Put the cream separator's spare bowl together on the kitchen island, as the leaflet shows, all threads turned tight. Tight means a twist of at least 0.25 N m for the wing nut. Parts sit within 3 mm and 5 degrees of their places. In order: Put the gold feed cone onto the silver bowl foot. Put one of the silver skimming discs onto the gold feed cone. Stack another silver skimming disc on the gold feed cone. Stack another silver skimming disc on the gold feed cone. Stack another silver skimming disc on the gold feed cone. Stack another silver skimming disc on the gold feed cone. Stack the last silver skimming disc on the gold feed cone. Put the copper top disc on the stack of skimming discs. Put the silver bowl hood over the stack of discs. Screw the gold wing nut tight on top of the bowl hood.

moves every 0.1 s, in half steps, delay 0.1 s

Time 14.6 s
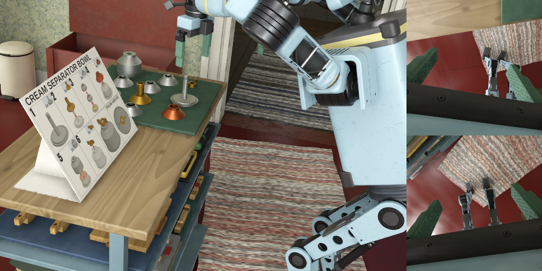C529 R572641670500600500558500581110e628598722 L506623583499600500559500581110e545574517

hold
R500492500e494508499 L500492500
R500474500502500501500e489516499 L501474498502500501500e507474499
R501458498501500503500e488510496 L503456499e512456499
R503450499e493500492 L503448499501500503500e511448501
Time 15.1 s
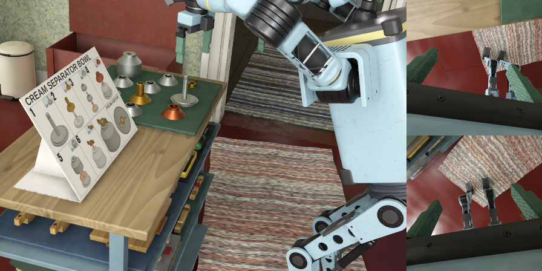C529 R572636670500600501558500581110e627599722 L506619583499600501559500581110e546571517

R500450500e495488488 L500450500e510444503
R500464500e499486488 L500464500498500499500e506448505
R497482501499500497500e501496489 L497482501e501460507
R496502503e498514495 L496502503499500497500
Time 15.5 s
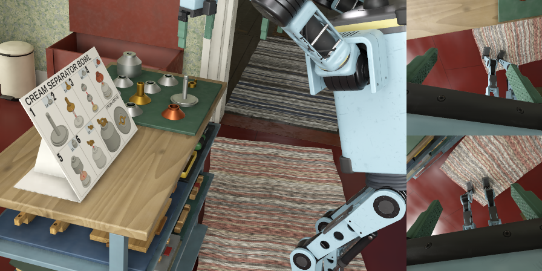C529 R573626670499600501558500581110e626597719 L507609583498600500559501581110e548559517

hold
hold
hold
hold
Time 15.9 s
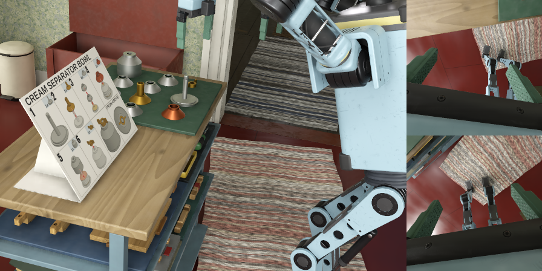C529 R572627670500600500558500581110e626599719 L506610584499600500559500581110e548557518

B501500502
R500500500 B506500509
B515500521
B525501534
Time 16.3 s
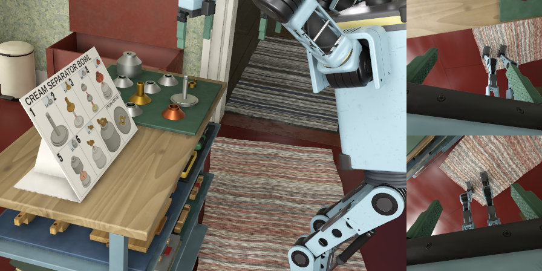C529 R570627670500600500557500582110e624599719 L506609582499600500557500582110e548557518

B534501547
B540502557
L496502500 B546503565
B549503570
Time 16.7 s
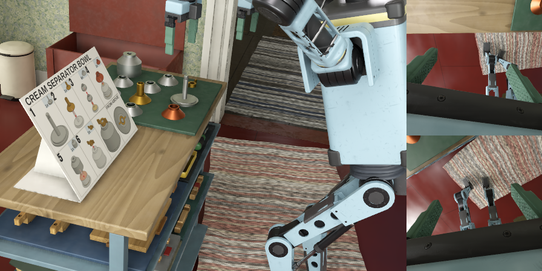C529 R546627665500600500544500590110e596599721 L496609568499600500544500590110e548557512

B551503573
B552504573
B551504572
B547503567
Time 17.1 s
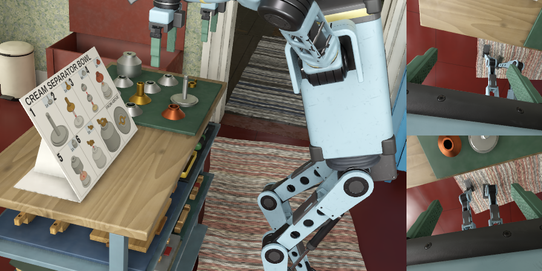C529 R514627651500600500523500597110e550599717 L486610545499600500523500597110e549558502

B542502560
B536502551
B528501540
B519500528
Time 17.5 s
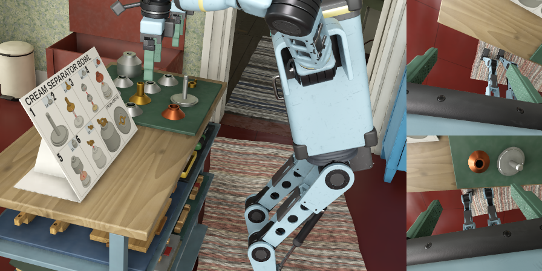C529 R491627635500600500505500600110e513599705 L482610526499600500505500600110e552558494

B510500515
hold
hold
hold
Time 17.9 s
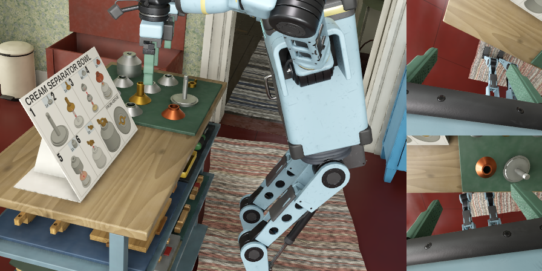C529 R486627631500600500501500600110e502599701 L482610521499600500501500600110e554558492

hold
hold
hold
hold
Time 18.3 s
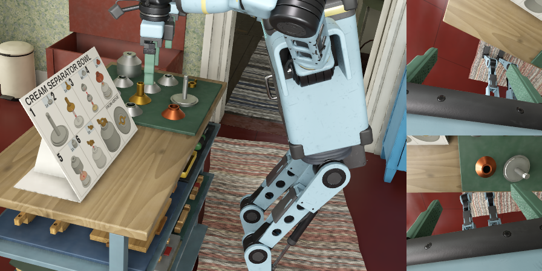C529 R486627631500600500501500600110e503599701 L482610522499600500502500600110e554557492

hold
R492516512500500500460e504496513
R481534524500502500460e511492532
R472552537500504500460e516492544
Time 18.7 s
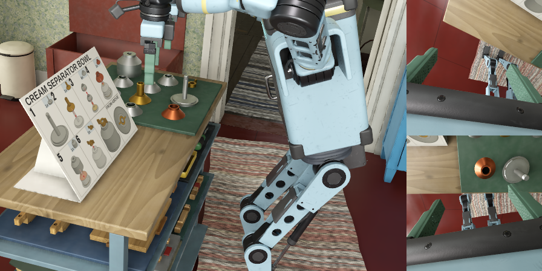C529 R485630632500600500501500600095e503599702 L482610521499600500502500600110e554557492

R465566547500506500464e515512546
R460572552500508500500e515528546
R459576553500508500500e513540540
R459572553499508502500e515540537
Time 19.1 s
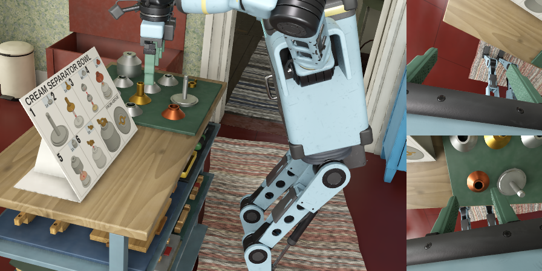C529 R478644643500600501506499600051e506601711 L482610522499600500502500600110e554558492

R459576553500510500500e515540532
R459572553500510500500e515534528
R460574552500510500500
R461572550499508502500
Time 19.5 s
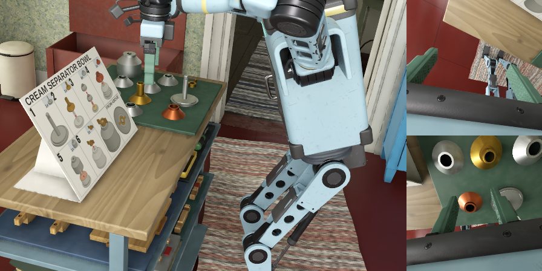C529 R469661655500600500513500599051e510609719 L482610522499600500502500600110e554557492

R464570549499506502500
R471554539500504500500
R479536528500504500500
R489520512
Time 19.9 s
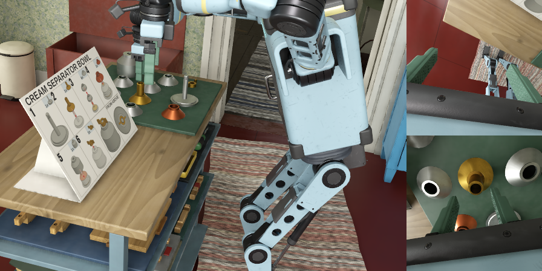C529 R462674664500600500518500598051e512616722 L482610522499600500502500600110e554557492

hold
hold
R500498500
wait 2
R503518499
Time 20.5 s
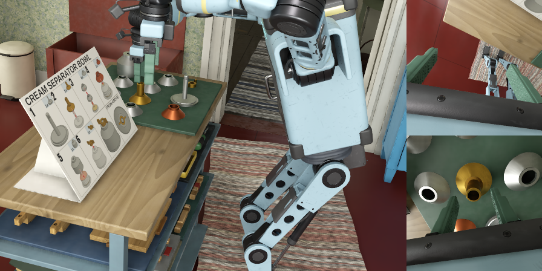C529 R461676665500600500519500598051e512617722 L482610522499600500502500600110e554557492

R504534496
R504540496
R502536496
R501522498
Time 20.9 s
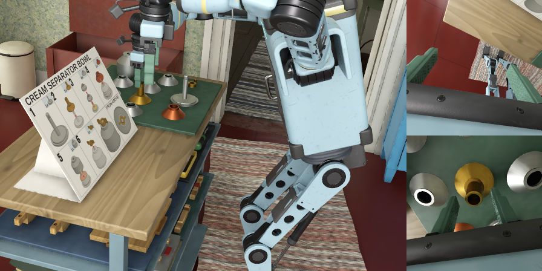C529 R462682665500600500519500598051e513620722 L482610522499600500502500600110e554557492

hold
hold
R500500500500500500460
R499500502500500500460
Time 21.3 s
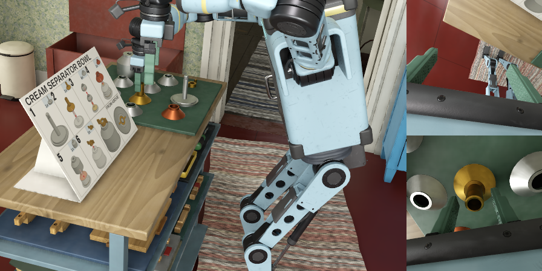C529 R462685664500600500519500598051e513621722 L482610522499600500502500600110e554557492

R499500502500500500460
R500500500500500500465
hold
hold
hold
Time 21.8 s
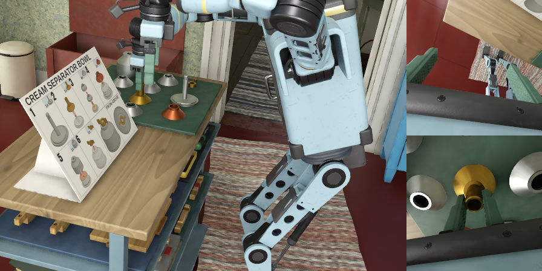C529 R462685665500600500518500598026e513621722 L482610522499600500502500600110e554557492

R500494500
R502486501
R508468502
R520454501
R536434505
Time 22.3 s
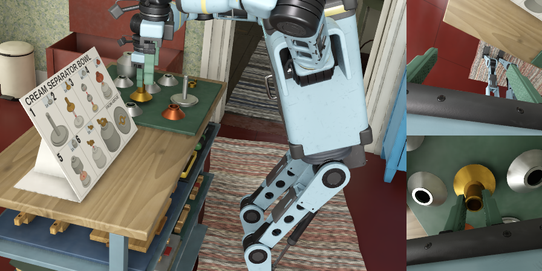C529 R463680665500600500519500598026e513620723 L482610522499600500502500600110e554557492

R552420508
R561416508
R563418508
R570426508e524462532
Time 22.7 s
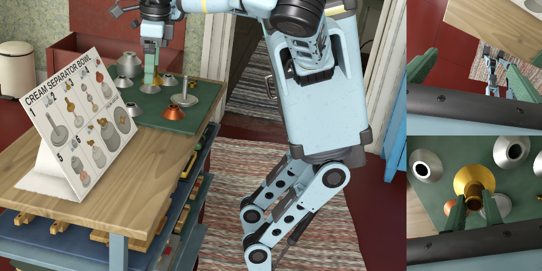C529 R474663666500600500519500598026e517613729 L482610522499600500502500600110e554557492

R578442510e529468535
R588476513e535486538
R591506515
R575520511
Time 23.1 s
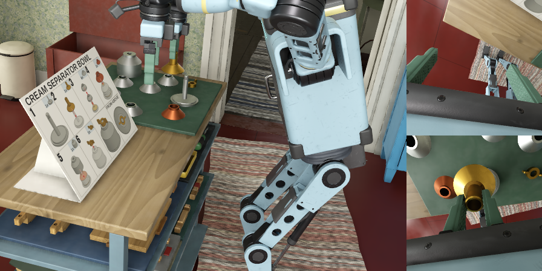C529 R492654669499600500518500598026e523607737 L482610521499600500502500600110e554557492

R551518506
R526512502
hold
hold
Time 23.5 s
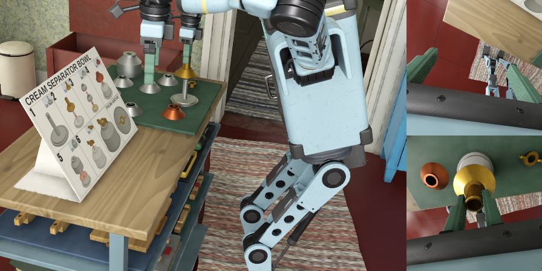C529 R501658670500600500519500598026e528609742 L482610522499600500502500600110e554557492

hold
R502500501
R504502502
R504510502
R502518501
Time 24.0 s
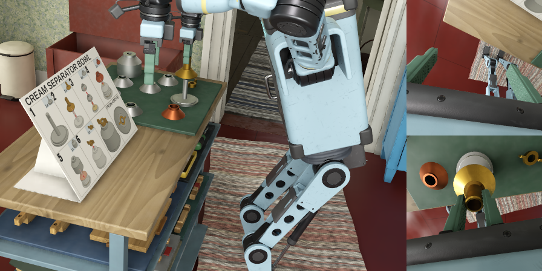C529 R502658670500600500519500598026e529609742 L482610522499600500502500600110e554557492

R500520500
R500518500
R500512500
hold
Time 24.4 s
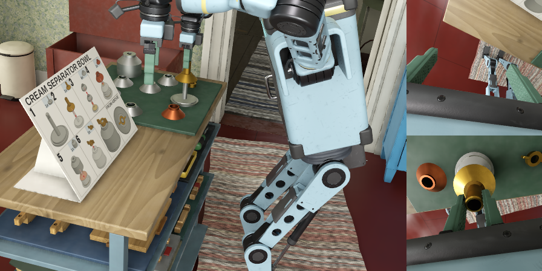C529 R502662670500600500519500598026e529612742 L482610522499600500502500600110e554557492

hold
hold
R500516500
R500534500
R500550500
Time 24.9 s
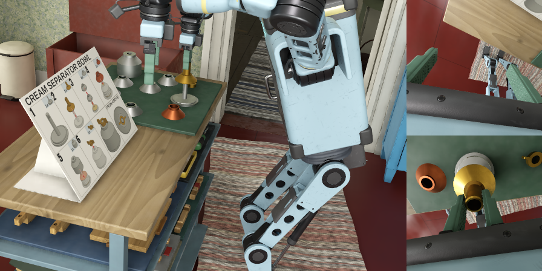C529 R502664670500600500519500598026e529613742 L482610521499600500502500600110e554557492

R500556500
R500552500
R500544500e501514498
R500534500e500508500
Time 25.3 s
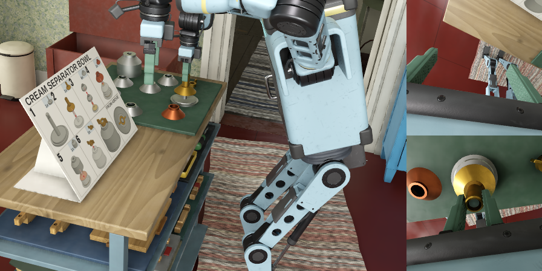C529 R502676670500600500519500598026e530618742 L482610522499600500502500600110e554557492

R500524500
R500512500
hold
hold
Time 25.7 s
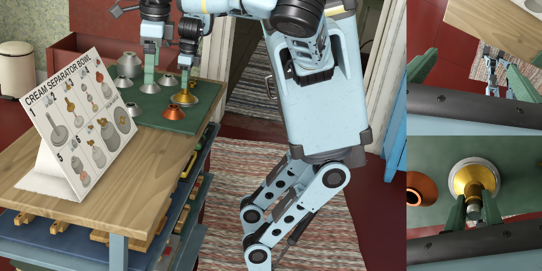C529 R502682670500600500519500598026e530620742 L482610522499600500502500600110e554557492

R502500501500500500528
hold
hold
hold
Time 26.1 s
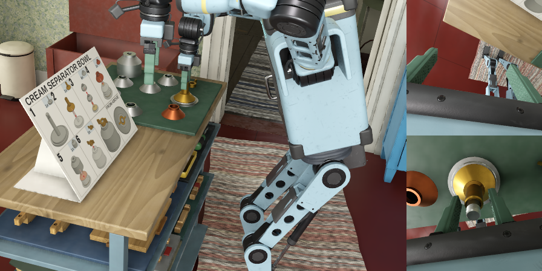C529 R502682670500600500518500598051e530620742 L482610522499600500502500600110e554557492

R500496500
R500478500
R494460504
R471454517
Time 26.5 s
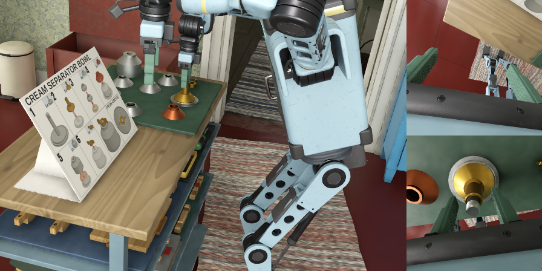C529 R502678670500600500518500598054e530619742 L482610522499600500502500600110e554558492

R449462530
R433494540
R425530547
R424548549
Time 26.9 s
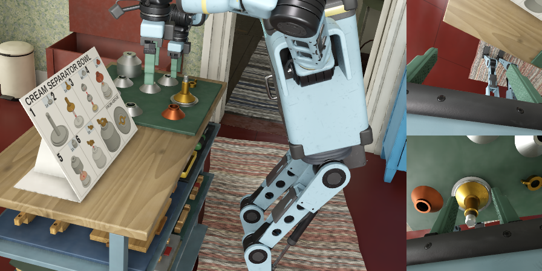C529 R490674678500600500519500598054e530616743 L482610521499600500502500600110e554557492

R425548547
R428548544
R434548541e485510486
R452544529
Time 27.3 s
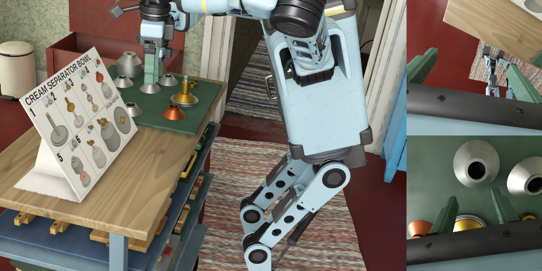C529 R474685688501600500518500598054e529620742 L482610522499600500502500600110e554557492

R471536517
R487520507
R496506503
hold
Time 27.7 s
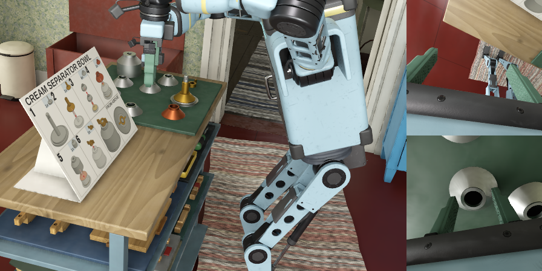C529 R469691691500600500518500598054e527622739 L482610522499600500502500600110e554558492

hold
hold
R500500500502500501474
hold
R500500500500500500500
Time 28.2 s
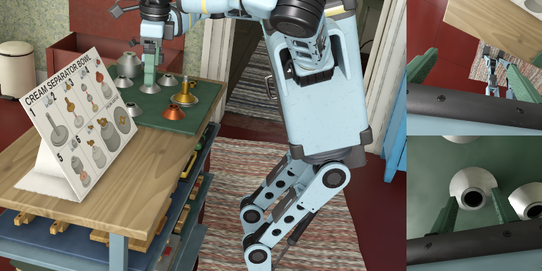C529 R469691691500600500518500598050e527622739 L482610522499600500502500600110e554558492

hold
R500504500
R500498500
R503490499
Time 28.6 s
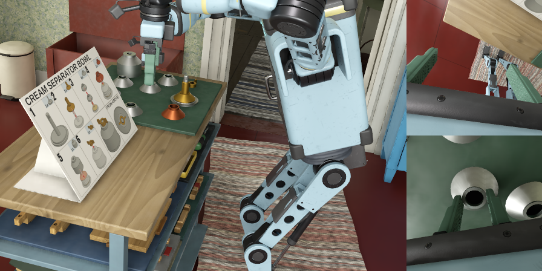C529 R468690691500600500518500598037e527621739 L482610521499600500502500600110e554558492

R507472495
R516452490
R530434481
R542422474
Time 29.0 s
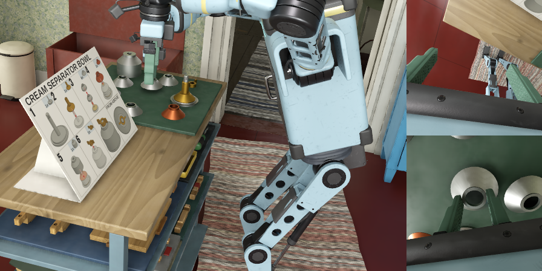C529 R470685690500600500519500598037e528619740 L482610522499600500502500600110e554558492

R550416472
R552416468
R559424463
R566440459e501472503
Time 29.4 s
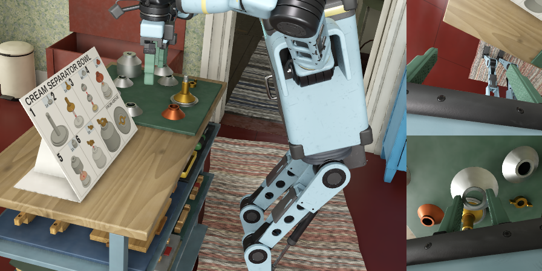C529 R480666684499600500518500598037e530613743 L482610522499600500502500600110e554558492

R573474454e498484499
R576508451e496502496
R566522459e494510495
R543520473
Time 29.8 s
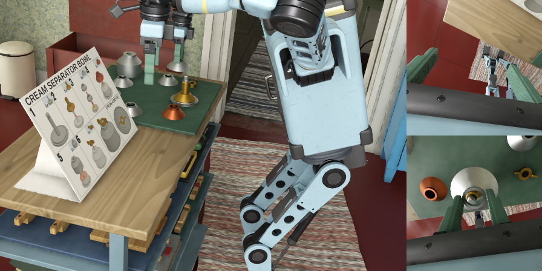C529 R496660674499600501519500598037e530610743 L482609521499600500502500600110e554557492

R522512487
hold
hold
hold
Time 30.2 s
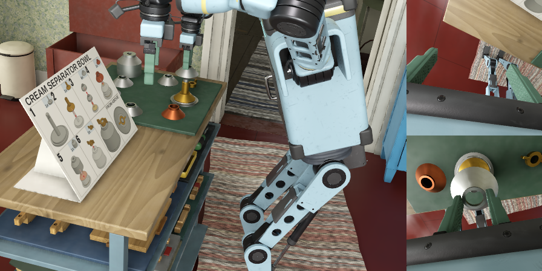C529 R502663670500600500519500598037e529611742 L482609522499600500502500600110e554558492

R498526499
R496550498
R498556499
R499548502
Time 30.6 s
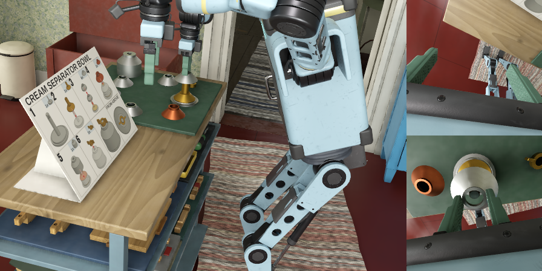C529 R502670670500600500519500598037e529614742 L482610521499600500502500600110e554558492

R500538500
R500530500
R500534500
R500542500
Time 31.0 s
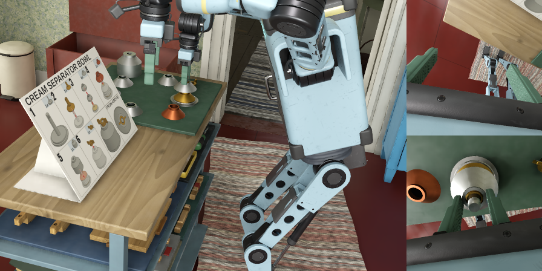C529 R502678670500600500519500598037e529618742 L482610521499600500502500600110e554558492

R500542500
R500536500
R500522500
hold
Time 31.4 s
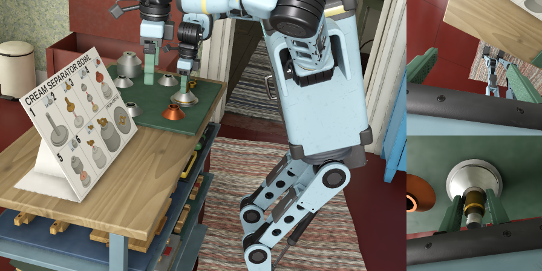C529 R502686670500600500518500598037e530622741 L482610522499600500502500600110e554558492

hold
hold
R500500500
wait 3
R498500499500500500517
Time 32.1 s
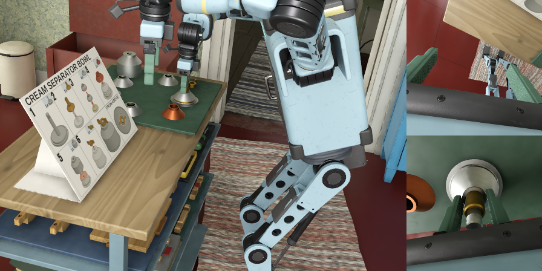C529 R502686670500600500518500598037e530622741 L482610522499600500502500600110e554558492

hold
hold
hold
hold
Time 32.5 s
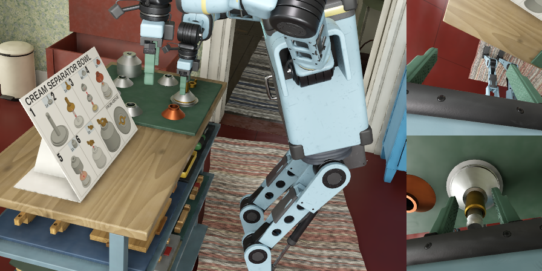C529 R501686670500600500518500598054e529622741 L482610521499600500502500600110e554558492

R502482501
R502460501
R502430501
R500406500
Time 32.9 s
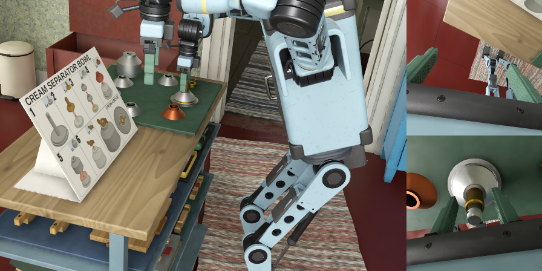C529 R502682670500600500519500598054e529621742 L482610522499600500502500600110e554558492

R496402512
R490412529
R478462552
R467522573e545500534
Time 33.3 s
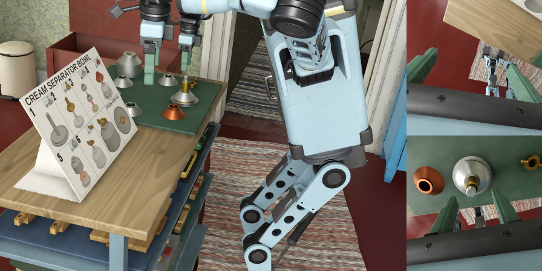C529 R501662673499600500518500598054e531612744 L482610521499600500502500600110e554558492

R465558583e552510535
R465564583
R466564581
R466568581
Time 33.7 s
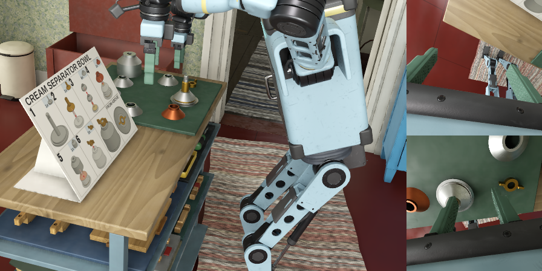C529 R493670690500600500518500598054e541614751 L482609522499600500502500600110e554557492

R466564577
R471560570
R477554554
R485546535
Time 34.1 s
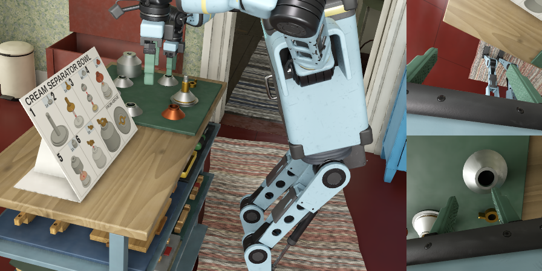C529 R486685707500600500518500598054e546617753 L482610522499600500502500600110e554558492

R492528516
hold
R500500500
hold
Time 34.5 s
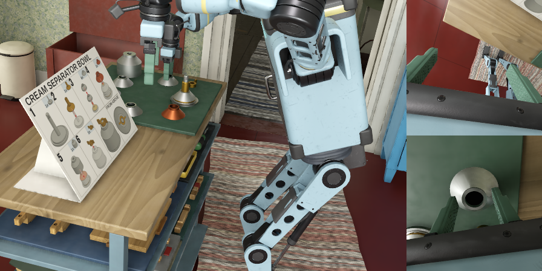C529 R484691712500600500518500598054e547619753 L482610521499600500502500600110e554558492

R500500500500500500473
hold
hold
R503506499
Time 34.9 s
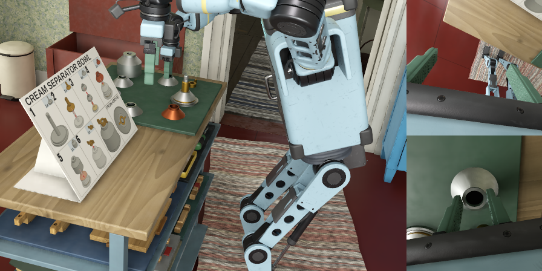C529 R484690712500600501518500598037e547619753 L482609521499600500502500600110e554557492

hold
R501500498
R501492498
R501474498
R501456498
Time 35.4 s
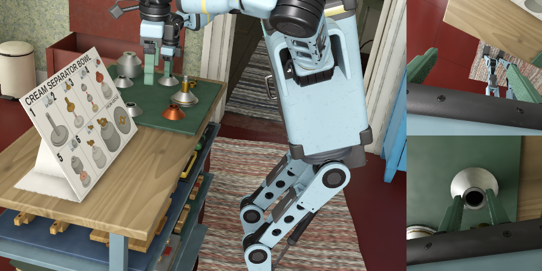C529 R484689712500600500518500598037e547619753 L482610522499600500502500600110e554558492

R505438489
R511422479
R515418461e495472502
R524426443
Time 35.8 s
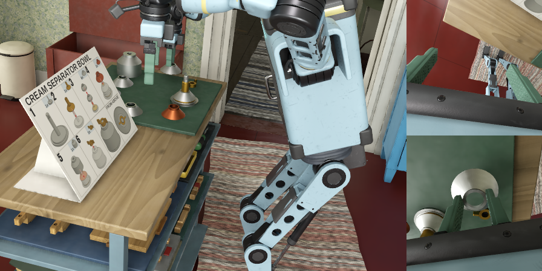C529 R486674708500600500518500598036e548615754 L482610522499600500502500600110e554557492

R530436432
R531444426
R534458421
R536470415
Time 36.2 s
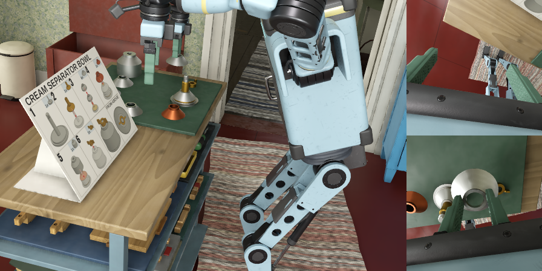C529 R492661693500600501518499598036e543611752 L482609522499600500502500600110e554558492

R536492415
R534516419e454504468
R529526434
R520522452
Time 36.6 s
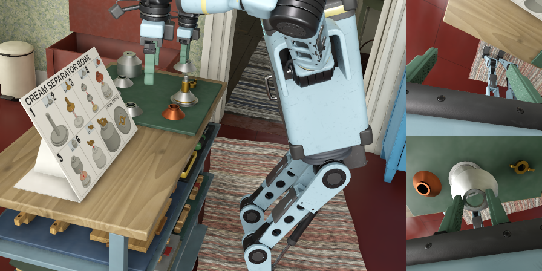C529 R500660675500600501518499598036e533611746 L482609521499600500502500600110e554558492

R511514474
hold
R501500498
hold
R500502500
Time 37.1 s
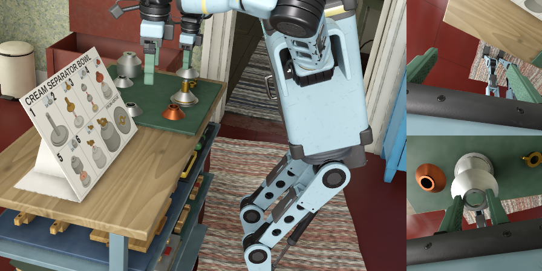C529 R502663670500600500518500598036e529612742 L482610522499600500502500600110e554558492

R497518501
R493538501
R493550501
R497552501
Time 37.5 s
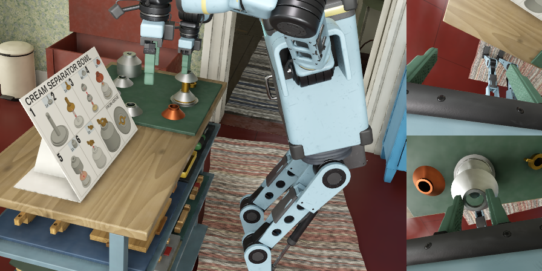C529 R501668670500600500518500598036e529614742 L482610522499600500502500600110e554558492

R500542500
R500530500
R500528500
R500534500
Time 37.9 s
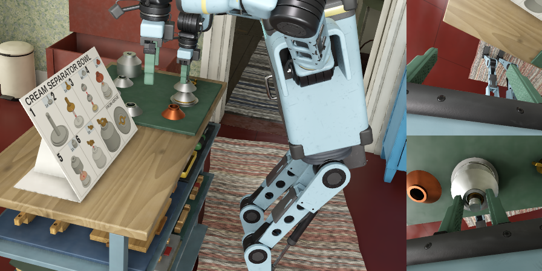C529 R501677670500600500518500598036e529619742 L482610521499600500502500600110e554558492

R500536500
R500536500
R500524500
hold
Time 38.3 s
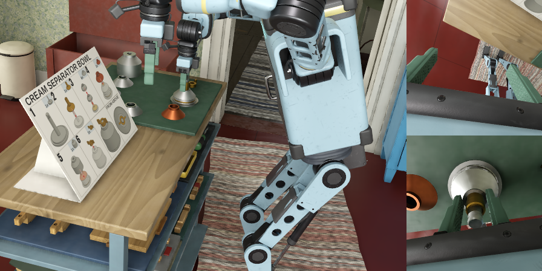C529 R501685670500600500518500598036e529622741 L482610522499600500502500600110e554558492

hold
hold
R500500500
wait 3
R500500500500500500518
hold
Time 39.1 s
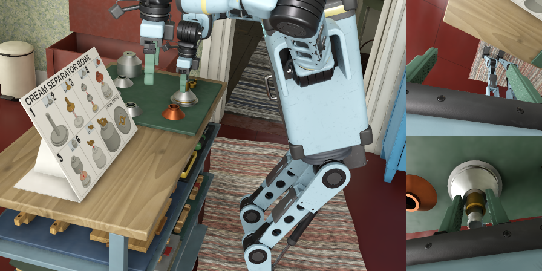C529 R501685670500600500518500598036e529623741 L482610522499600500502500600110e554558492

hold
hold
R500496500
R500476500
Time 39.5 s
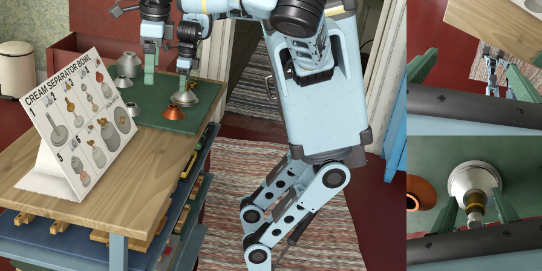C529 R501685670500600501518500598054e529623741 L482610522499600500502500600110e554558492

R500452500
R498426499
R490414493
R465430476
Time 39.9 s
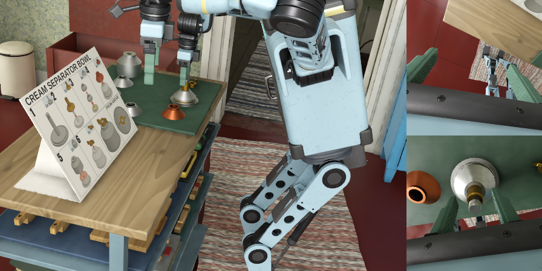C529 R501675670500600500518500598054e529619742 L482610522499600500502500600110e554558492

R440460459
R425498449
R421526444e448508438
R421538444e451512433
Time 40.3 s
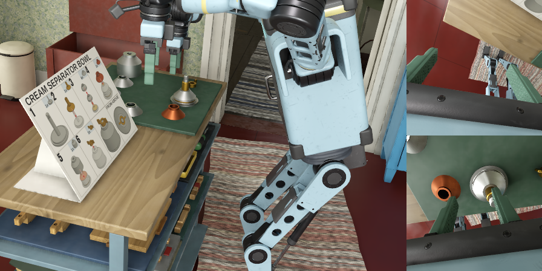C529 R489665662500600501518499598054e520615733 L482610521499600500502500600110e554558492

R420538446e457514431
R420540446
R420540446499500502500
R427544449
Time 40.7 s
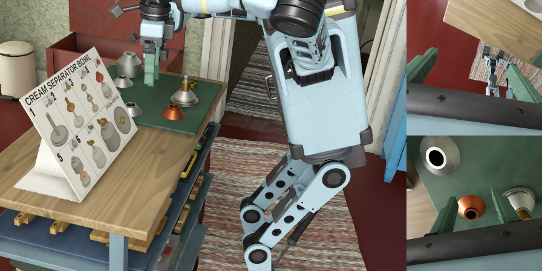C529 R472673650501600501518499598054e509618717 L482609522499600500502500600110e554557492

R437548457
R455552470
R472552484
R488546494
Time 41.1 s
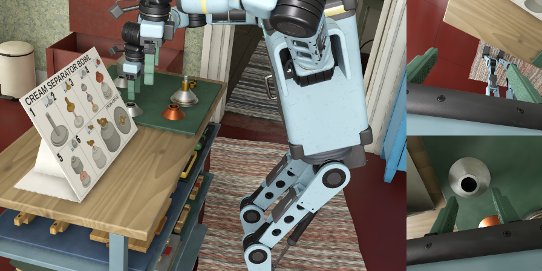C529 R458683641501600500518499598054e504623702 L482610521499600500502500600110e554557492

R495536497
R498520499
hold
hold
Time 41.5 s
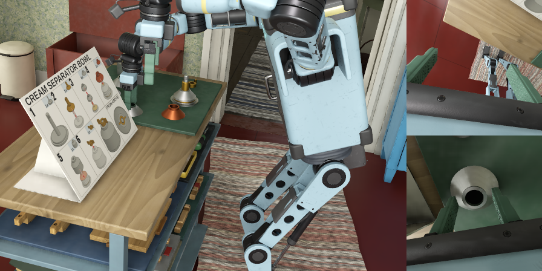C529 R456691640500600500518500598054e504626699 L482610522499600500502500600110e554558492

R500500500500500500473
hold
hold
hold
hold
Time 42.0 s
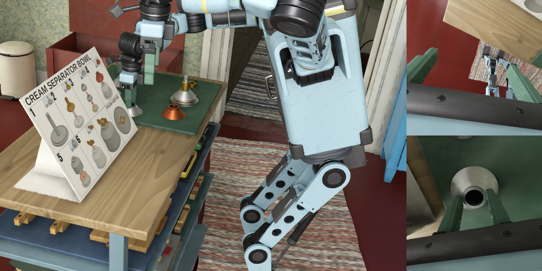C529 R456690640500600500518500598037e504626699 L482609522499600500502500600110e554557492

R500502500
R502496501
R504480504
R508458506
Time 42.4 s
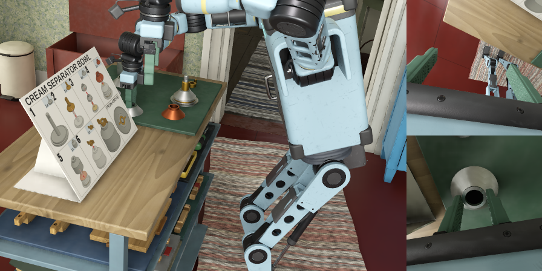C529 R457690640500600500518500598037e504626700 L482610521499600500502500600110e554558492

R526444515
R547434531
R560432541
R567434545
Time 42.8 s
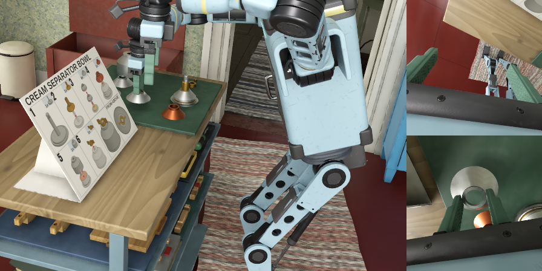C529 R464677645499600500518500598037e506621708 L482610521499600500502500600110e554558492

R570436547
R572436548
R574444549
R578456551
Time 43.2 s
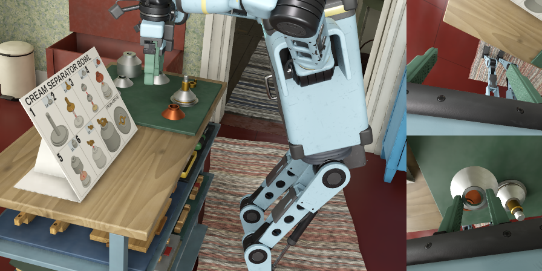C529 R479663655499600500518500598037e512614723 L482610521499600500502500600110e554558492

R580478554
R580506554
R570522547
R552524535e541502539
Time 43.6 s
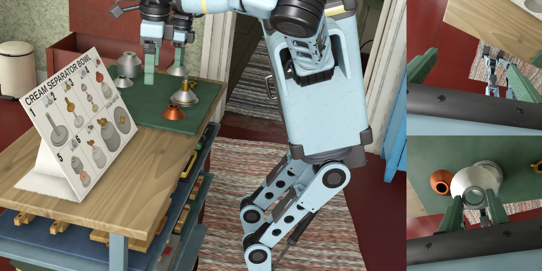C529 R497660667499600500518500598037e523613737 L482610522499600500502500600110e554558492

R530514520
R512506506
hold
hold
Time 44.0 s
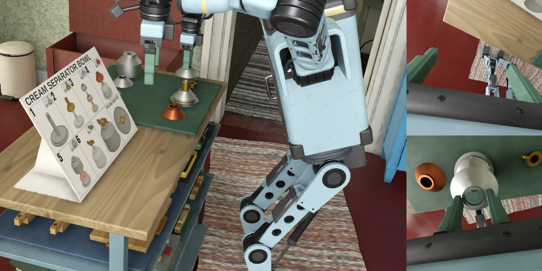C529 R502663670500600500518500598037e529613742 L482610521499600500502500600110e554558492

R500502500
R497520501
R496538500
R498550499
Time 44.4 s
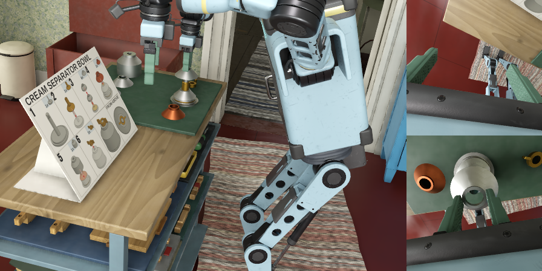C529 R502666670500600500518500598037e529614742 L482610521499600500502500600110e554558492

R500550500
R500540500
R500528500
R500526500
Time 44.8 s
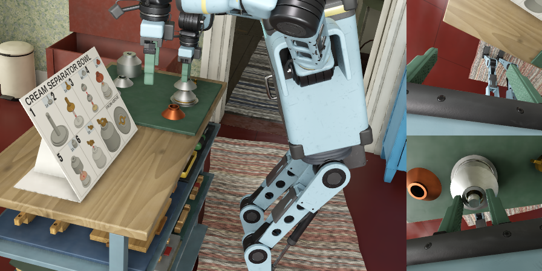C529 R502675670500600500518500598037e529619742 L482610522499600500502500600110e554558492

R500530500
R500532500
R500530500
R500518500
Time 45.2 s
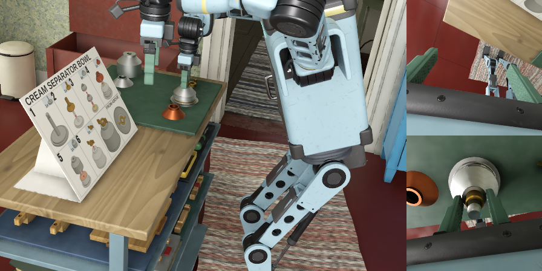C529 R502682670500600500518500598037e530622742 L482610522499600500502500600110e554558492

hold
hold
hold
R500500500
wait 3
R500500500500500500517
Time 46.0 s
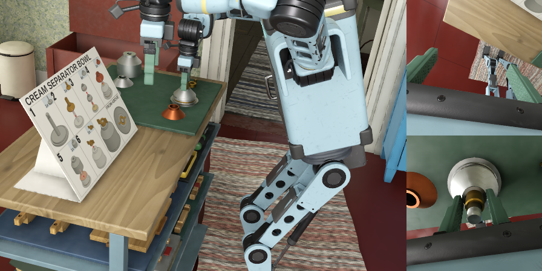C529 R502683670500600500518500598037e530623742 L482610522499600500502500600110e554558492

hold
hold
hold
R494498504
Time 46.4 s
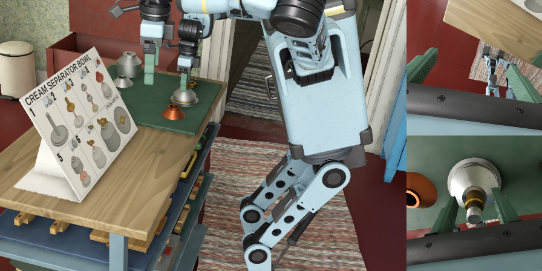C529 R502683670500600500518500598054e530623742 L482610522499600500502500600110e554558492

R477490511
R455486522
R431490534
R411496542
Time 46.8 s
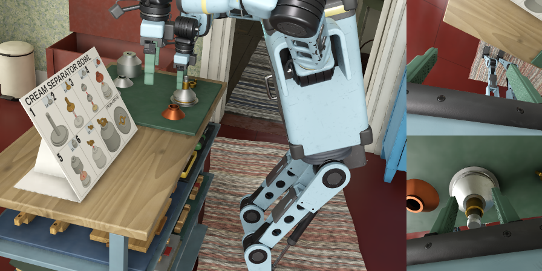C529 R497681673500600500518500598054e530622742 L482610521499600500502500600110e554558492

R406502544
R406504544
R405502546
R405502546
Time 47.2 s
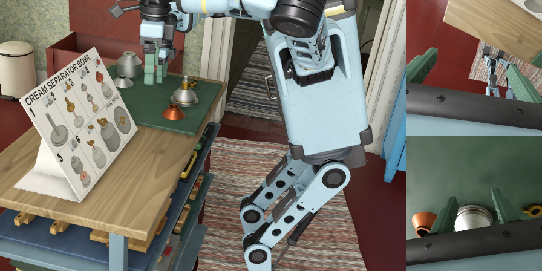C529 R477682683501600500518500598054e527621740 L482610522499600500502500600110e554558492

R405504546
R404504543
R407502542
R415502540
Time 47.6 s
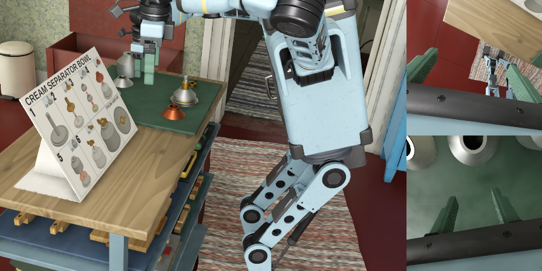C529 R456682693501600500518500598054e521621733 L482610522499600500502500600110e554558492

R433502531
R456502520501500503500
R479500510
hold
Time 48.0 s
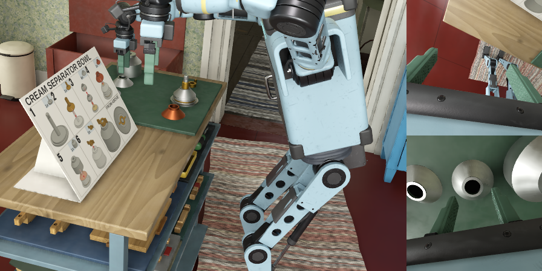C529 R441683700501600500518500598054e514621724 L482610521499600500502500600110e554558492

hold
hold
R499518497
R501534494
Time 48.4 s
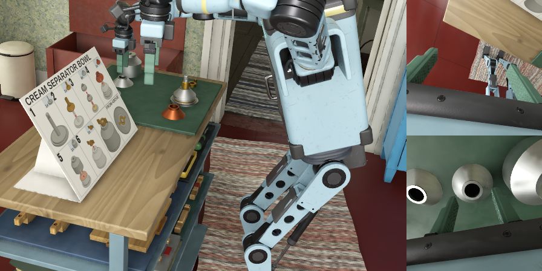C529 R441683700500600500518500598054e514621724 L482610522499600500502500600110e554558492

R503540495
R502536496
R501522498
hold
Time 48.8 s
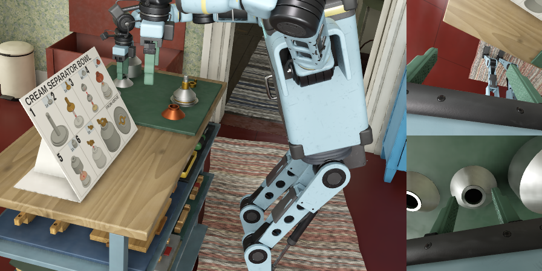C529 R441690699500600500518500598054e514624722 L482610522499600500502500600110e554558492

R500500500
hold
R500500500500500500473
hold
R500500500
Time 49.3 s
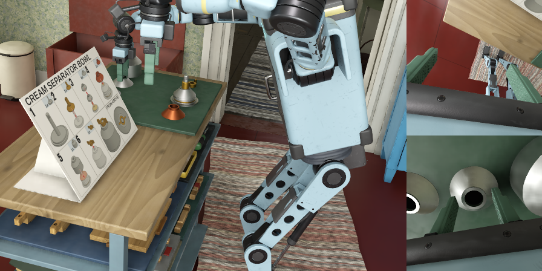C529 R441691699500600500518500598053e514625722 L482610522499600500502500600110e554558492

hold
hold
R500500500
R503492499
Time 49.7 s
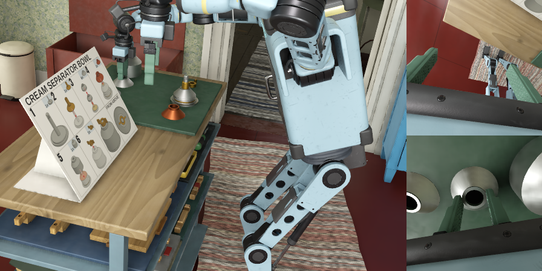C529 R441690699500600500518500598037e514624722 L482610521499600500502500600110e554558492

R512476495
R526460489e513476527
R548450477
R567446469
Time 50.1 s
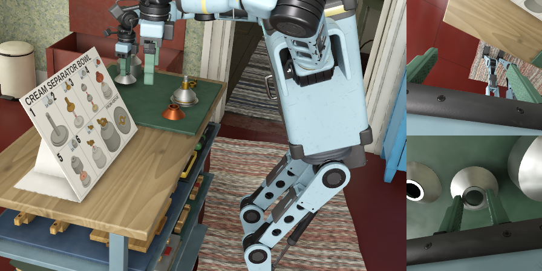C529 R445684697499600500518500598037e515622726 L482609522499600500502500600110e554558492

R576446465
R579444464
R580444462
R580446462
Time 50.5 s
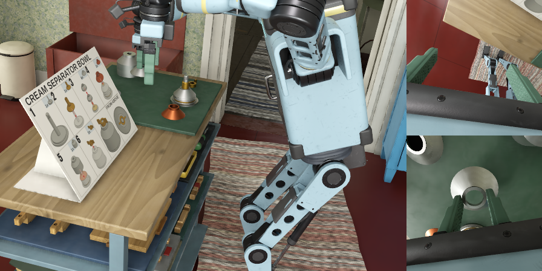C529 R462672689499600500518500598037e522617735 L482610522499600500502500600110e554557492

R581446465
R582446463
R583456461
R586472458e509484509
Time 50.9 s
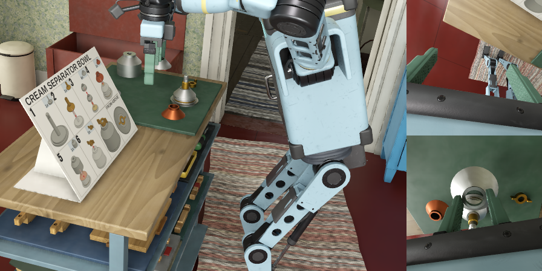C529 R479661681499600500518500598037e527613741 L482610522499600500502500600110e554557492

R586496458
R583518459
R568524467
R547520479
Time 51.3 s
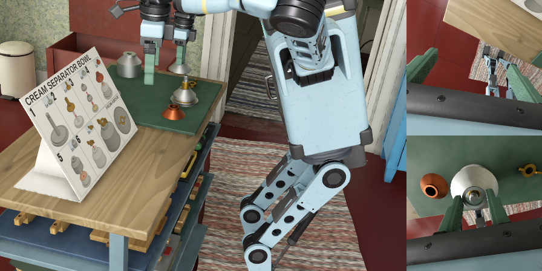C529 R498661672499600500518500598037e529612742 L482610521499600500502500600110e554558492

R523510489
R506504496
hold
hold
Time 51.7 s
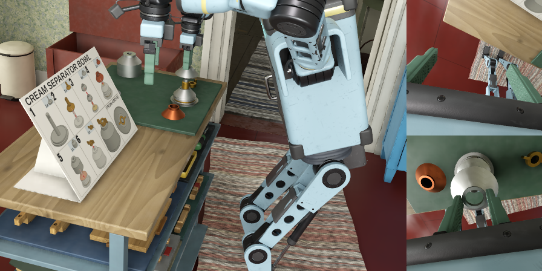C529 R502663670499600500518500598037e529614742 L482610522499600500502500600110e554558492

R498524499
R498548499
R498554499
R497550501500500500500
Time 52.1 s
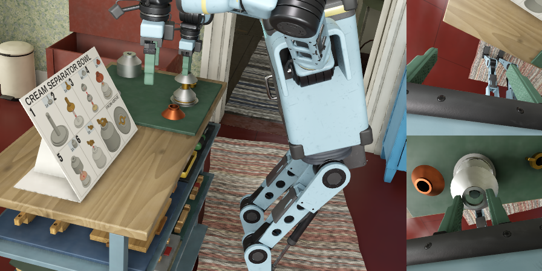C529 R502670670500600500518500598037e529616742 L482610521499600500502500600110e554558492

R500540500
R500530500
R500532500
R500534500
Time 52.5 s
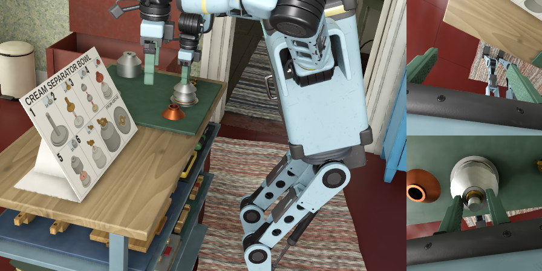C529 R502678670500600500518500598037e530621742 L482610522499600500502500600110e554558492

R500522500
hold
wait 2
R500500500
hold
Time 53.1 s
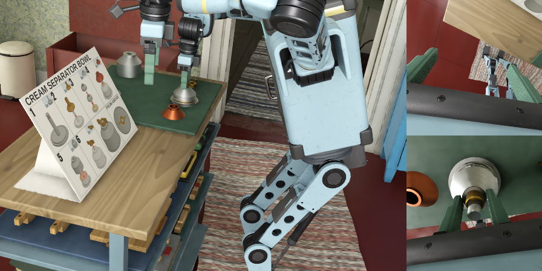C529 R502682670500600500518500598037e530623742 L482610522499600500502500600110e554558492

hold
hold
R500500500500500500517
hold
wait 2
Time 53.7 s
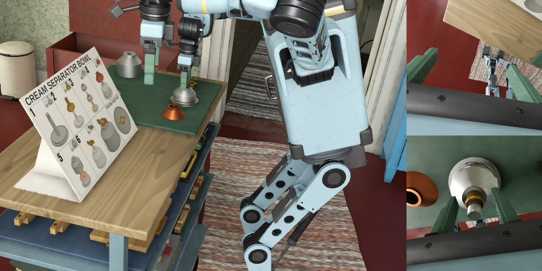C529 R502682670500600500518500598054e530623742 L482610521499600500502500600110e554558492

R491498500
R472492502
R446490504
R417498505
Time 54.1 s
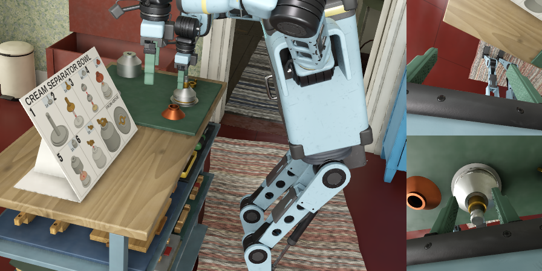C529 R498681670500600500518500598054e529622741 L482610522499600500502500600110e554558492

R397508504
R393514504
R392514506
R392514506
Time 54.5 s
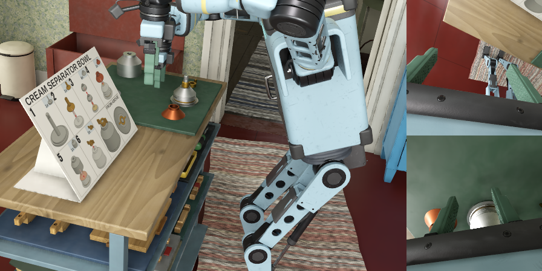C529 R475683672500600500518500598054e522623734 L482610522499600500502500600110e554558492

R390514505
R390514505
R392514506
R399514505
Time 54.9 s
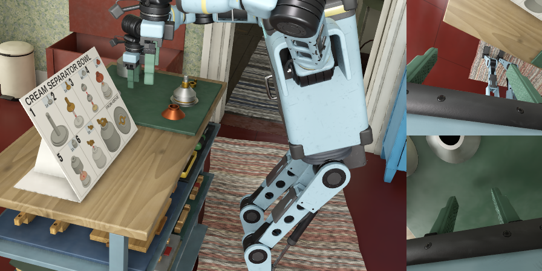C529 R452686673501600500518500598054e513624722 L482610522499600500502500600110e554558492

R411514504
R431520503
R453526503
R477518502
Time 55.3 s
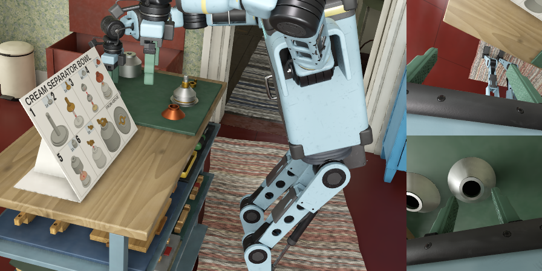C529 R434690674501600500518500598054e505624705 L482610521499600500502500600110e554558492

hold
hold
hold
R500502500500500500473
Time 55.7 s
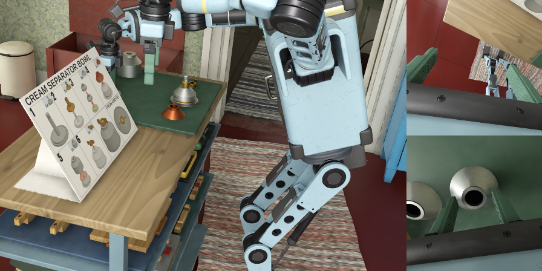C529 R433691674500600500518500598054e504625700 L482610522499600500502500600110e554558492

hold
hold
hold
R500504500
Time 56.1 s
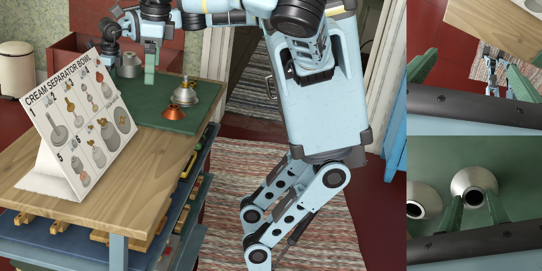C529 R432690674500600500518500598037e504625700 L482610521499600500502500600110e554558492

R500500500
R503492499
R514476498
R530460499
R554452500
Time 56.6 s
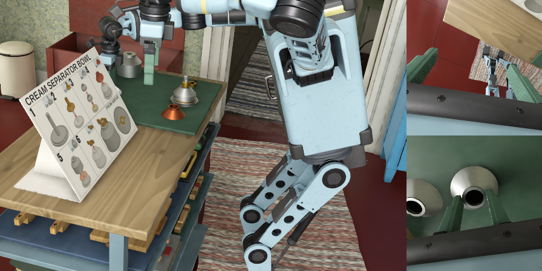C529 R434688674500600500518500598037e504624703 L482610521499600500502500600110e554558492

R573448497
R585446496
R590446494e534474569
R592446495
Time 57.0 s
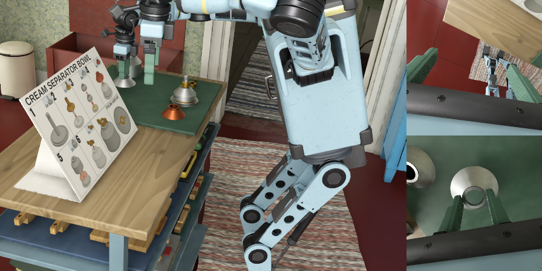C529 R448677673499600501518500598037e510620719 L482610522499600500502500600110e554558492

R592446495
R592446495
R589448496
R594456496
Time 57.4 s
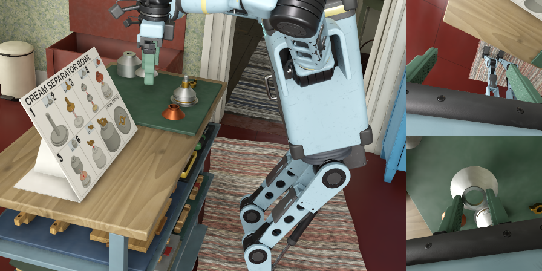C529 R468665672499600500518500598037e518615731 L482610522499600500502500600110e554558492

R598468493
R598492493
R597516495
R578524497
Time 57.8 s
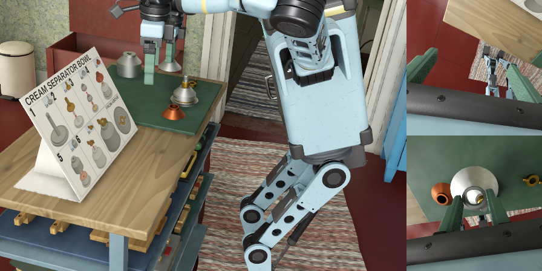C529 R489659671499600500518500598037e525613739 L482610521499600500502500600110e554558492

R555520497e517502515
R529512497
R509504500
hold
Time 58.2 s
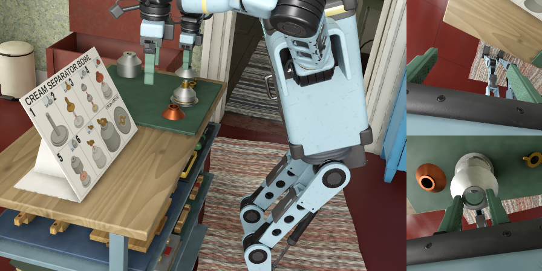C529 R502663670500600500518500598037e529614742 L482609522499600500502500600110e554557492

hold
R498522499
R496544498
R496554498
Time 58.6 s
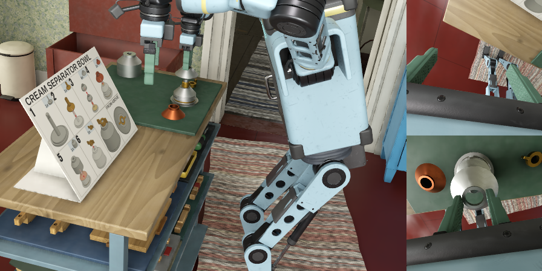C529 R502665670500600500518500598037e529615742 L482610521499600500502500600110e554557492

R498550499
R500540500
R500528500
R500526500
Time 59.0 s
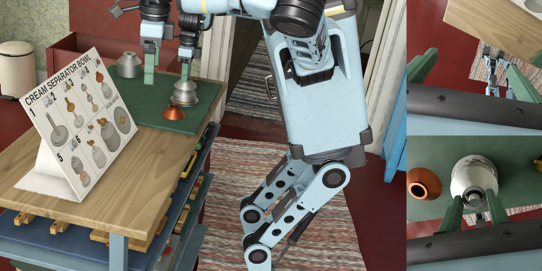C529 R502675670500600500518500598037e529620742 L482610522499600500502500600110e554558492

R500528500
R500518500
hold
R500502500
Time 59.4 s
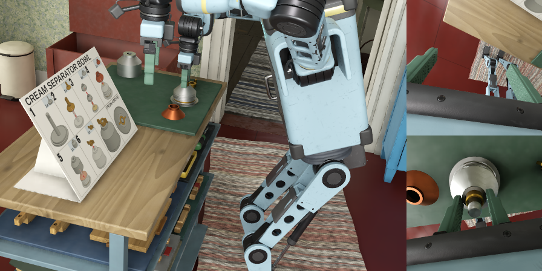C529 R502680670500600500518500598037e530622742 L482610522499600500502500600110e554557492

hold
R500500500
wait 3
R500500500500500500517
hold
hold
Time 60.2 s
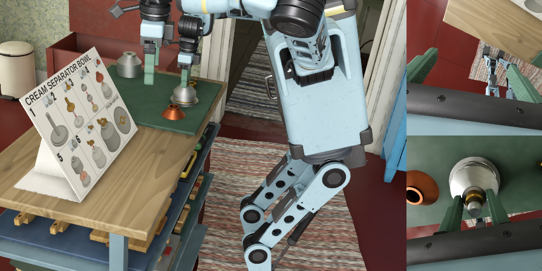C529 R502680670500600500518500598042e530622742 L482610521499600500502500600110e554558492

hold
hold
R500482500
R496462498
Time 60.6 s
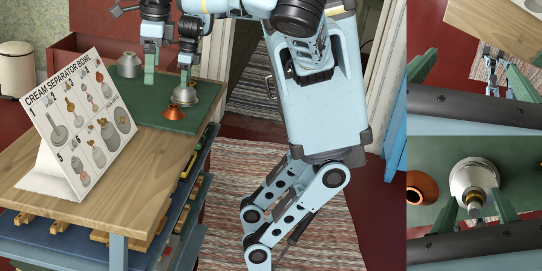C529 R502680670500600500518500598054e530622742 L482610522499600500502500600110e554557492

R474448494501500503500
R447446484
R424472477501500503500
R407506471502500505500
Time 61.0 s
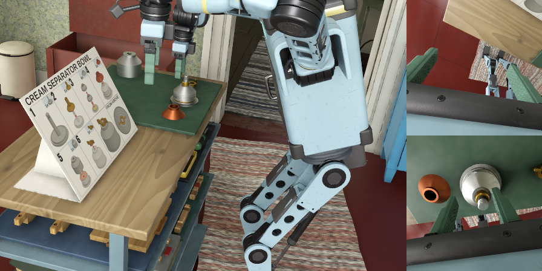C529 R494669668498600500518500598054e526618739 L482609522499600500502500600110e554557492

R403526471501500507500
R403530471501500507500
R404530472501500507500
R403530471501500507500
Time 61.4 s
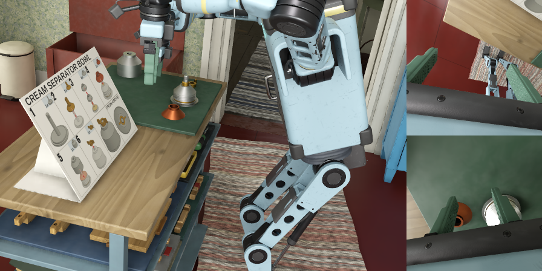C529 R473674661495600501518500598054e517620728 L482610522499600500502500600110e554557492

R403530471501500507500
R403532471501500507500
R403532471501500507500
R404530472501500507500
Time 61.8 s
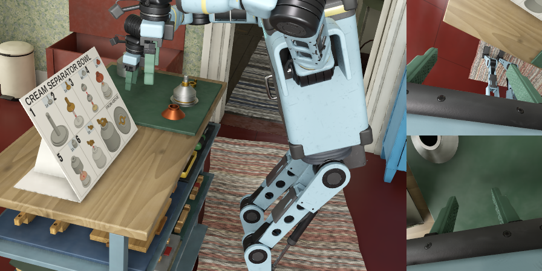C529 R451681655491600502518500598054e508623714 L482610522499600500502500600110e554557492

R410528474
R416528475502500505500
R432530479
R451532486500500504500
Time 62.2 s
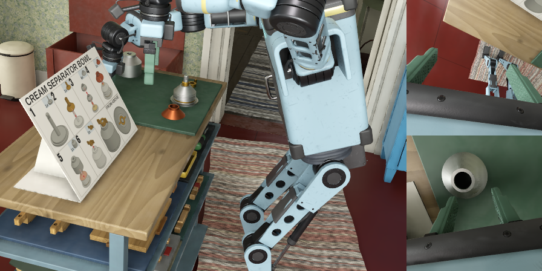C529 R433687650488599503519499598054e502624694 L482610522499600500502500600110e554557492

R471526494
hold
R498504499
hold
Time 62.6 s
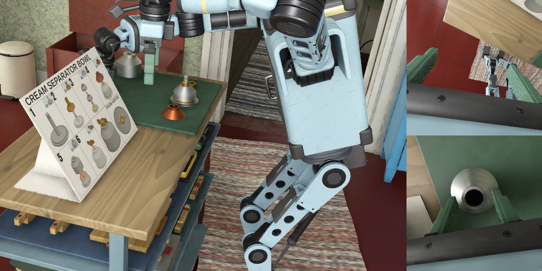C529 R427691648487599503519500598054e501625684 L482610522499600500502500600110e554557492

hold
hold
R499500502500500500473
hold
hold
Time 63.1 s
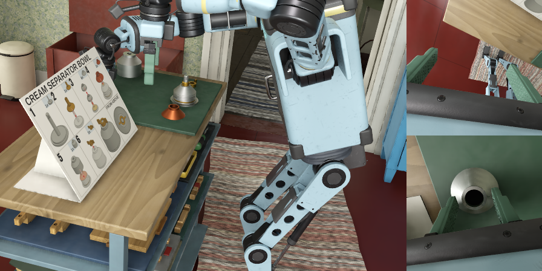C529 R427691648487599503519500598047e501626684 L482610521499600500502500600110e554557492

hold
R500506500
R500500500
R502492501
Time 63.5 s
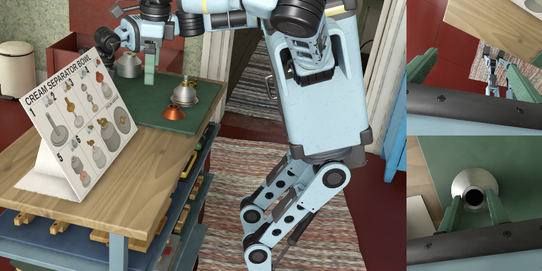C529 R427690648486599503518500598037e501625684 L482610521499600500502500600110e554558492

R512476504
R526464506
R549458514
R568456521500500500500
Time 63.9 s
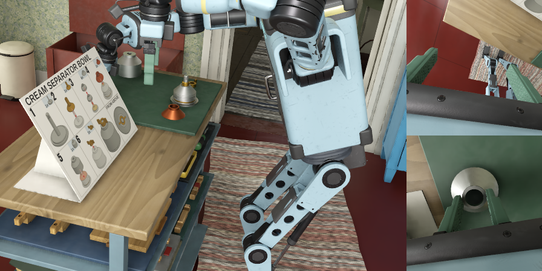C529 R430686649486599503519500598037e502624690 L482610521499600500502500600110e554558492

R577454525
R583454526
R586454526
R588454525
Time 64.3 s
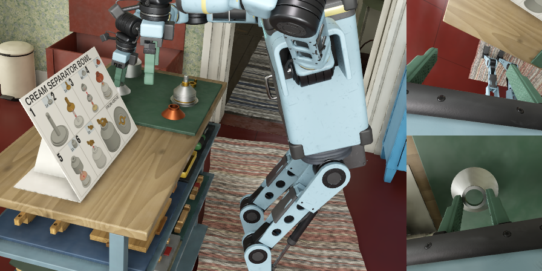C529 R446676654485599503519500598037e506620709 L482610522499600500502500600110e554558492

R588454525
R586456526
R586456526e531474554
R586454526
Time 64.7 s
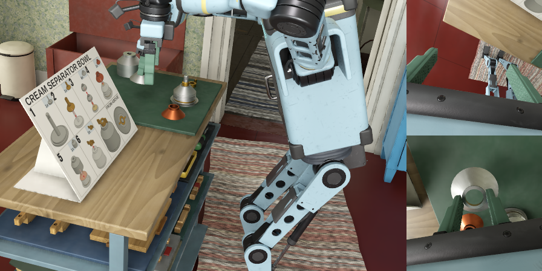C529 R466666659485599503519500598037e513617724 L482610522499600500502500600110e554558492

R589464527
R592476526
R592498526
R589518527
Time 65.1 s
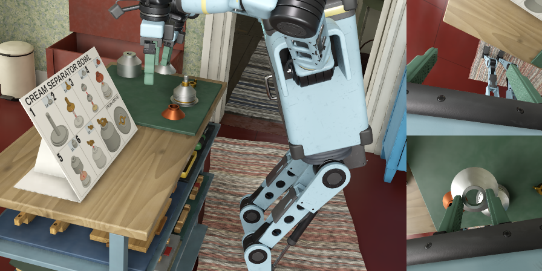C529 R485658665485599503519500598037e521613735 L482610521499600500502500600110e554558492

R571526523
R551522515
R528512507
hold
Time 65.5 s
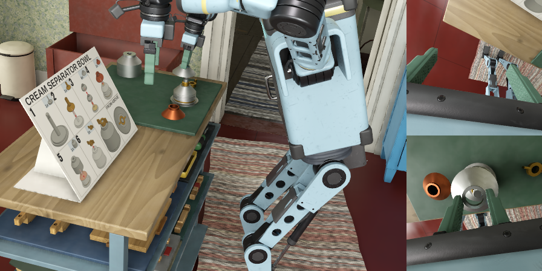C529 R501662670486599503519500598037e529615742 L482610522499600500502500600110e554558492

R500500500
hold
R500502500
R498516499499500497500
R497534501500500496500
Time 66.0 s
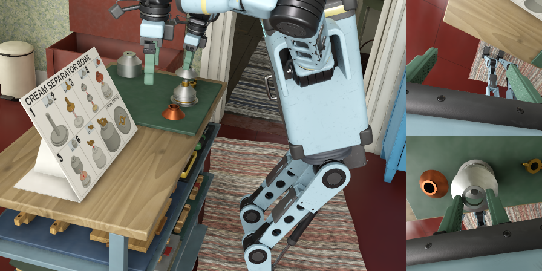C529 R502663670486599503519500598037e530615743 L482610522499600500502500600110e554558492

R497548501499500493500
R498552499499500493500
R500542500
R500528500
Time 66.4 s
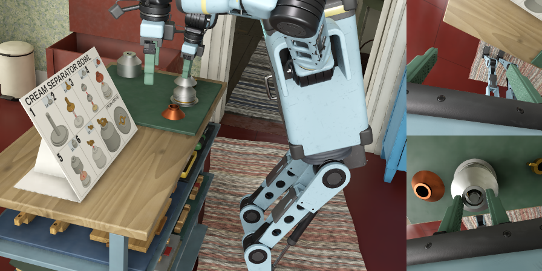C529 R502672670491600502519499598037e530620742 L482610522499600500502500600110e554558492

R500522500e502502501
R500522500
R500516500
hold
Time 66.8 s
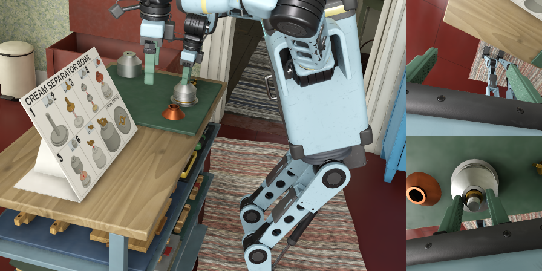C529 R502678670491600502519499598037e530621742 L482609522499600500502500600110e554557492

hold
R500500500
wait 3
R500500500500500500517
hold
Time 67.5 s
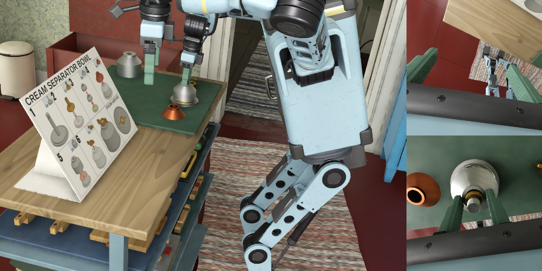C529 R502679670491600502519499598037e530621742 L482610522499600500502500600110e554558492

hold
hold
R500496500
R500478500
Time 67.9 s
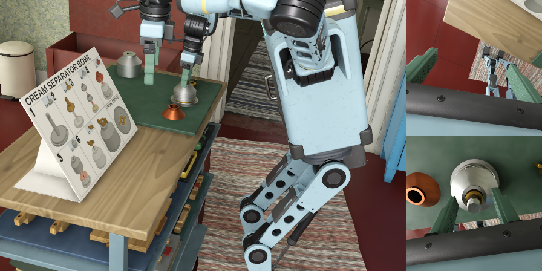C529 R502679670491600502519499598054e530621742 L482610522499600500502500600110e554558492

R499454497498500499500
R497432485499500497500
R493428470500500496500
R484466443498500495500
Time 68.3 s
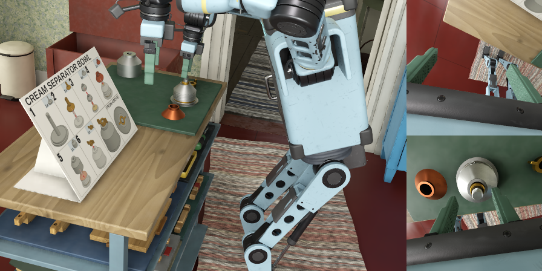C529 R501667668492600502519500598054e529618741 L482609522499600500502500600110e554558492

R476510418498500495500
R475538411501500494500
R477546417500500496500e449522425
R481552432497500496500
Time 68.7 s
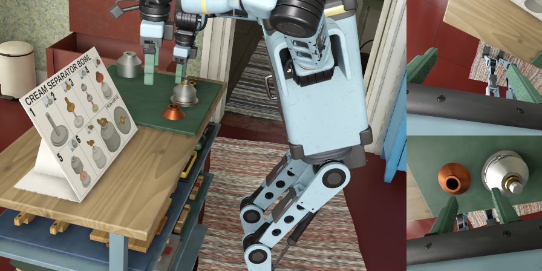C529 R496670651497600501519499598054e516619727 L482610521499600500502500600110e554558492

R486554453
R491554473499500497500
R496548487
R498542495
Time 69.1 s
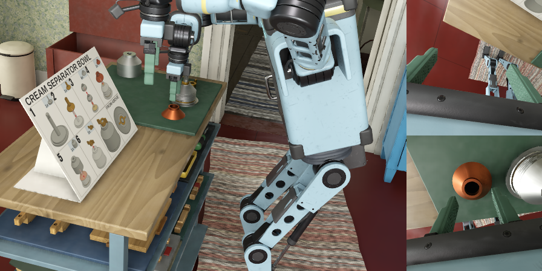C529 R494681642500600501519499598054e511625717 L482610522499600500502500600110e554558492

R499536497
R498532499498500499500
R500528500
R502516501
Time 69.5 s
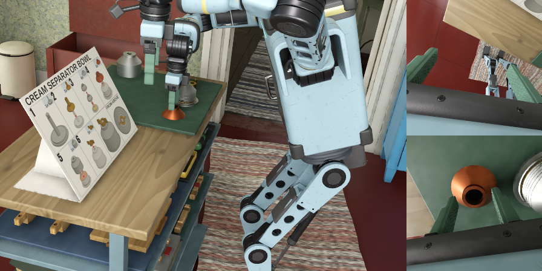C529 R493689641500600500519500598054e511629716 L482610521499600500502500600110e554558492

hold
hold
R500500500500500500473
hold
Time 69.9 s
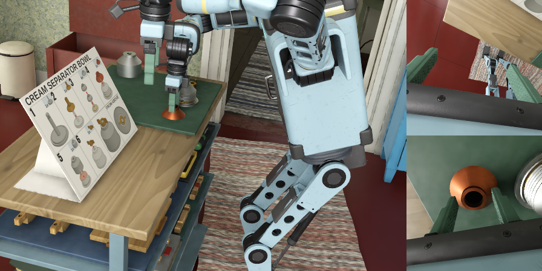C529 R494690641500600500519500598053e512630716 L482610521499600500502500600110e554558492

hold
hold
R500500500
R500494500
R500486500
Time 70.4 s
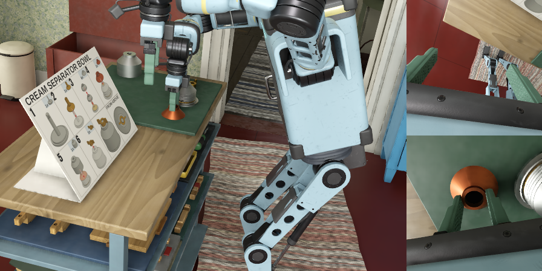C529 R494690641500600500519500598036e512630716 L482610521499600500502500600110e554558492

R497470501
R499454502
R503432504
R504416509
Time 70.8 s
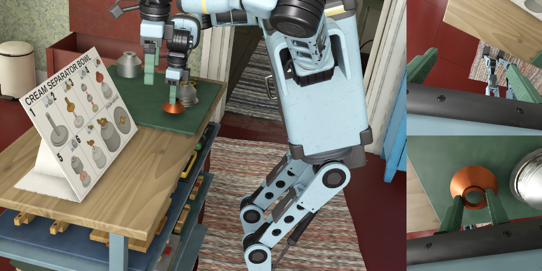C529 R494682641500600500519500598036e511627716 L482610521499600500502500600110e554558492

R508412524
R512420542
R518440563
R523464579
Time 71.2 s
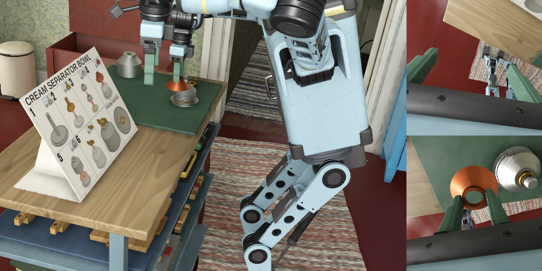C529 R496664648500600500519500598036e512618722 L482610521499600500502500600110e554558492

R525490587
R524506582
R519512564e552494553
R512510542
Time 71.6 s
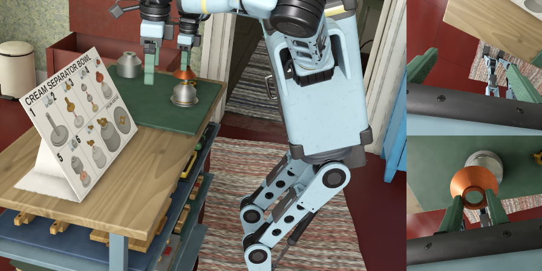C529 R501662666500600500519500598036e524616737 L482610522499600500502500600110e554558492

R505504521
hold
hold
R498504499
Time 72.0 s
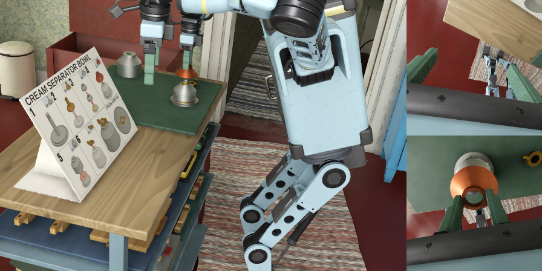C529 R502663670500600500519500598036e529615742 L482610521499600500502500600110e554558492

R498524499
R498546499
R500552500
R500548500
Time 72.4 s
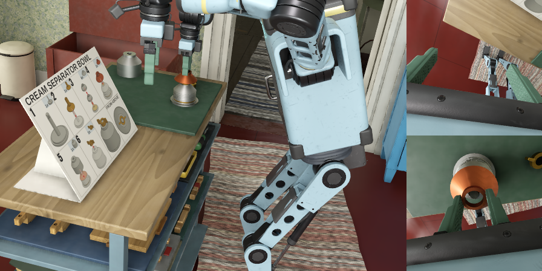C529 R502670670500600500519500598036e529618742 L482610522499600500502500600110e554558492

R500538500
R500526500
R500514500
hold
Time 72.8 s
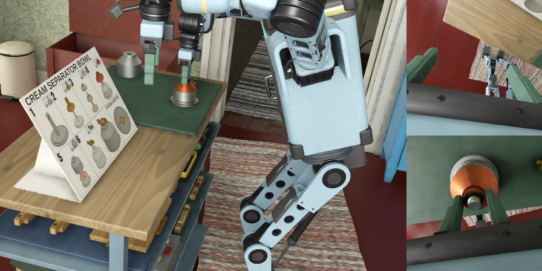C529 R502677670500600500519500598036e530622742 L482610522499600500502500600110e554558492

hold
R500502500500500500530
hold
hold
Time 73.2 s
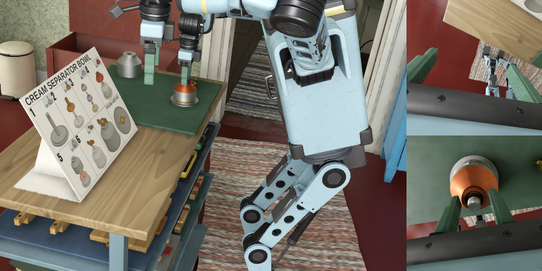C529 R502677670500600500519500598051e530622742 L482610521499600500502500600110e554558492

hold
hold
hold
R496490504
R487470513
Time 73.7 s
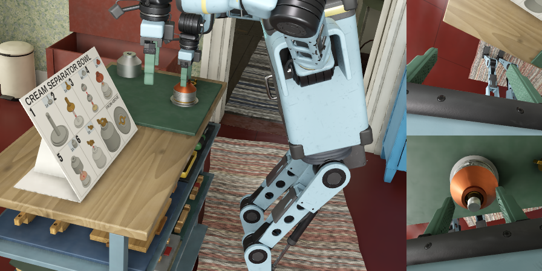C529 R502677670500600500519500598066e530622742 L482610521499600500502500600110e554558492

R467462530500504500500
R443470554500508500500
R426480570500508500500
R421486576500510500500
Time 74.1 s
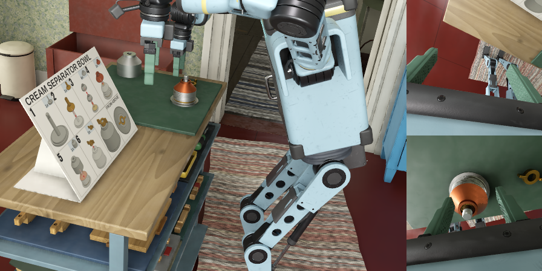C529 R493671679500600500522500597066e532618744 L482610521499600500502500600110e554558492

R421490576500512500500
R422492575502510501500e499486502
R422492575502510501500
R419492576501512503500
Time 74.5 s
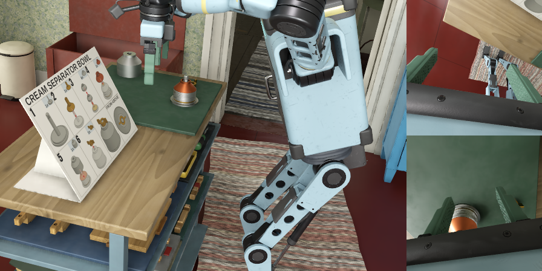C529 R475668696501600500530500595066e534616746 L482610522499600500502500600110e554558492

R419492576501512503500
R420496574500512500500
R423504573500510500500
R423512573502510501500
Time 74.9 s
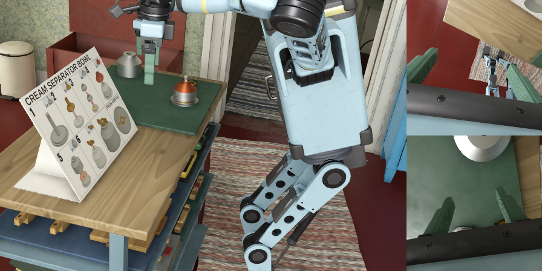C529 R458667713501600499539500592066e530615743 L482610522499600500502500600110e554558492

R432514564501508503500
R446514549501504503500
R465510529502502501500
R486506511
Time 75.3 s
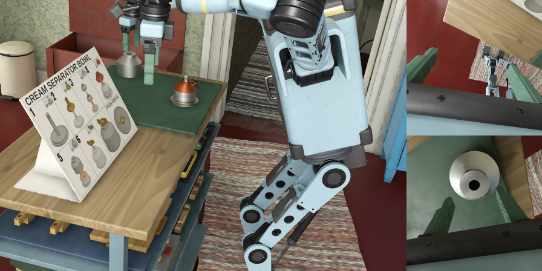C529 R445670726500600499543501590066e522615735 L482610522499600500502500600110e554558492

hold
R500500500
hold
R500508500
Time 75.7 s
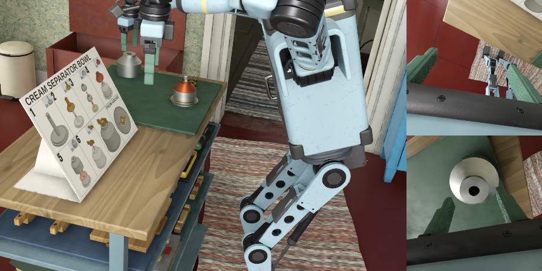C529 R444670727500600500543500590066e520615734 L482610522499600500502500600110e554558492

R500522500
R500532500
R500532500
R500524500
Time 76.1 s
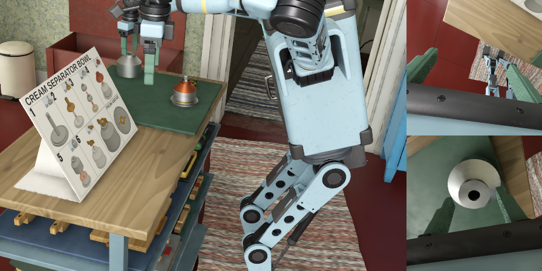C529 R444675727500600500543500590066e520617733 L482610522499600500502500600110e554558492

R500512500
hold
R501500498
hold
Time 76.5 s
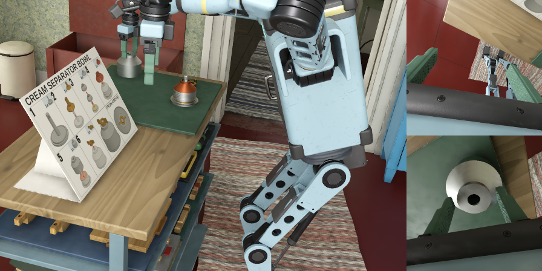C529 R444678727500600500543500590066e520618733 L482610521499600500502500600110e554558492

R500500500500500500460
R500500500500500500460
R500500500500500500460
R500500500500500500460
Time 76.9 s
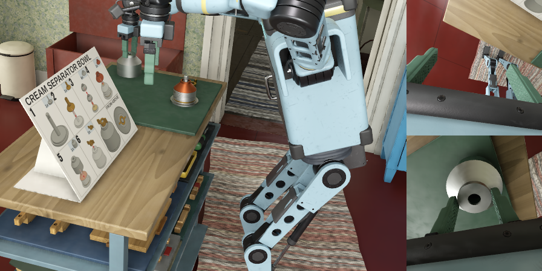C529 R444678726500600500543500590050e520618733 L482610522499600500502500600110e554558492

R500500500500500500490
R500500500500500500490
R500496500500500500490
R500490500
R504480496
R514468485
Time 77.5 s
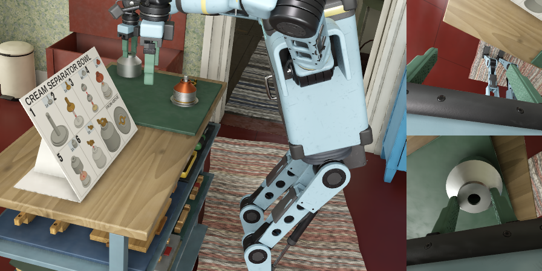C529 R444677727500600500543500590050e520618733 L482610522499600500502500600110e554558492

R531458469500498500500
R551450452500494500500
R564450440500492500500
R568452436500492500500
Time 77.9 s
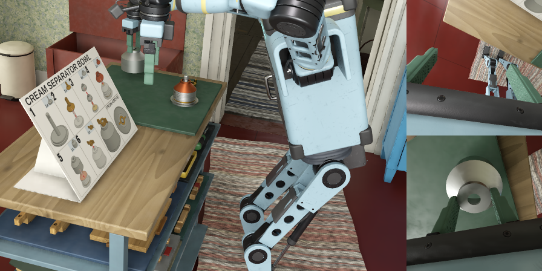C529 R450669720500600500541500591050e525615739 L482610522499600500502500600110e554558492

R567452435500492500500
R567452435498490499500e520480517
R569454434498490499500e514480512
R569454434498490499500e511484510
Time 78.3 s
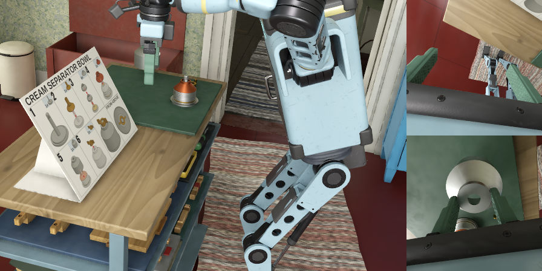C529 R465659706500600500535500594050e531612744 L482610522499600500502500600110e554557492

R569456434501490498500e504486504
R567454433501488498500e498484499
R567456433498488499500e494484495
R571470431498490499500e490490493
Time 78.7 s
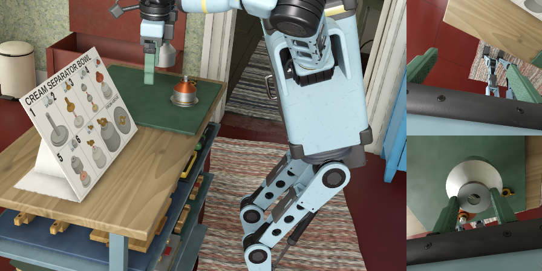C529 R480649692500600501527499596050e533608746 L482609522499600500502500600110e554557492

R571488431500492500500e486494488
R571510431500492500500e482502486
R562524440498494499500e481508484
R545522456499496497500
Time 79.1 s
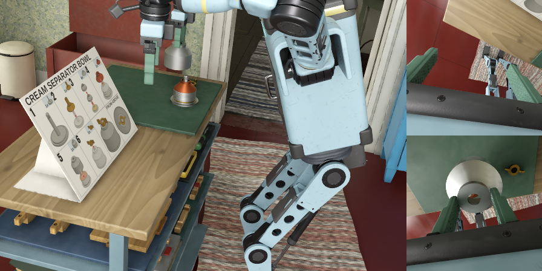C529 R495647677499600501521500598050e530607743 L482610522499600500502500600110e554557492

R527512473500496500500
R513506488500498500500
hold
hold
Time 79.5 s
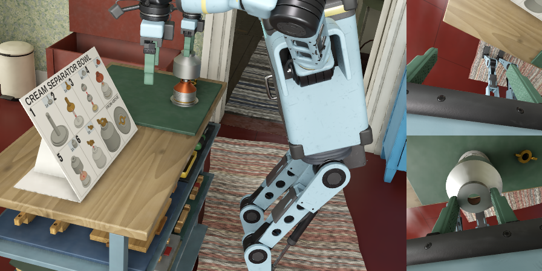C529 R502650670500600500518500598050e528609741 L482610522499600500502500600110e554558492

R498518499
R498540499
R500556500
R499560502
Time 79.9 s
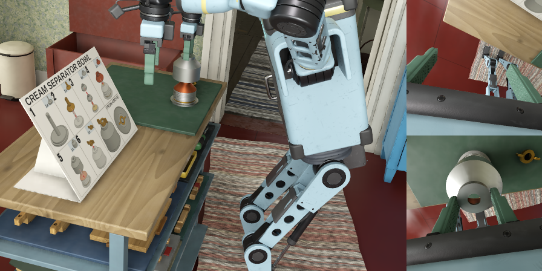C529 R502655670500600500519500598050e528611741 L482610521499600500502500600110e554558492

R500562500
R500558500
R500544500
R500530500
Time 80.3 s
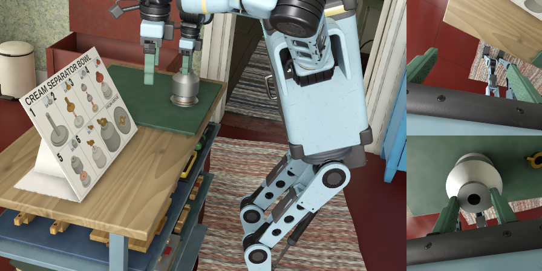C529 R502669670500600500518500598050e529618742 L482610522499600500502500600110e554558492

R500526500
R500522500e502504501
R501512498e500498500
R500502500
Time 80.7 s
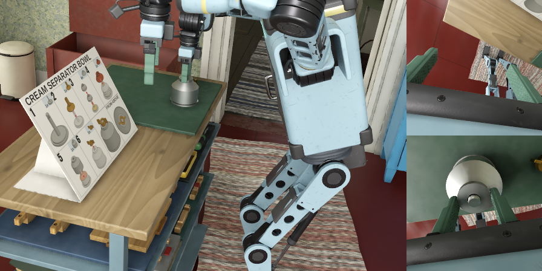C529 R502675670500600500518500598050e530621742 L482610522499600500502500600110e554557492

hold
hold
R500498500
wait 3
R500500500500500500530
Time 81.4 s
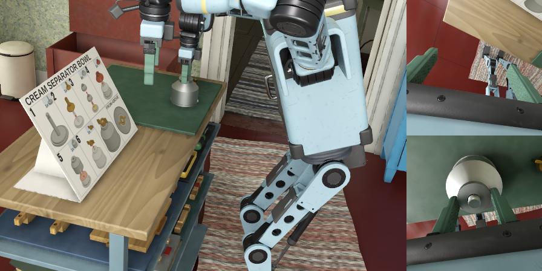C529 R502675670500600500518500598050e530620742 L482610522499600500502500600110e554557492

hold
hold
hold
hold
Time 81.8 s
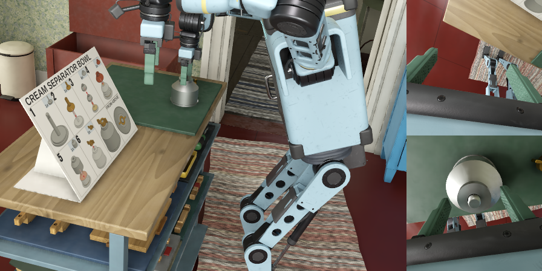C529 R502675670500600500518500598080e530620742 L482610521499600500502500600110e554557492

R500484500500502500500
R501462503500504500500
R505448525500508500500
R510446552500516500500
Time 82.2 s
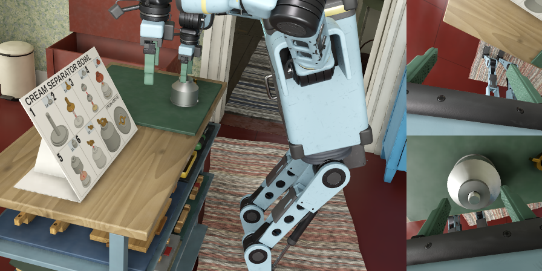C529 R502671670500600500520500598080e530619742 L482610522499600500502500600110e554557492

R513474576500520500500
R514512588500522500500
R513544590500524500500
R512558582500526500500
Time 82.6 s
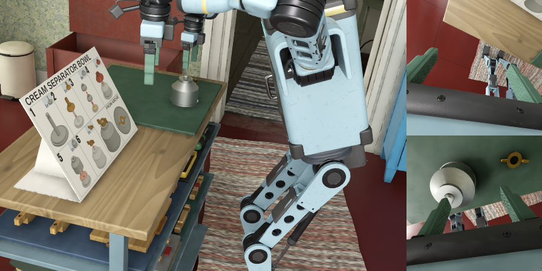C529 R505666685500600500534500594080e543615752 L482610522499600500502500600110e554557492

R512568573501524498500
R511572566500520500500
R509562554500516500500
R507544539500510500500
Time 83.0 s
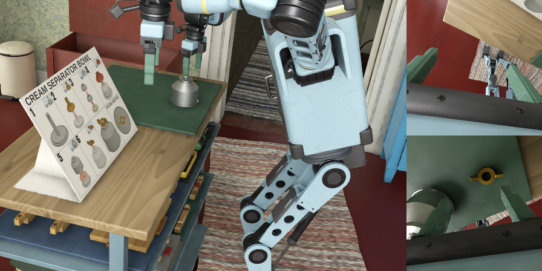C529 R507681702500600500550500587080e559616758 L482610521499600500502500600110e554557492

R503524521
R501508507502502501500
hold
R501500498500500500500
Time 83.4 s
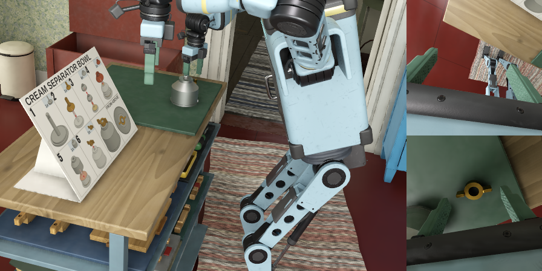C529 R508687708500600500554500584080e563616759 L482610522499600500502500600110e554557492

hold
R498512499
R499528497500502500500
R501538498
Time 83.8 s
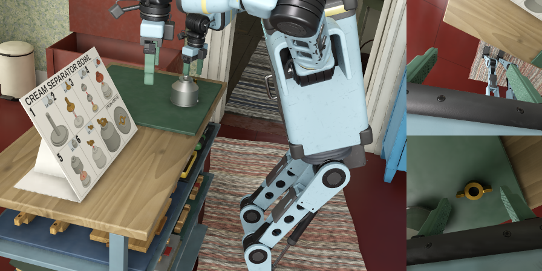C529 R508688708500600500554500584080e563616759 L482610522499600500502500600110e554557492

R501536498500502500500
R500522500
R500508500
hold
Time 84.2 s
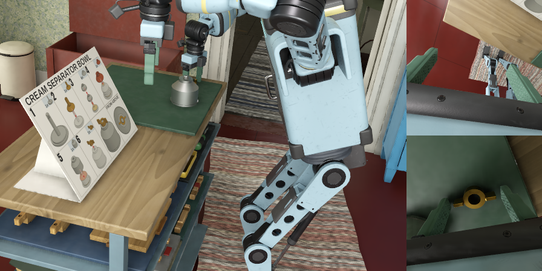C529 R508695707500600500555500583080e561618759 L482610522499600500502500600110e554557492

hold
R500500500500500500460
R500500500500500500460
R500500500500500500460
R500500500500500500490
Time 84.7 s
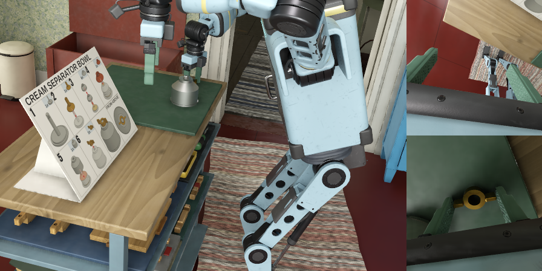C529 R508695707500600500555500583063e561618759 L482610522499600500502500600110e554557492

R500498500500500500490
R500492500500500500490
R499482497
R498470490
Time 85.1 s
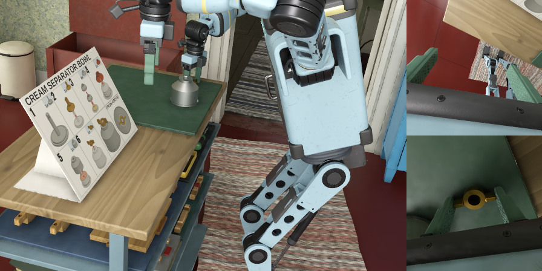C529 R508695707500600500555500583063e561618759 L482610522499600500502500600110e554557492

R497454479e489486499
R494436463
R491426451
R490424445
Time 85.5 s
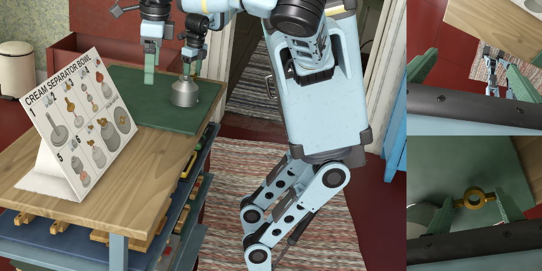C529 R508684702500600500555500583063e559616758 L482609522499600500502500600110e554557492

R490426441
R490436432
R488454422
R485482414e415502450
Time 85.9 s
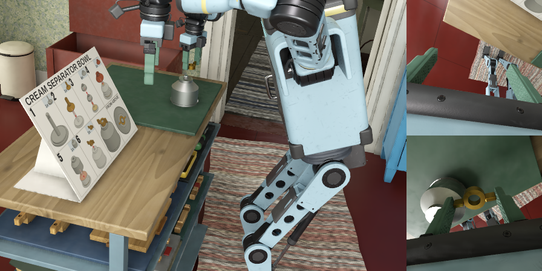C529 R505669689500600500555500583063e547615754 L482610522499600500502500600110e554557492

R485502419
R489508438
R493508461
R497504483
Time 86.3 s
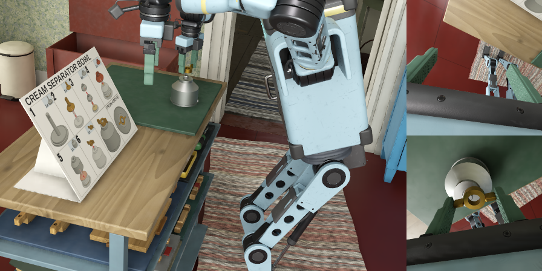C529 R502667672500600501555499583063e531617744 L482610521499600500502500600110e554557492

R500502496
R500500500
hold
R500500500
R500504500
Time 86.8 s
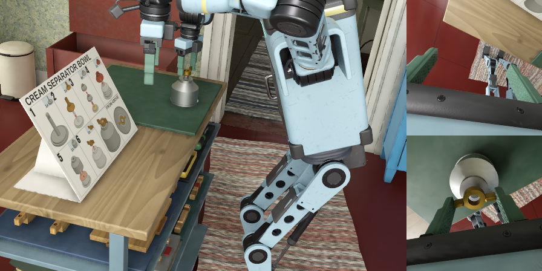C529 R502668670500600500555500583063e529617742 L482610522499600500502500600110e554557492

R500510500
R500516500
R500516500
R500510500
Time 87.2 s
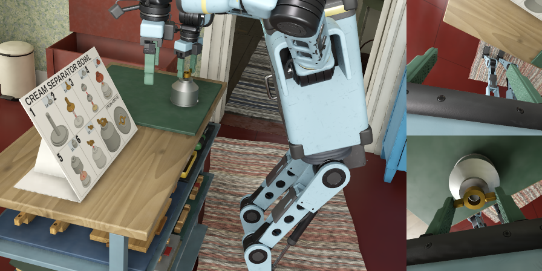C529 R502670670500600500555500583063e529618742 L482610522499600500502500600110e554557492

hold
hold
R500504500500542500500
R500504500500586500500
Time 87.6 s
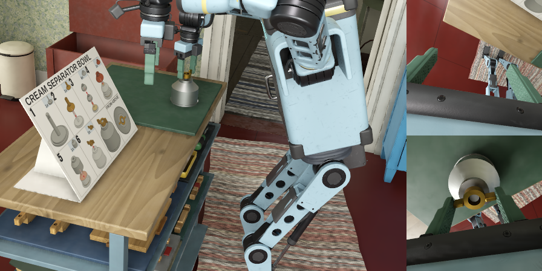C529 R502671670500600500559500581063e529619742 L482610521499600500502500600110e554557492

R500504500500600500500
R500504500500602500500e500502500
R500504500500602500500
R500504500500602500500
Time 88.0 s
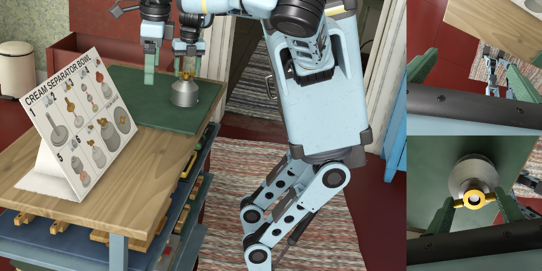C529 R502671670500600500598500520063e529620742 L482610522499600500502500600110e554557492

R500504500500604500500
R500504500500604500500
R500504500500602500500e499504497
R501504498502602501500
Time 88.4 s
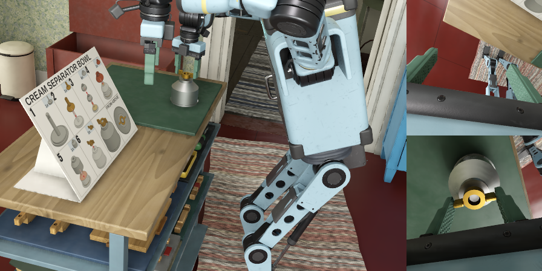C529 R502671670500600501584500446063e530622741 L482610522499600500502500600110e554557492

R501504498500602500500
R501504498500596500500
R501504498502560501500
R501504498500522500500
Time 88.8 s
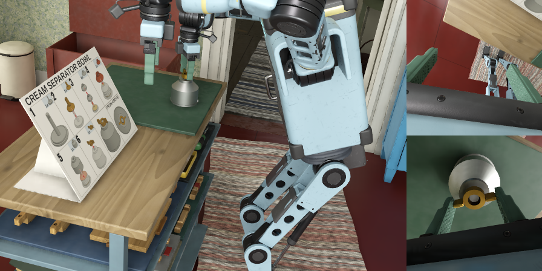C529 R502671670500600501529501404063e530623741 L482610522499600500502500600110e554557492

hold
hold
R500500500
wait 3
R500500500500500500515
hold
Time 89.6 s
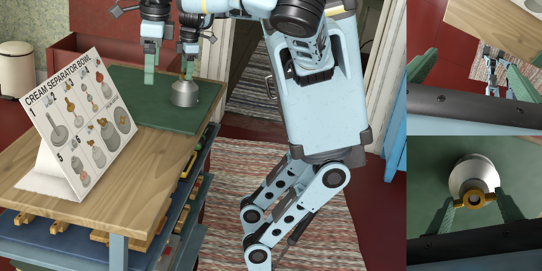C529 R502671670500600501525500403063e530623741 L482610522499600500502500600110e554557492

hold
hold
R490498497
R468490493
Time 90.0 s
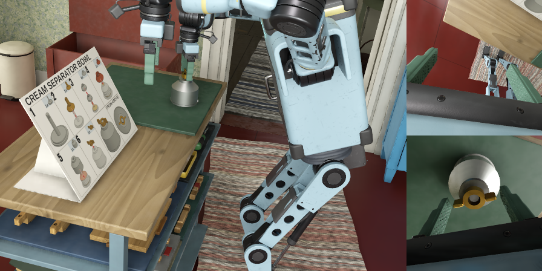C529 R502671670500600501525500403078e530623741 L482610521499600500502500600110e554557492

R450486501499500497500
R450490537
R463496564499500497500
R485498569501500498500
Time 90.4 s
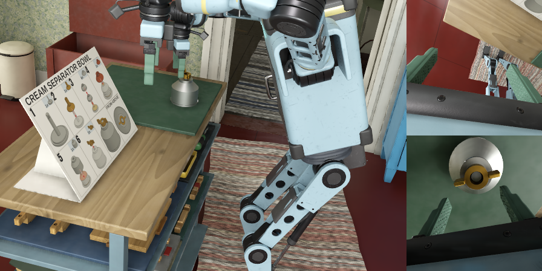C529 R493669673502600500525500403078e528622740 L482610521499600500502500600110e554557492

R502500557501496498500
R512500542501486498500
R519500530500476500500
R527502518500472500500
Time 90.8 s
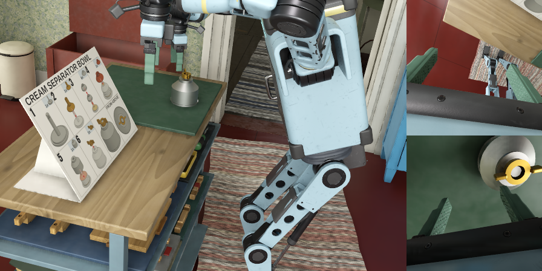C529 R493669685504600501530499405078e536620747 L482610522499600500502500600110e554557492

R532502507500472500500
R536502496498472499500
R533500483498474499500
R528500467500474500500
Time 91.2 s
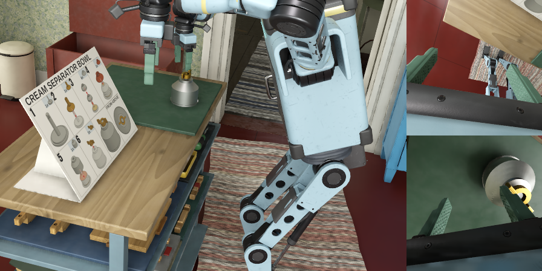C529 R499669687503600500549499413078e541619750 L482610522499600500502500600110e554557492

R516500454500472500500
R504502448498472499500e459504470
R489502447498472499500
R475500452498472499500
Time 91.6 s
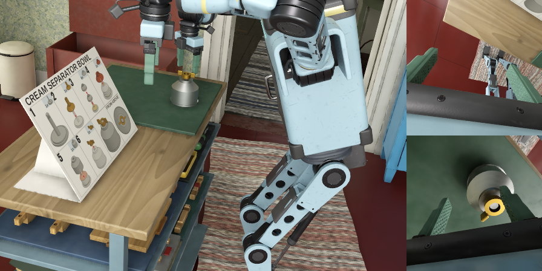C529 R502669679503600501566499425078e536621746 L482610522499600500502500600110e554557492

R465500458498474499500
R457500465500474500500
R452500476500474500500
R449500490497474501500
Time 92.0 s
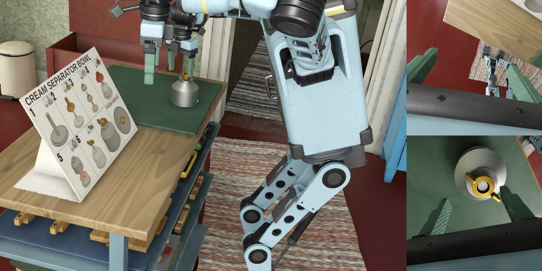C529 R496669669504600501580498440078e526622738 L482610522499600500502500600110e554557492

R450500506497474501500
R459500519499474502500
R470500528499474502500
R485502533500472500500
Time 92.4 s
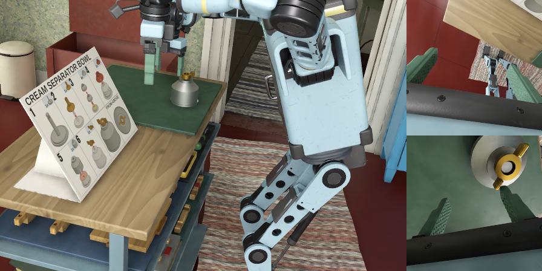C529 R485669670504600500591497458078e523622735 L482610521499600500502500600110e554557492

R500502536500472500500
R512502533500474500500
R524500528500474500500
R534500517500472500500
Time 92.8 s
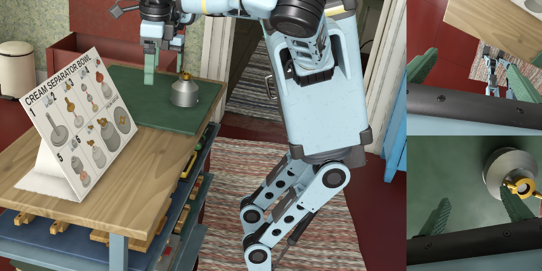C529 R485669677503600501597497478078e527621739 L482610521499600500502500600110e554557492

R542500506498472499500
R546500490498472499500
R543502473500472500500
R536502460500472500500e484498487
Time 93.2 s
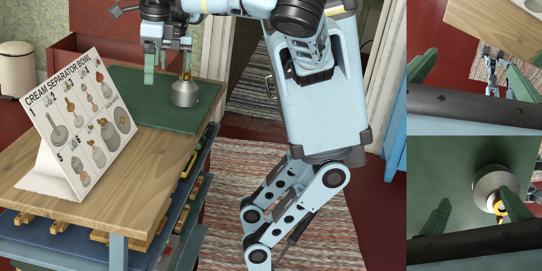C529 R493669678503600500600497499078e531621743 L482610522499600500502500600110e554557492

R527502451499474497500
R514500446499474497500
R501500445498472499500
R490500445498474499500
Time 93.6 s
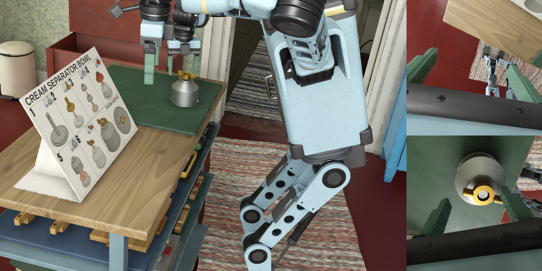C529 R499670668504600501598496520078e526621738 L482610522499600500502500600110e554558492

R480500452500474500500
R468500461499474502500
R461498476497474501500
R459498493497474501500
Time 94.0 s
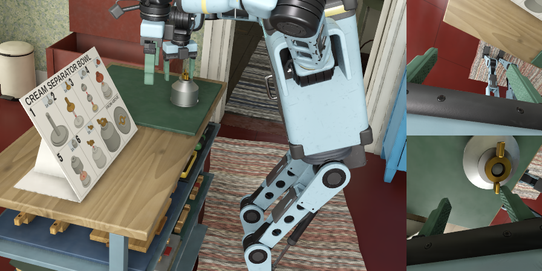C529 R495670658503600501592496539078e518622729 L482610521499600500502500600110e554557492

R465500502498478499500
R482500504500488500500
hold
hold
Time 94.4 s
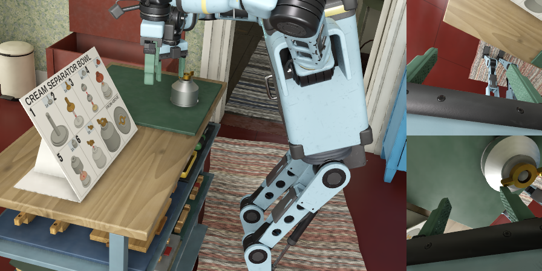C529 R488670657504600501585496553078e516622727 L482610522499600500502500600110e554557492

R491500513500488500500
R486500524500476500500
R488500532499474502500
R498500535497474501500
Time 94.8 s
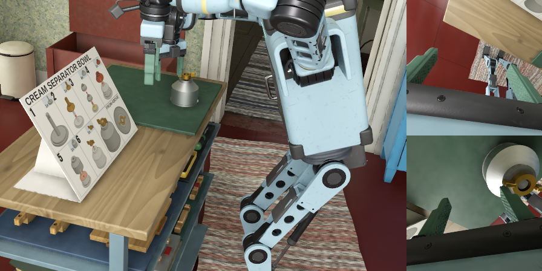C529 R486670659504600501580497561078e517621728 L482610521499600500502500600110e554558492

R511500535498472499500
R526500533500472500500
R537500523500472500500
R546500515500472500500
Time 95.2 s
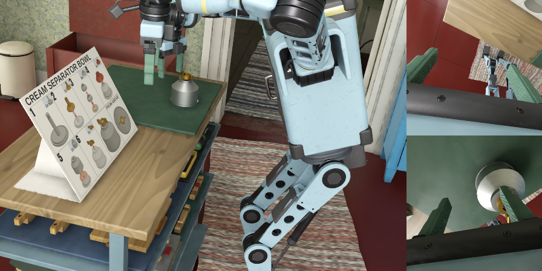C529 R489669667503600500565498576078e522621735 L482610521499600500502500600110e554558492

R551502501501474498500
R553502489501474498500
R549500478500472500500e496496498
R545500469498472499500
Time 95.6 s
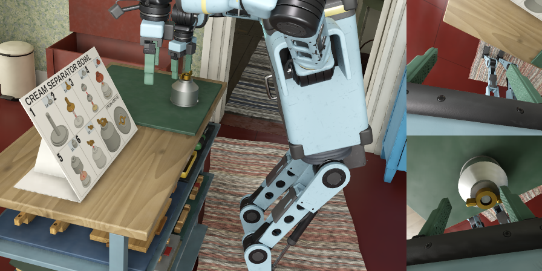C529 R499670667503600501548498588078e526621738 L482610522499600500502500600110e554558492

R536500460499474497500
R525500455499474497500
R510500454498474499500
R498500456498474499500
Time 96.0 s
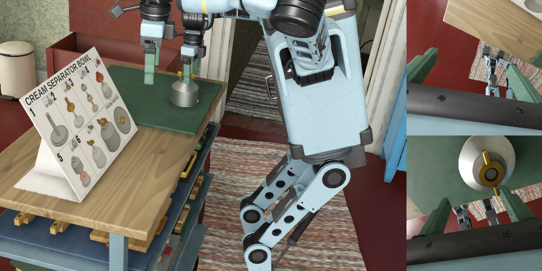C529 R507670659504600501529498596078e521621734 L482610522499600500502500600110e554558492

R485500463500474500500
R475500474499472502500
R469500486497472501500
R467500499498474499500
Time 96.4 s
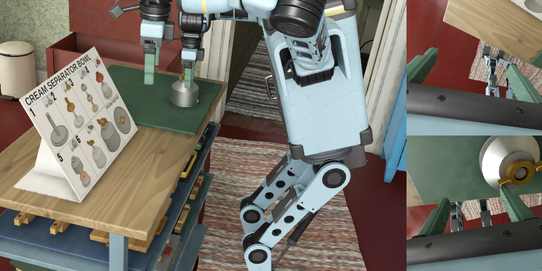C529 R504670651503600501508499600078e516622726 L482610521499600500502500600110e554558492

R468500511498474499500
R472500520499472502500
R481500533499472502500
R490500542500472500500
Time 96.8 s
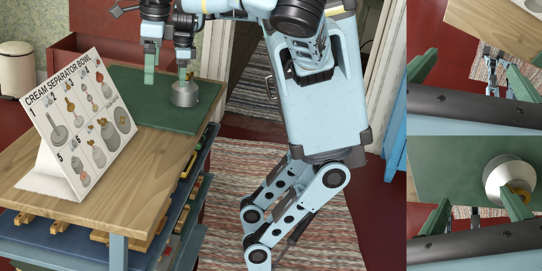C529 R498670653504600500488500599078e516621727 L482610521499600500502500600110e554558492

R504500545500474500500
R518500545500474500500
R530500542500472500500
R541500534500472500500
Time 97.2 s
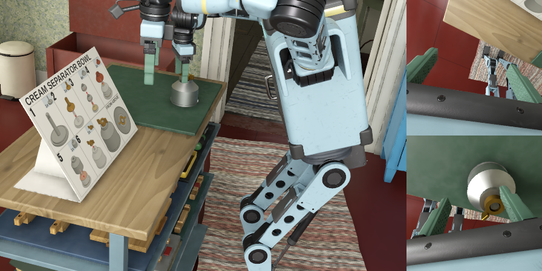C529 R498670662503600501468501595078e522620734 L482610521499600500502500600110e554558492

R548500524500474500500
R553500516500474500500e526492524
R554500505498474499500e517492515
R550500494499474497500
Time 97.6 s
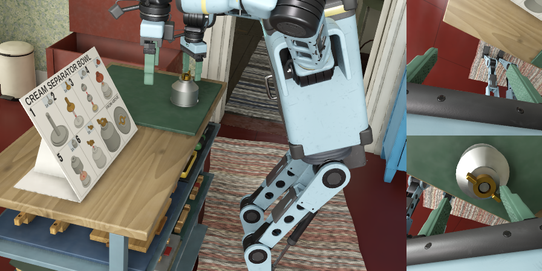C529 R508670668503600501448501586078e529619741 L482610522499600500502500600110e554557492

R543502481501474498500
R531500469500472500500
R518500464498472499500
R504498471498474499500
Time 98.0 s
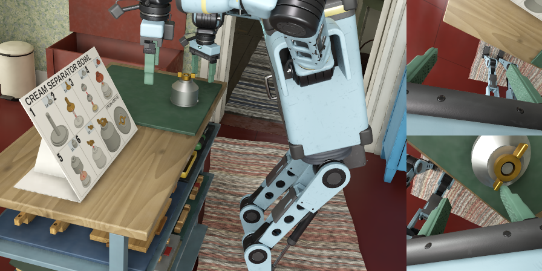C529 R517670664503600501432501573078e527620740 L482609522499600500502500600110e554558492

R479496510499486502500
R455494549
R438500560500500504500
R434508547500500504500
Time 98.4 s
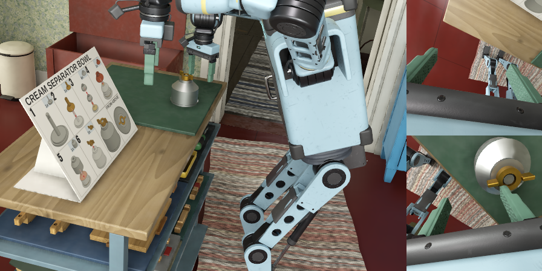C529 R513669666502600500423501564078e528619741 L482610521499600500502500600110e554558492

R447514516
R468516488499500502500
R488510485
R498504495
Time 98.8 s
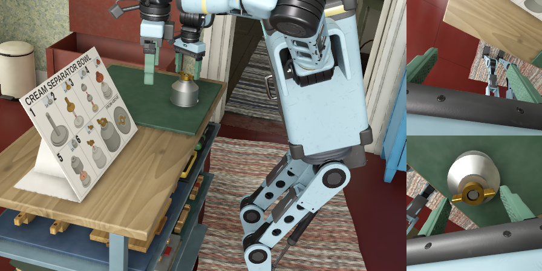C529 R502672670500600500423500564078e530620742 L482610521499600500502500600110e554558492

hold
hold
R500500500500500500460
R500500500500500500460
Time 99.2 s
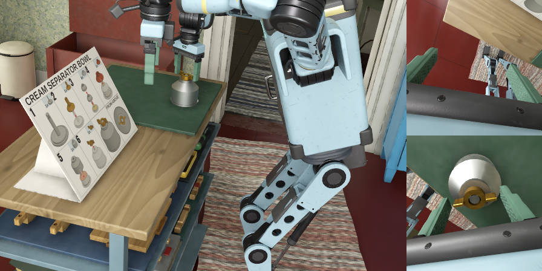C529 R502672670500600500423500564078e529620742 L482610522499600500502500600110e554558492

R500500500500500500460
R500500500500500500490
R500500500500500500490
R502504501500500500490
R501510503500506500500
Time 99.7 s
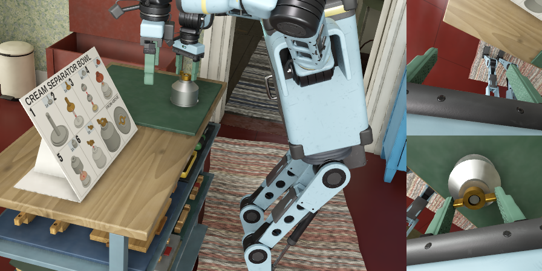C529 R502672670500600500423500564063e529620742 L482610522499600500502500600110e554558492

R501512503500540500500
R501512503500576500500e502502501
R501512503500592500500
R501512503500590500500
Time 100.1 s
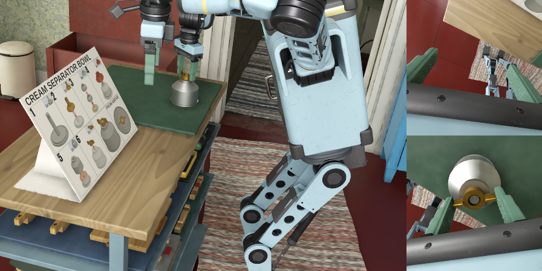C529 R502672670500600500445500583063e530620742 L482610521499600500502500600110e554558492

R502512501500574500500
R502512501500560500500
R502512501501552498500
R502512501499550497500
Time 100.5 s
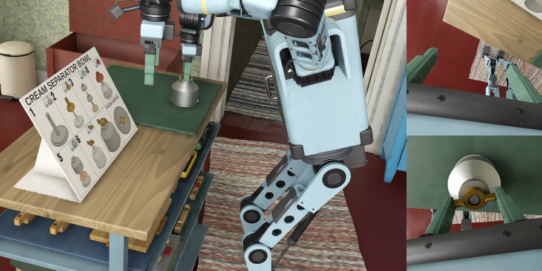C529 R502672670499600500498500600063e530621742 L482610521499600500502500600110e554558492

R502512501498550499500
R502512501498550499500
R502512501498550499500
R502510501498550499500e504502502
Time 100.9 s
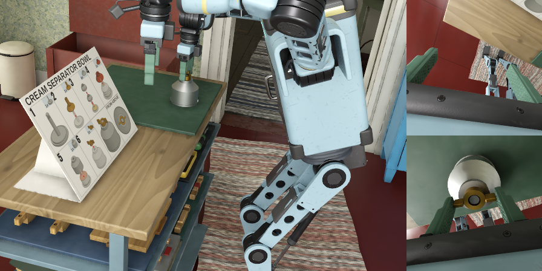C529 R502672670499600500535500594063e530622742 L482610521499600500502500600110e554558492

R502510501498548499500e502500501
R502510501498548499500
R502510501498550499500
R502510501498548499500
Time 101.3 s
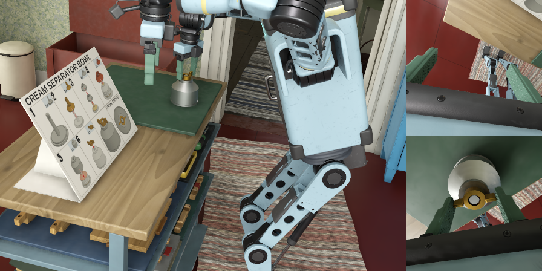C529 R502672670499600500566500575063e530622742 L482610521499600500502500600110e554558492

R500500500500496500500
hold
hold
hold
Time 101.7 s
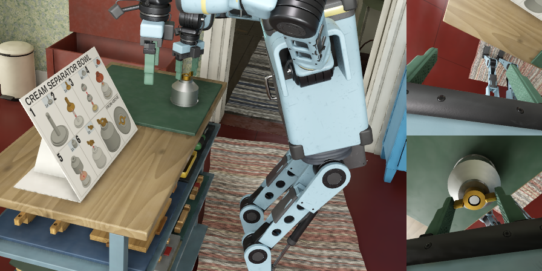C529 R502672670500600500572500570063e530623742 L482610522499600500502500600110e554558492

hold
R500498500500498500527
hold
hold
hold
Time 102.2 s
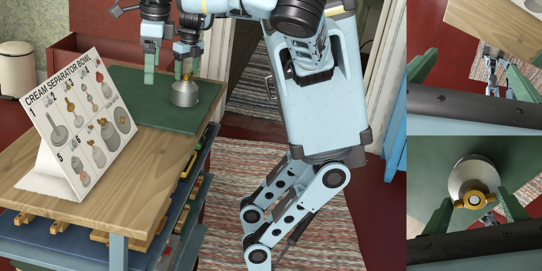C529 R502672670500600500571500570078e530622742 L482609522499600500502500600110e554558492

hold
R500484500
R500462500
R502442505
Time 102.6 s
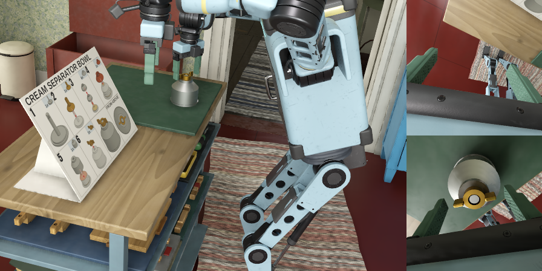C529 R502671670500600500571500570090e530622742 L482610522499600500502500600110e554558492

R503428513
R510430534
R515440559
R518456579
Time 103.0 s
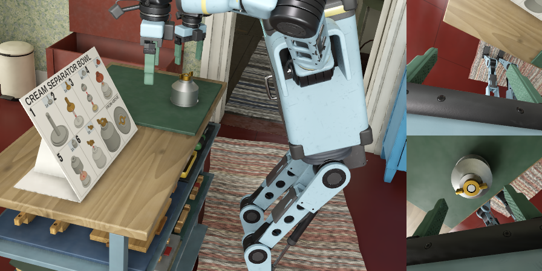C529 R503656674499600500571500570090e531615744 L482610521499600500502500600110e554558492

R522468585
R517478572
R511484553
R506492528
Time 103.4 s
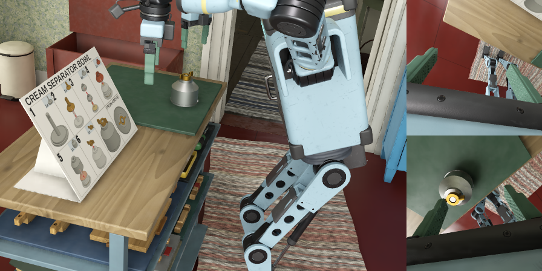C529 R507648691499600500571501570090e547611754 L482609522499600500502500600110e554558492

R502498510
hold
hold
hold
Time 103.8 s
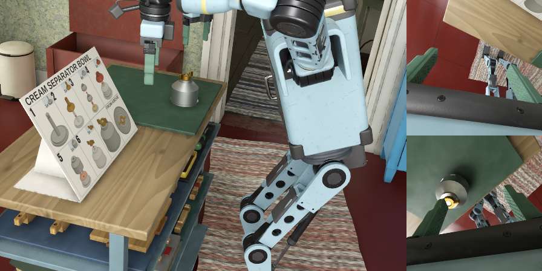C529 R508647695500600500571500570090e551610756 L482610521499600500502500600110e554558492

hold
hold
hold
hold
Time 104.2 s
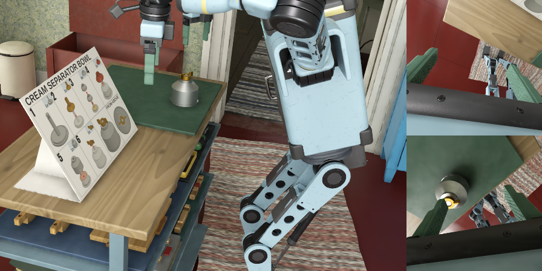C529 R508647695500600500571500570090e551610756 L482610522499600500502500600110e554558492

hold
hold
hold
hold
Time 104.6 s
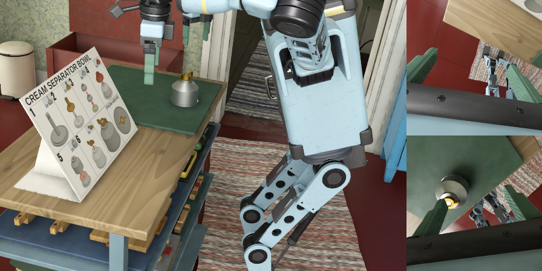C529 R508647695500600500571500570090e551610756 L482610521499600500502500600110e554558492

done
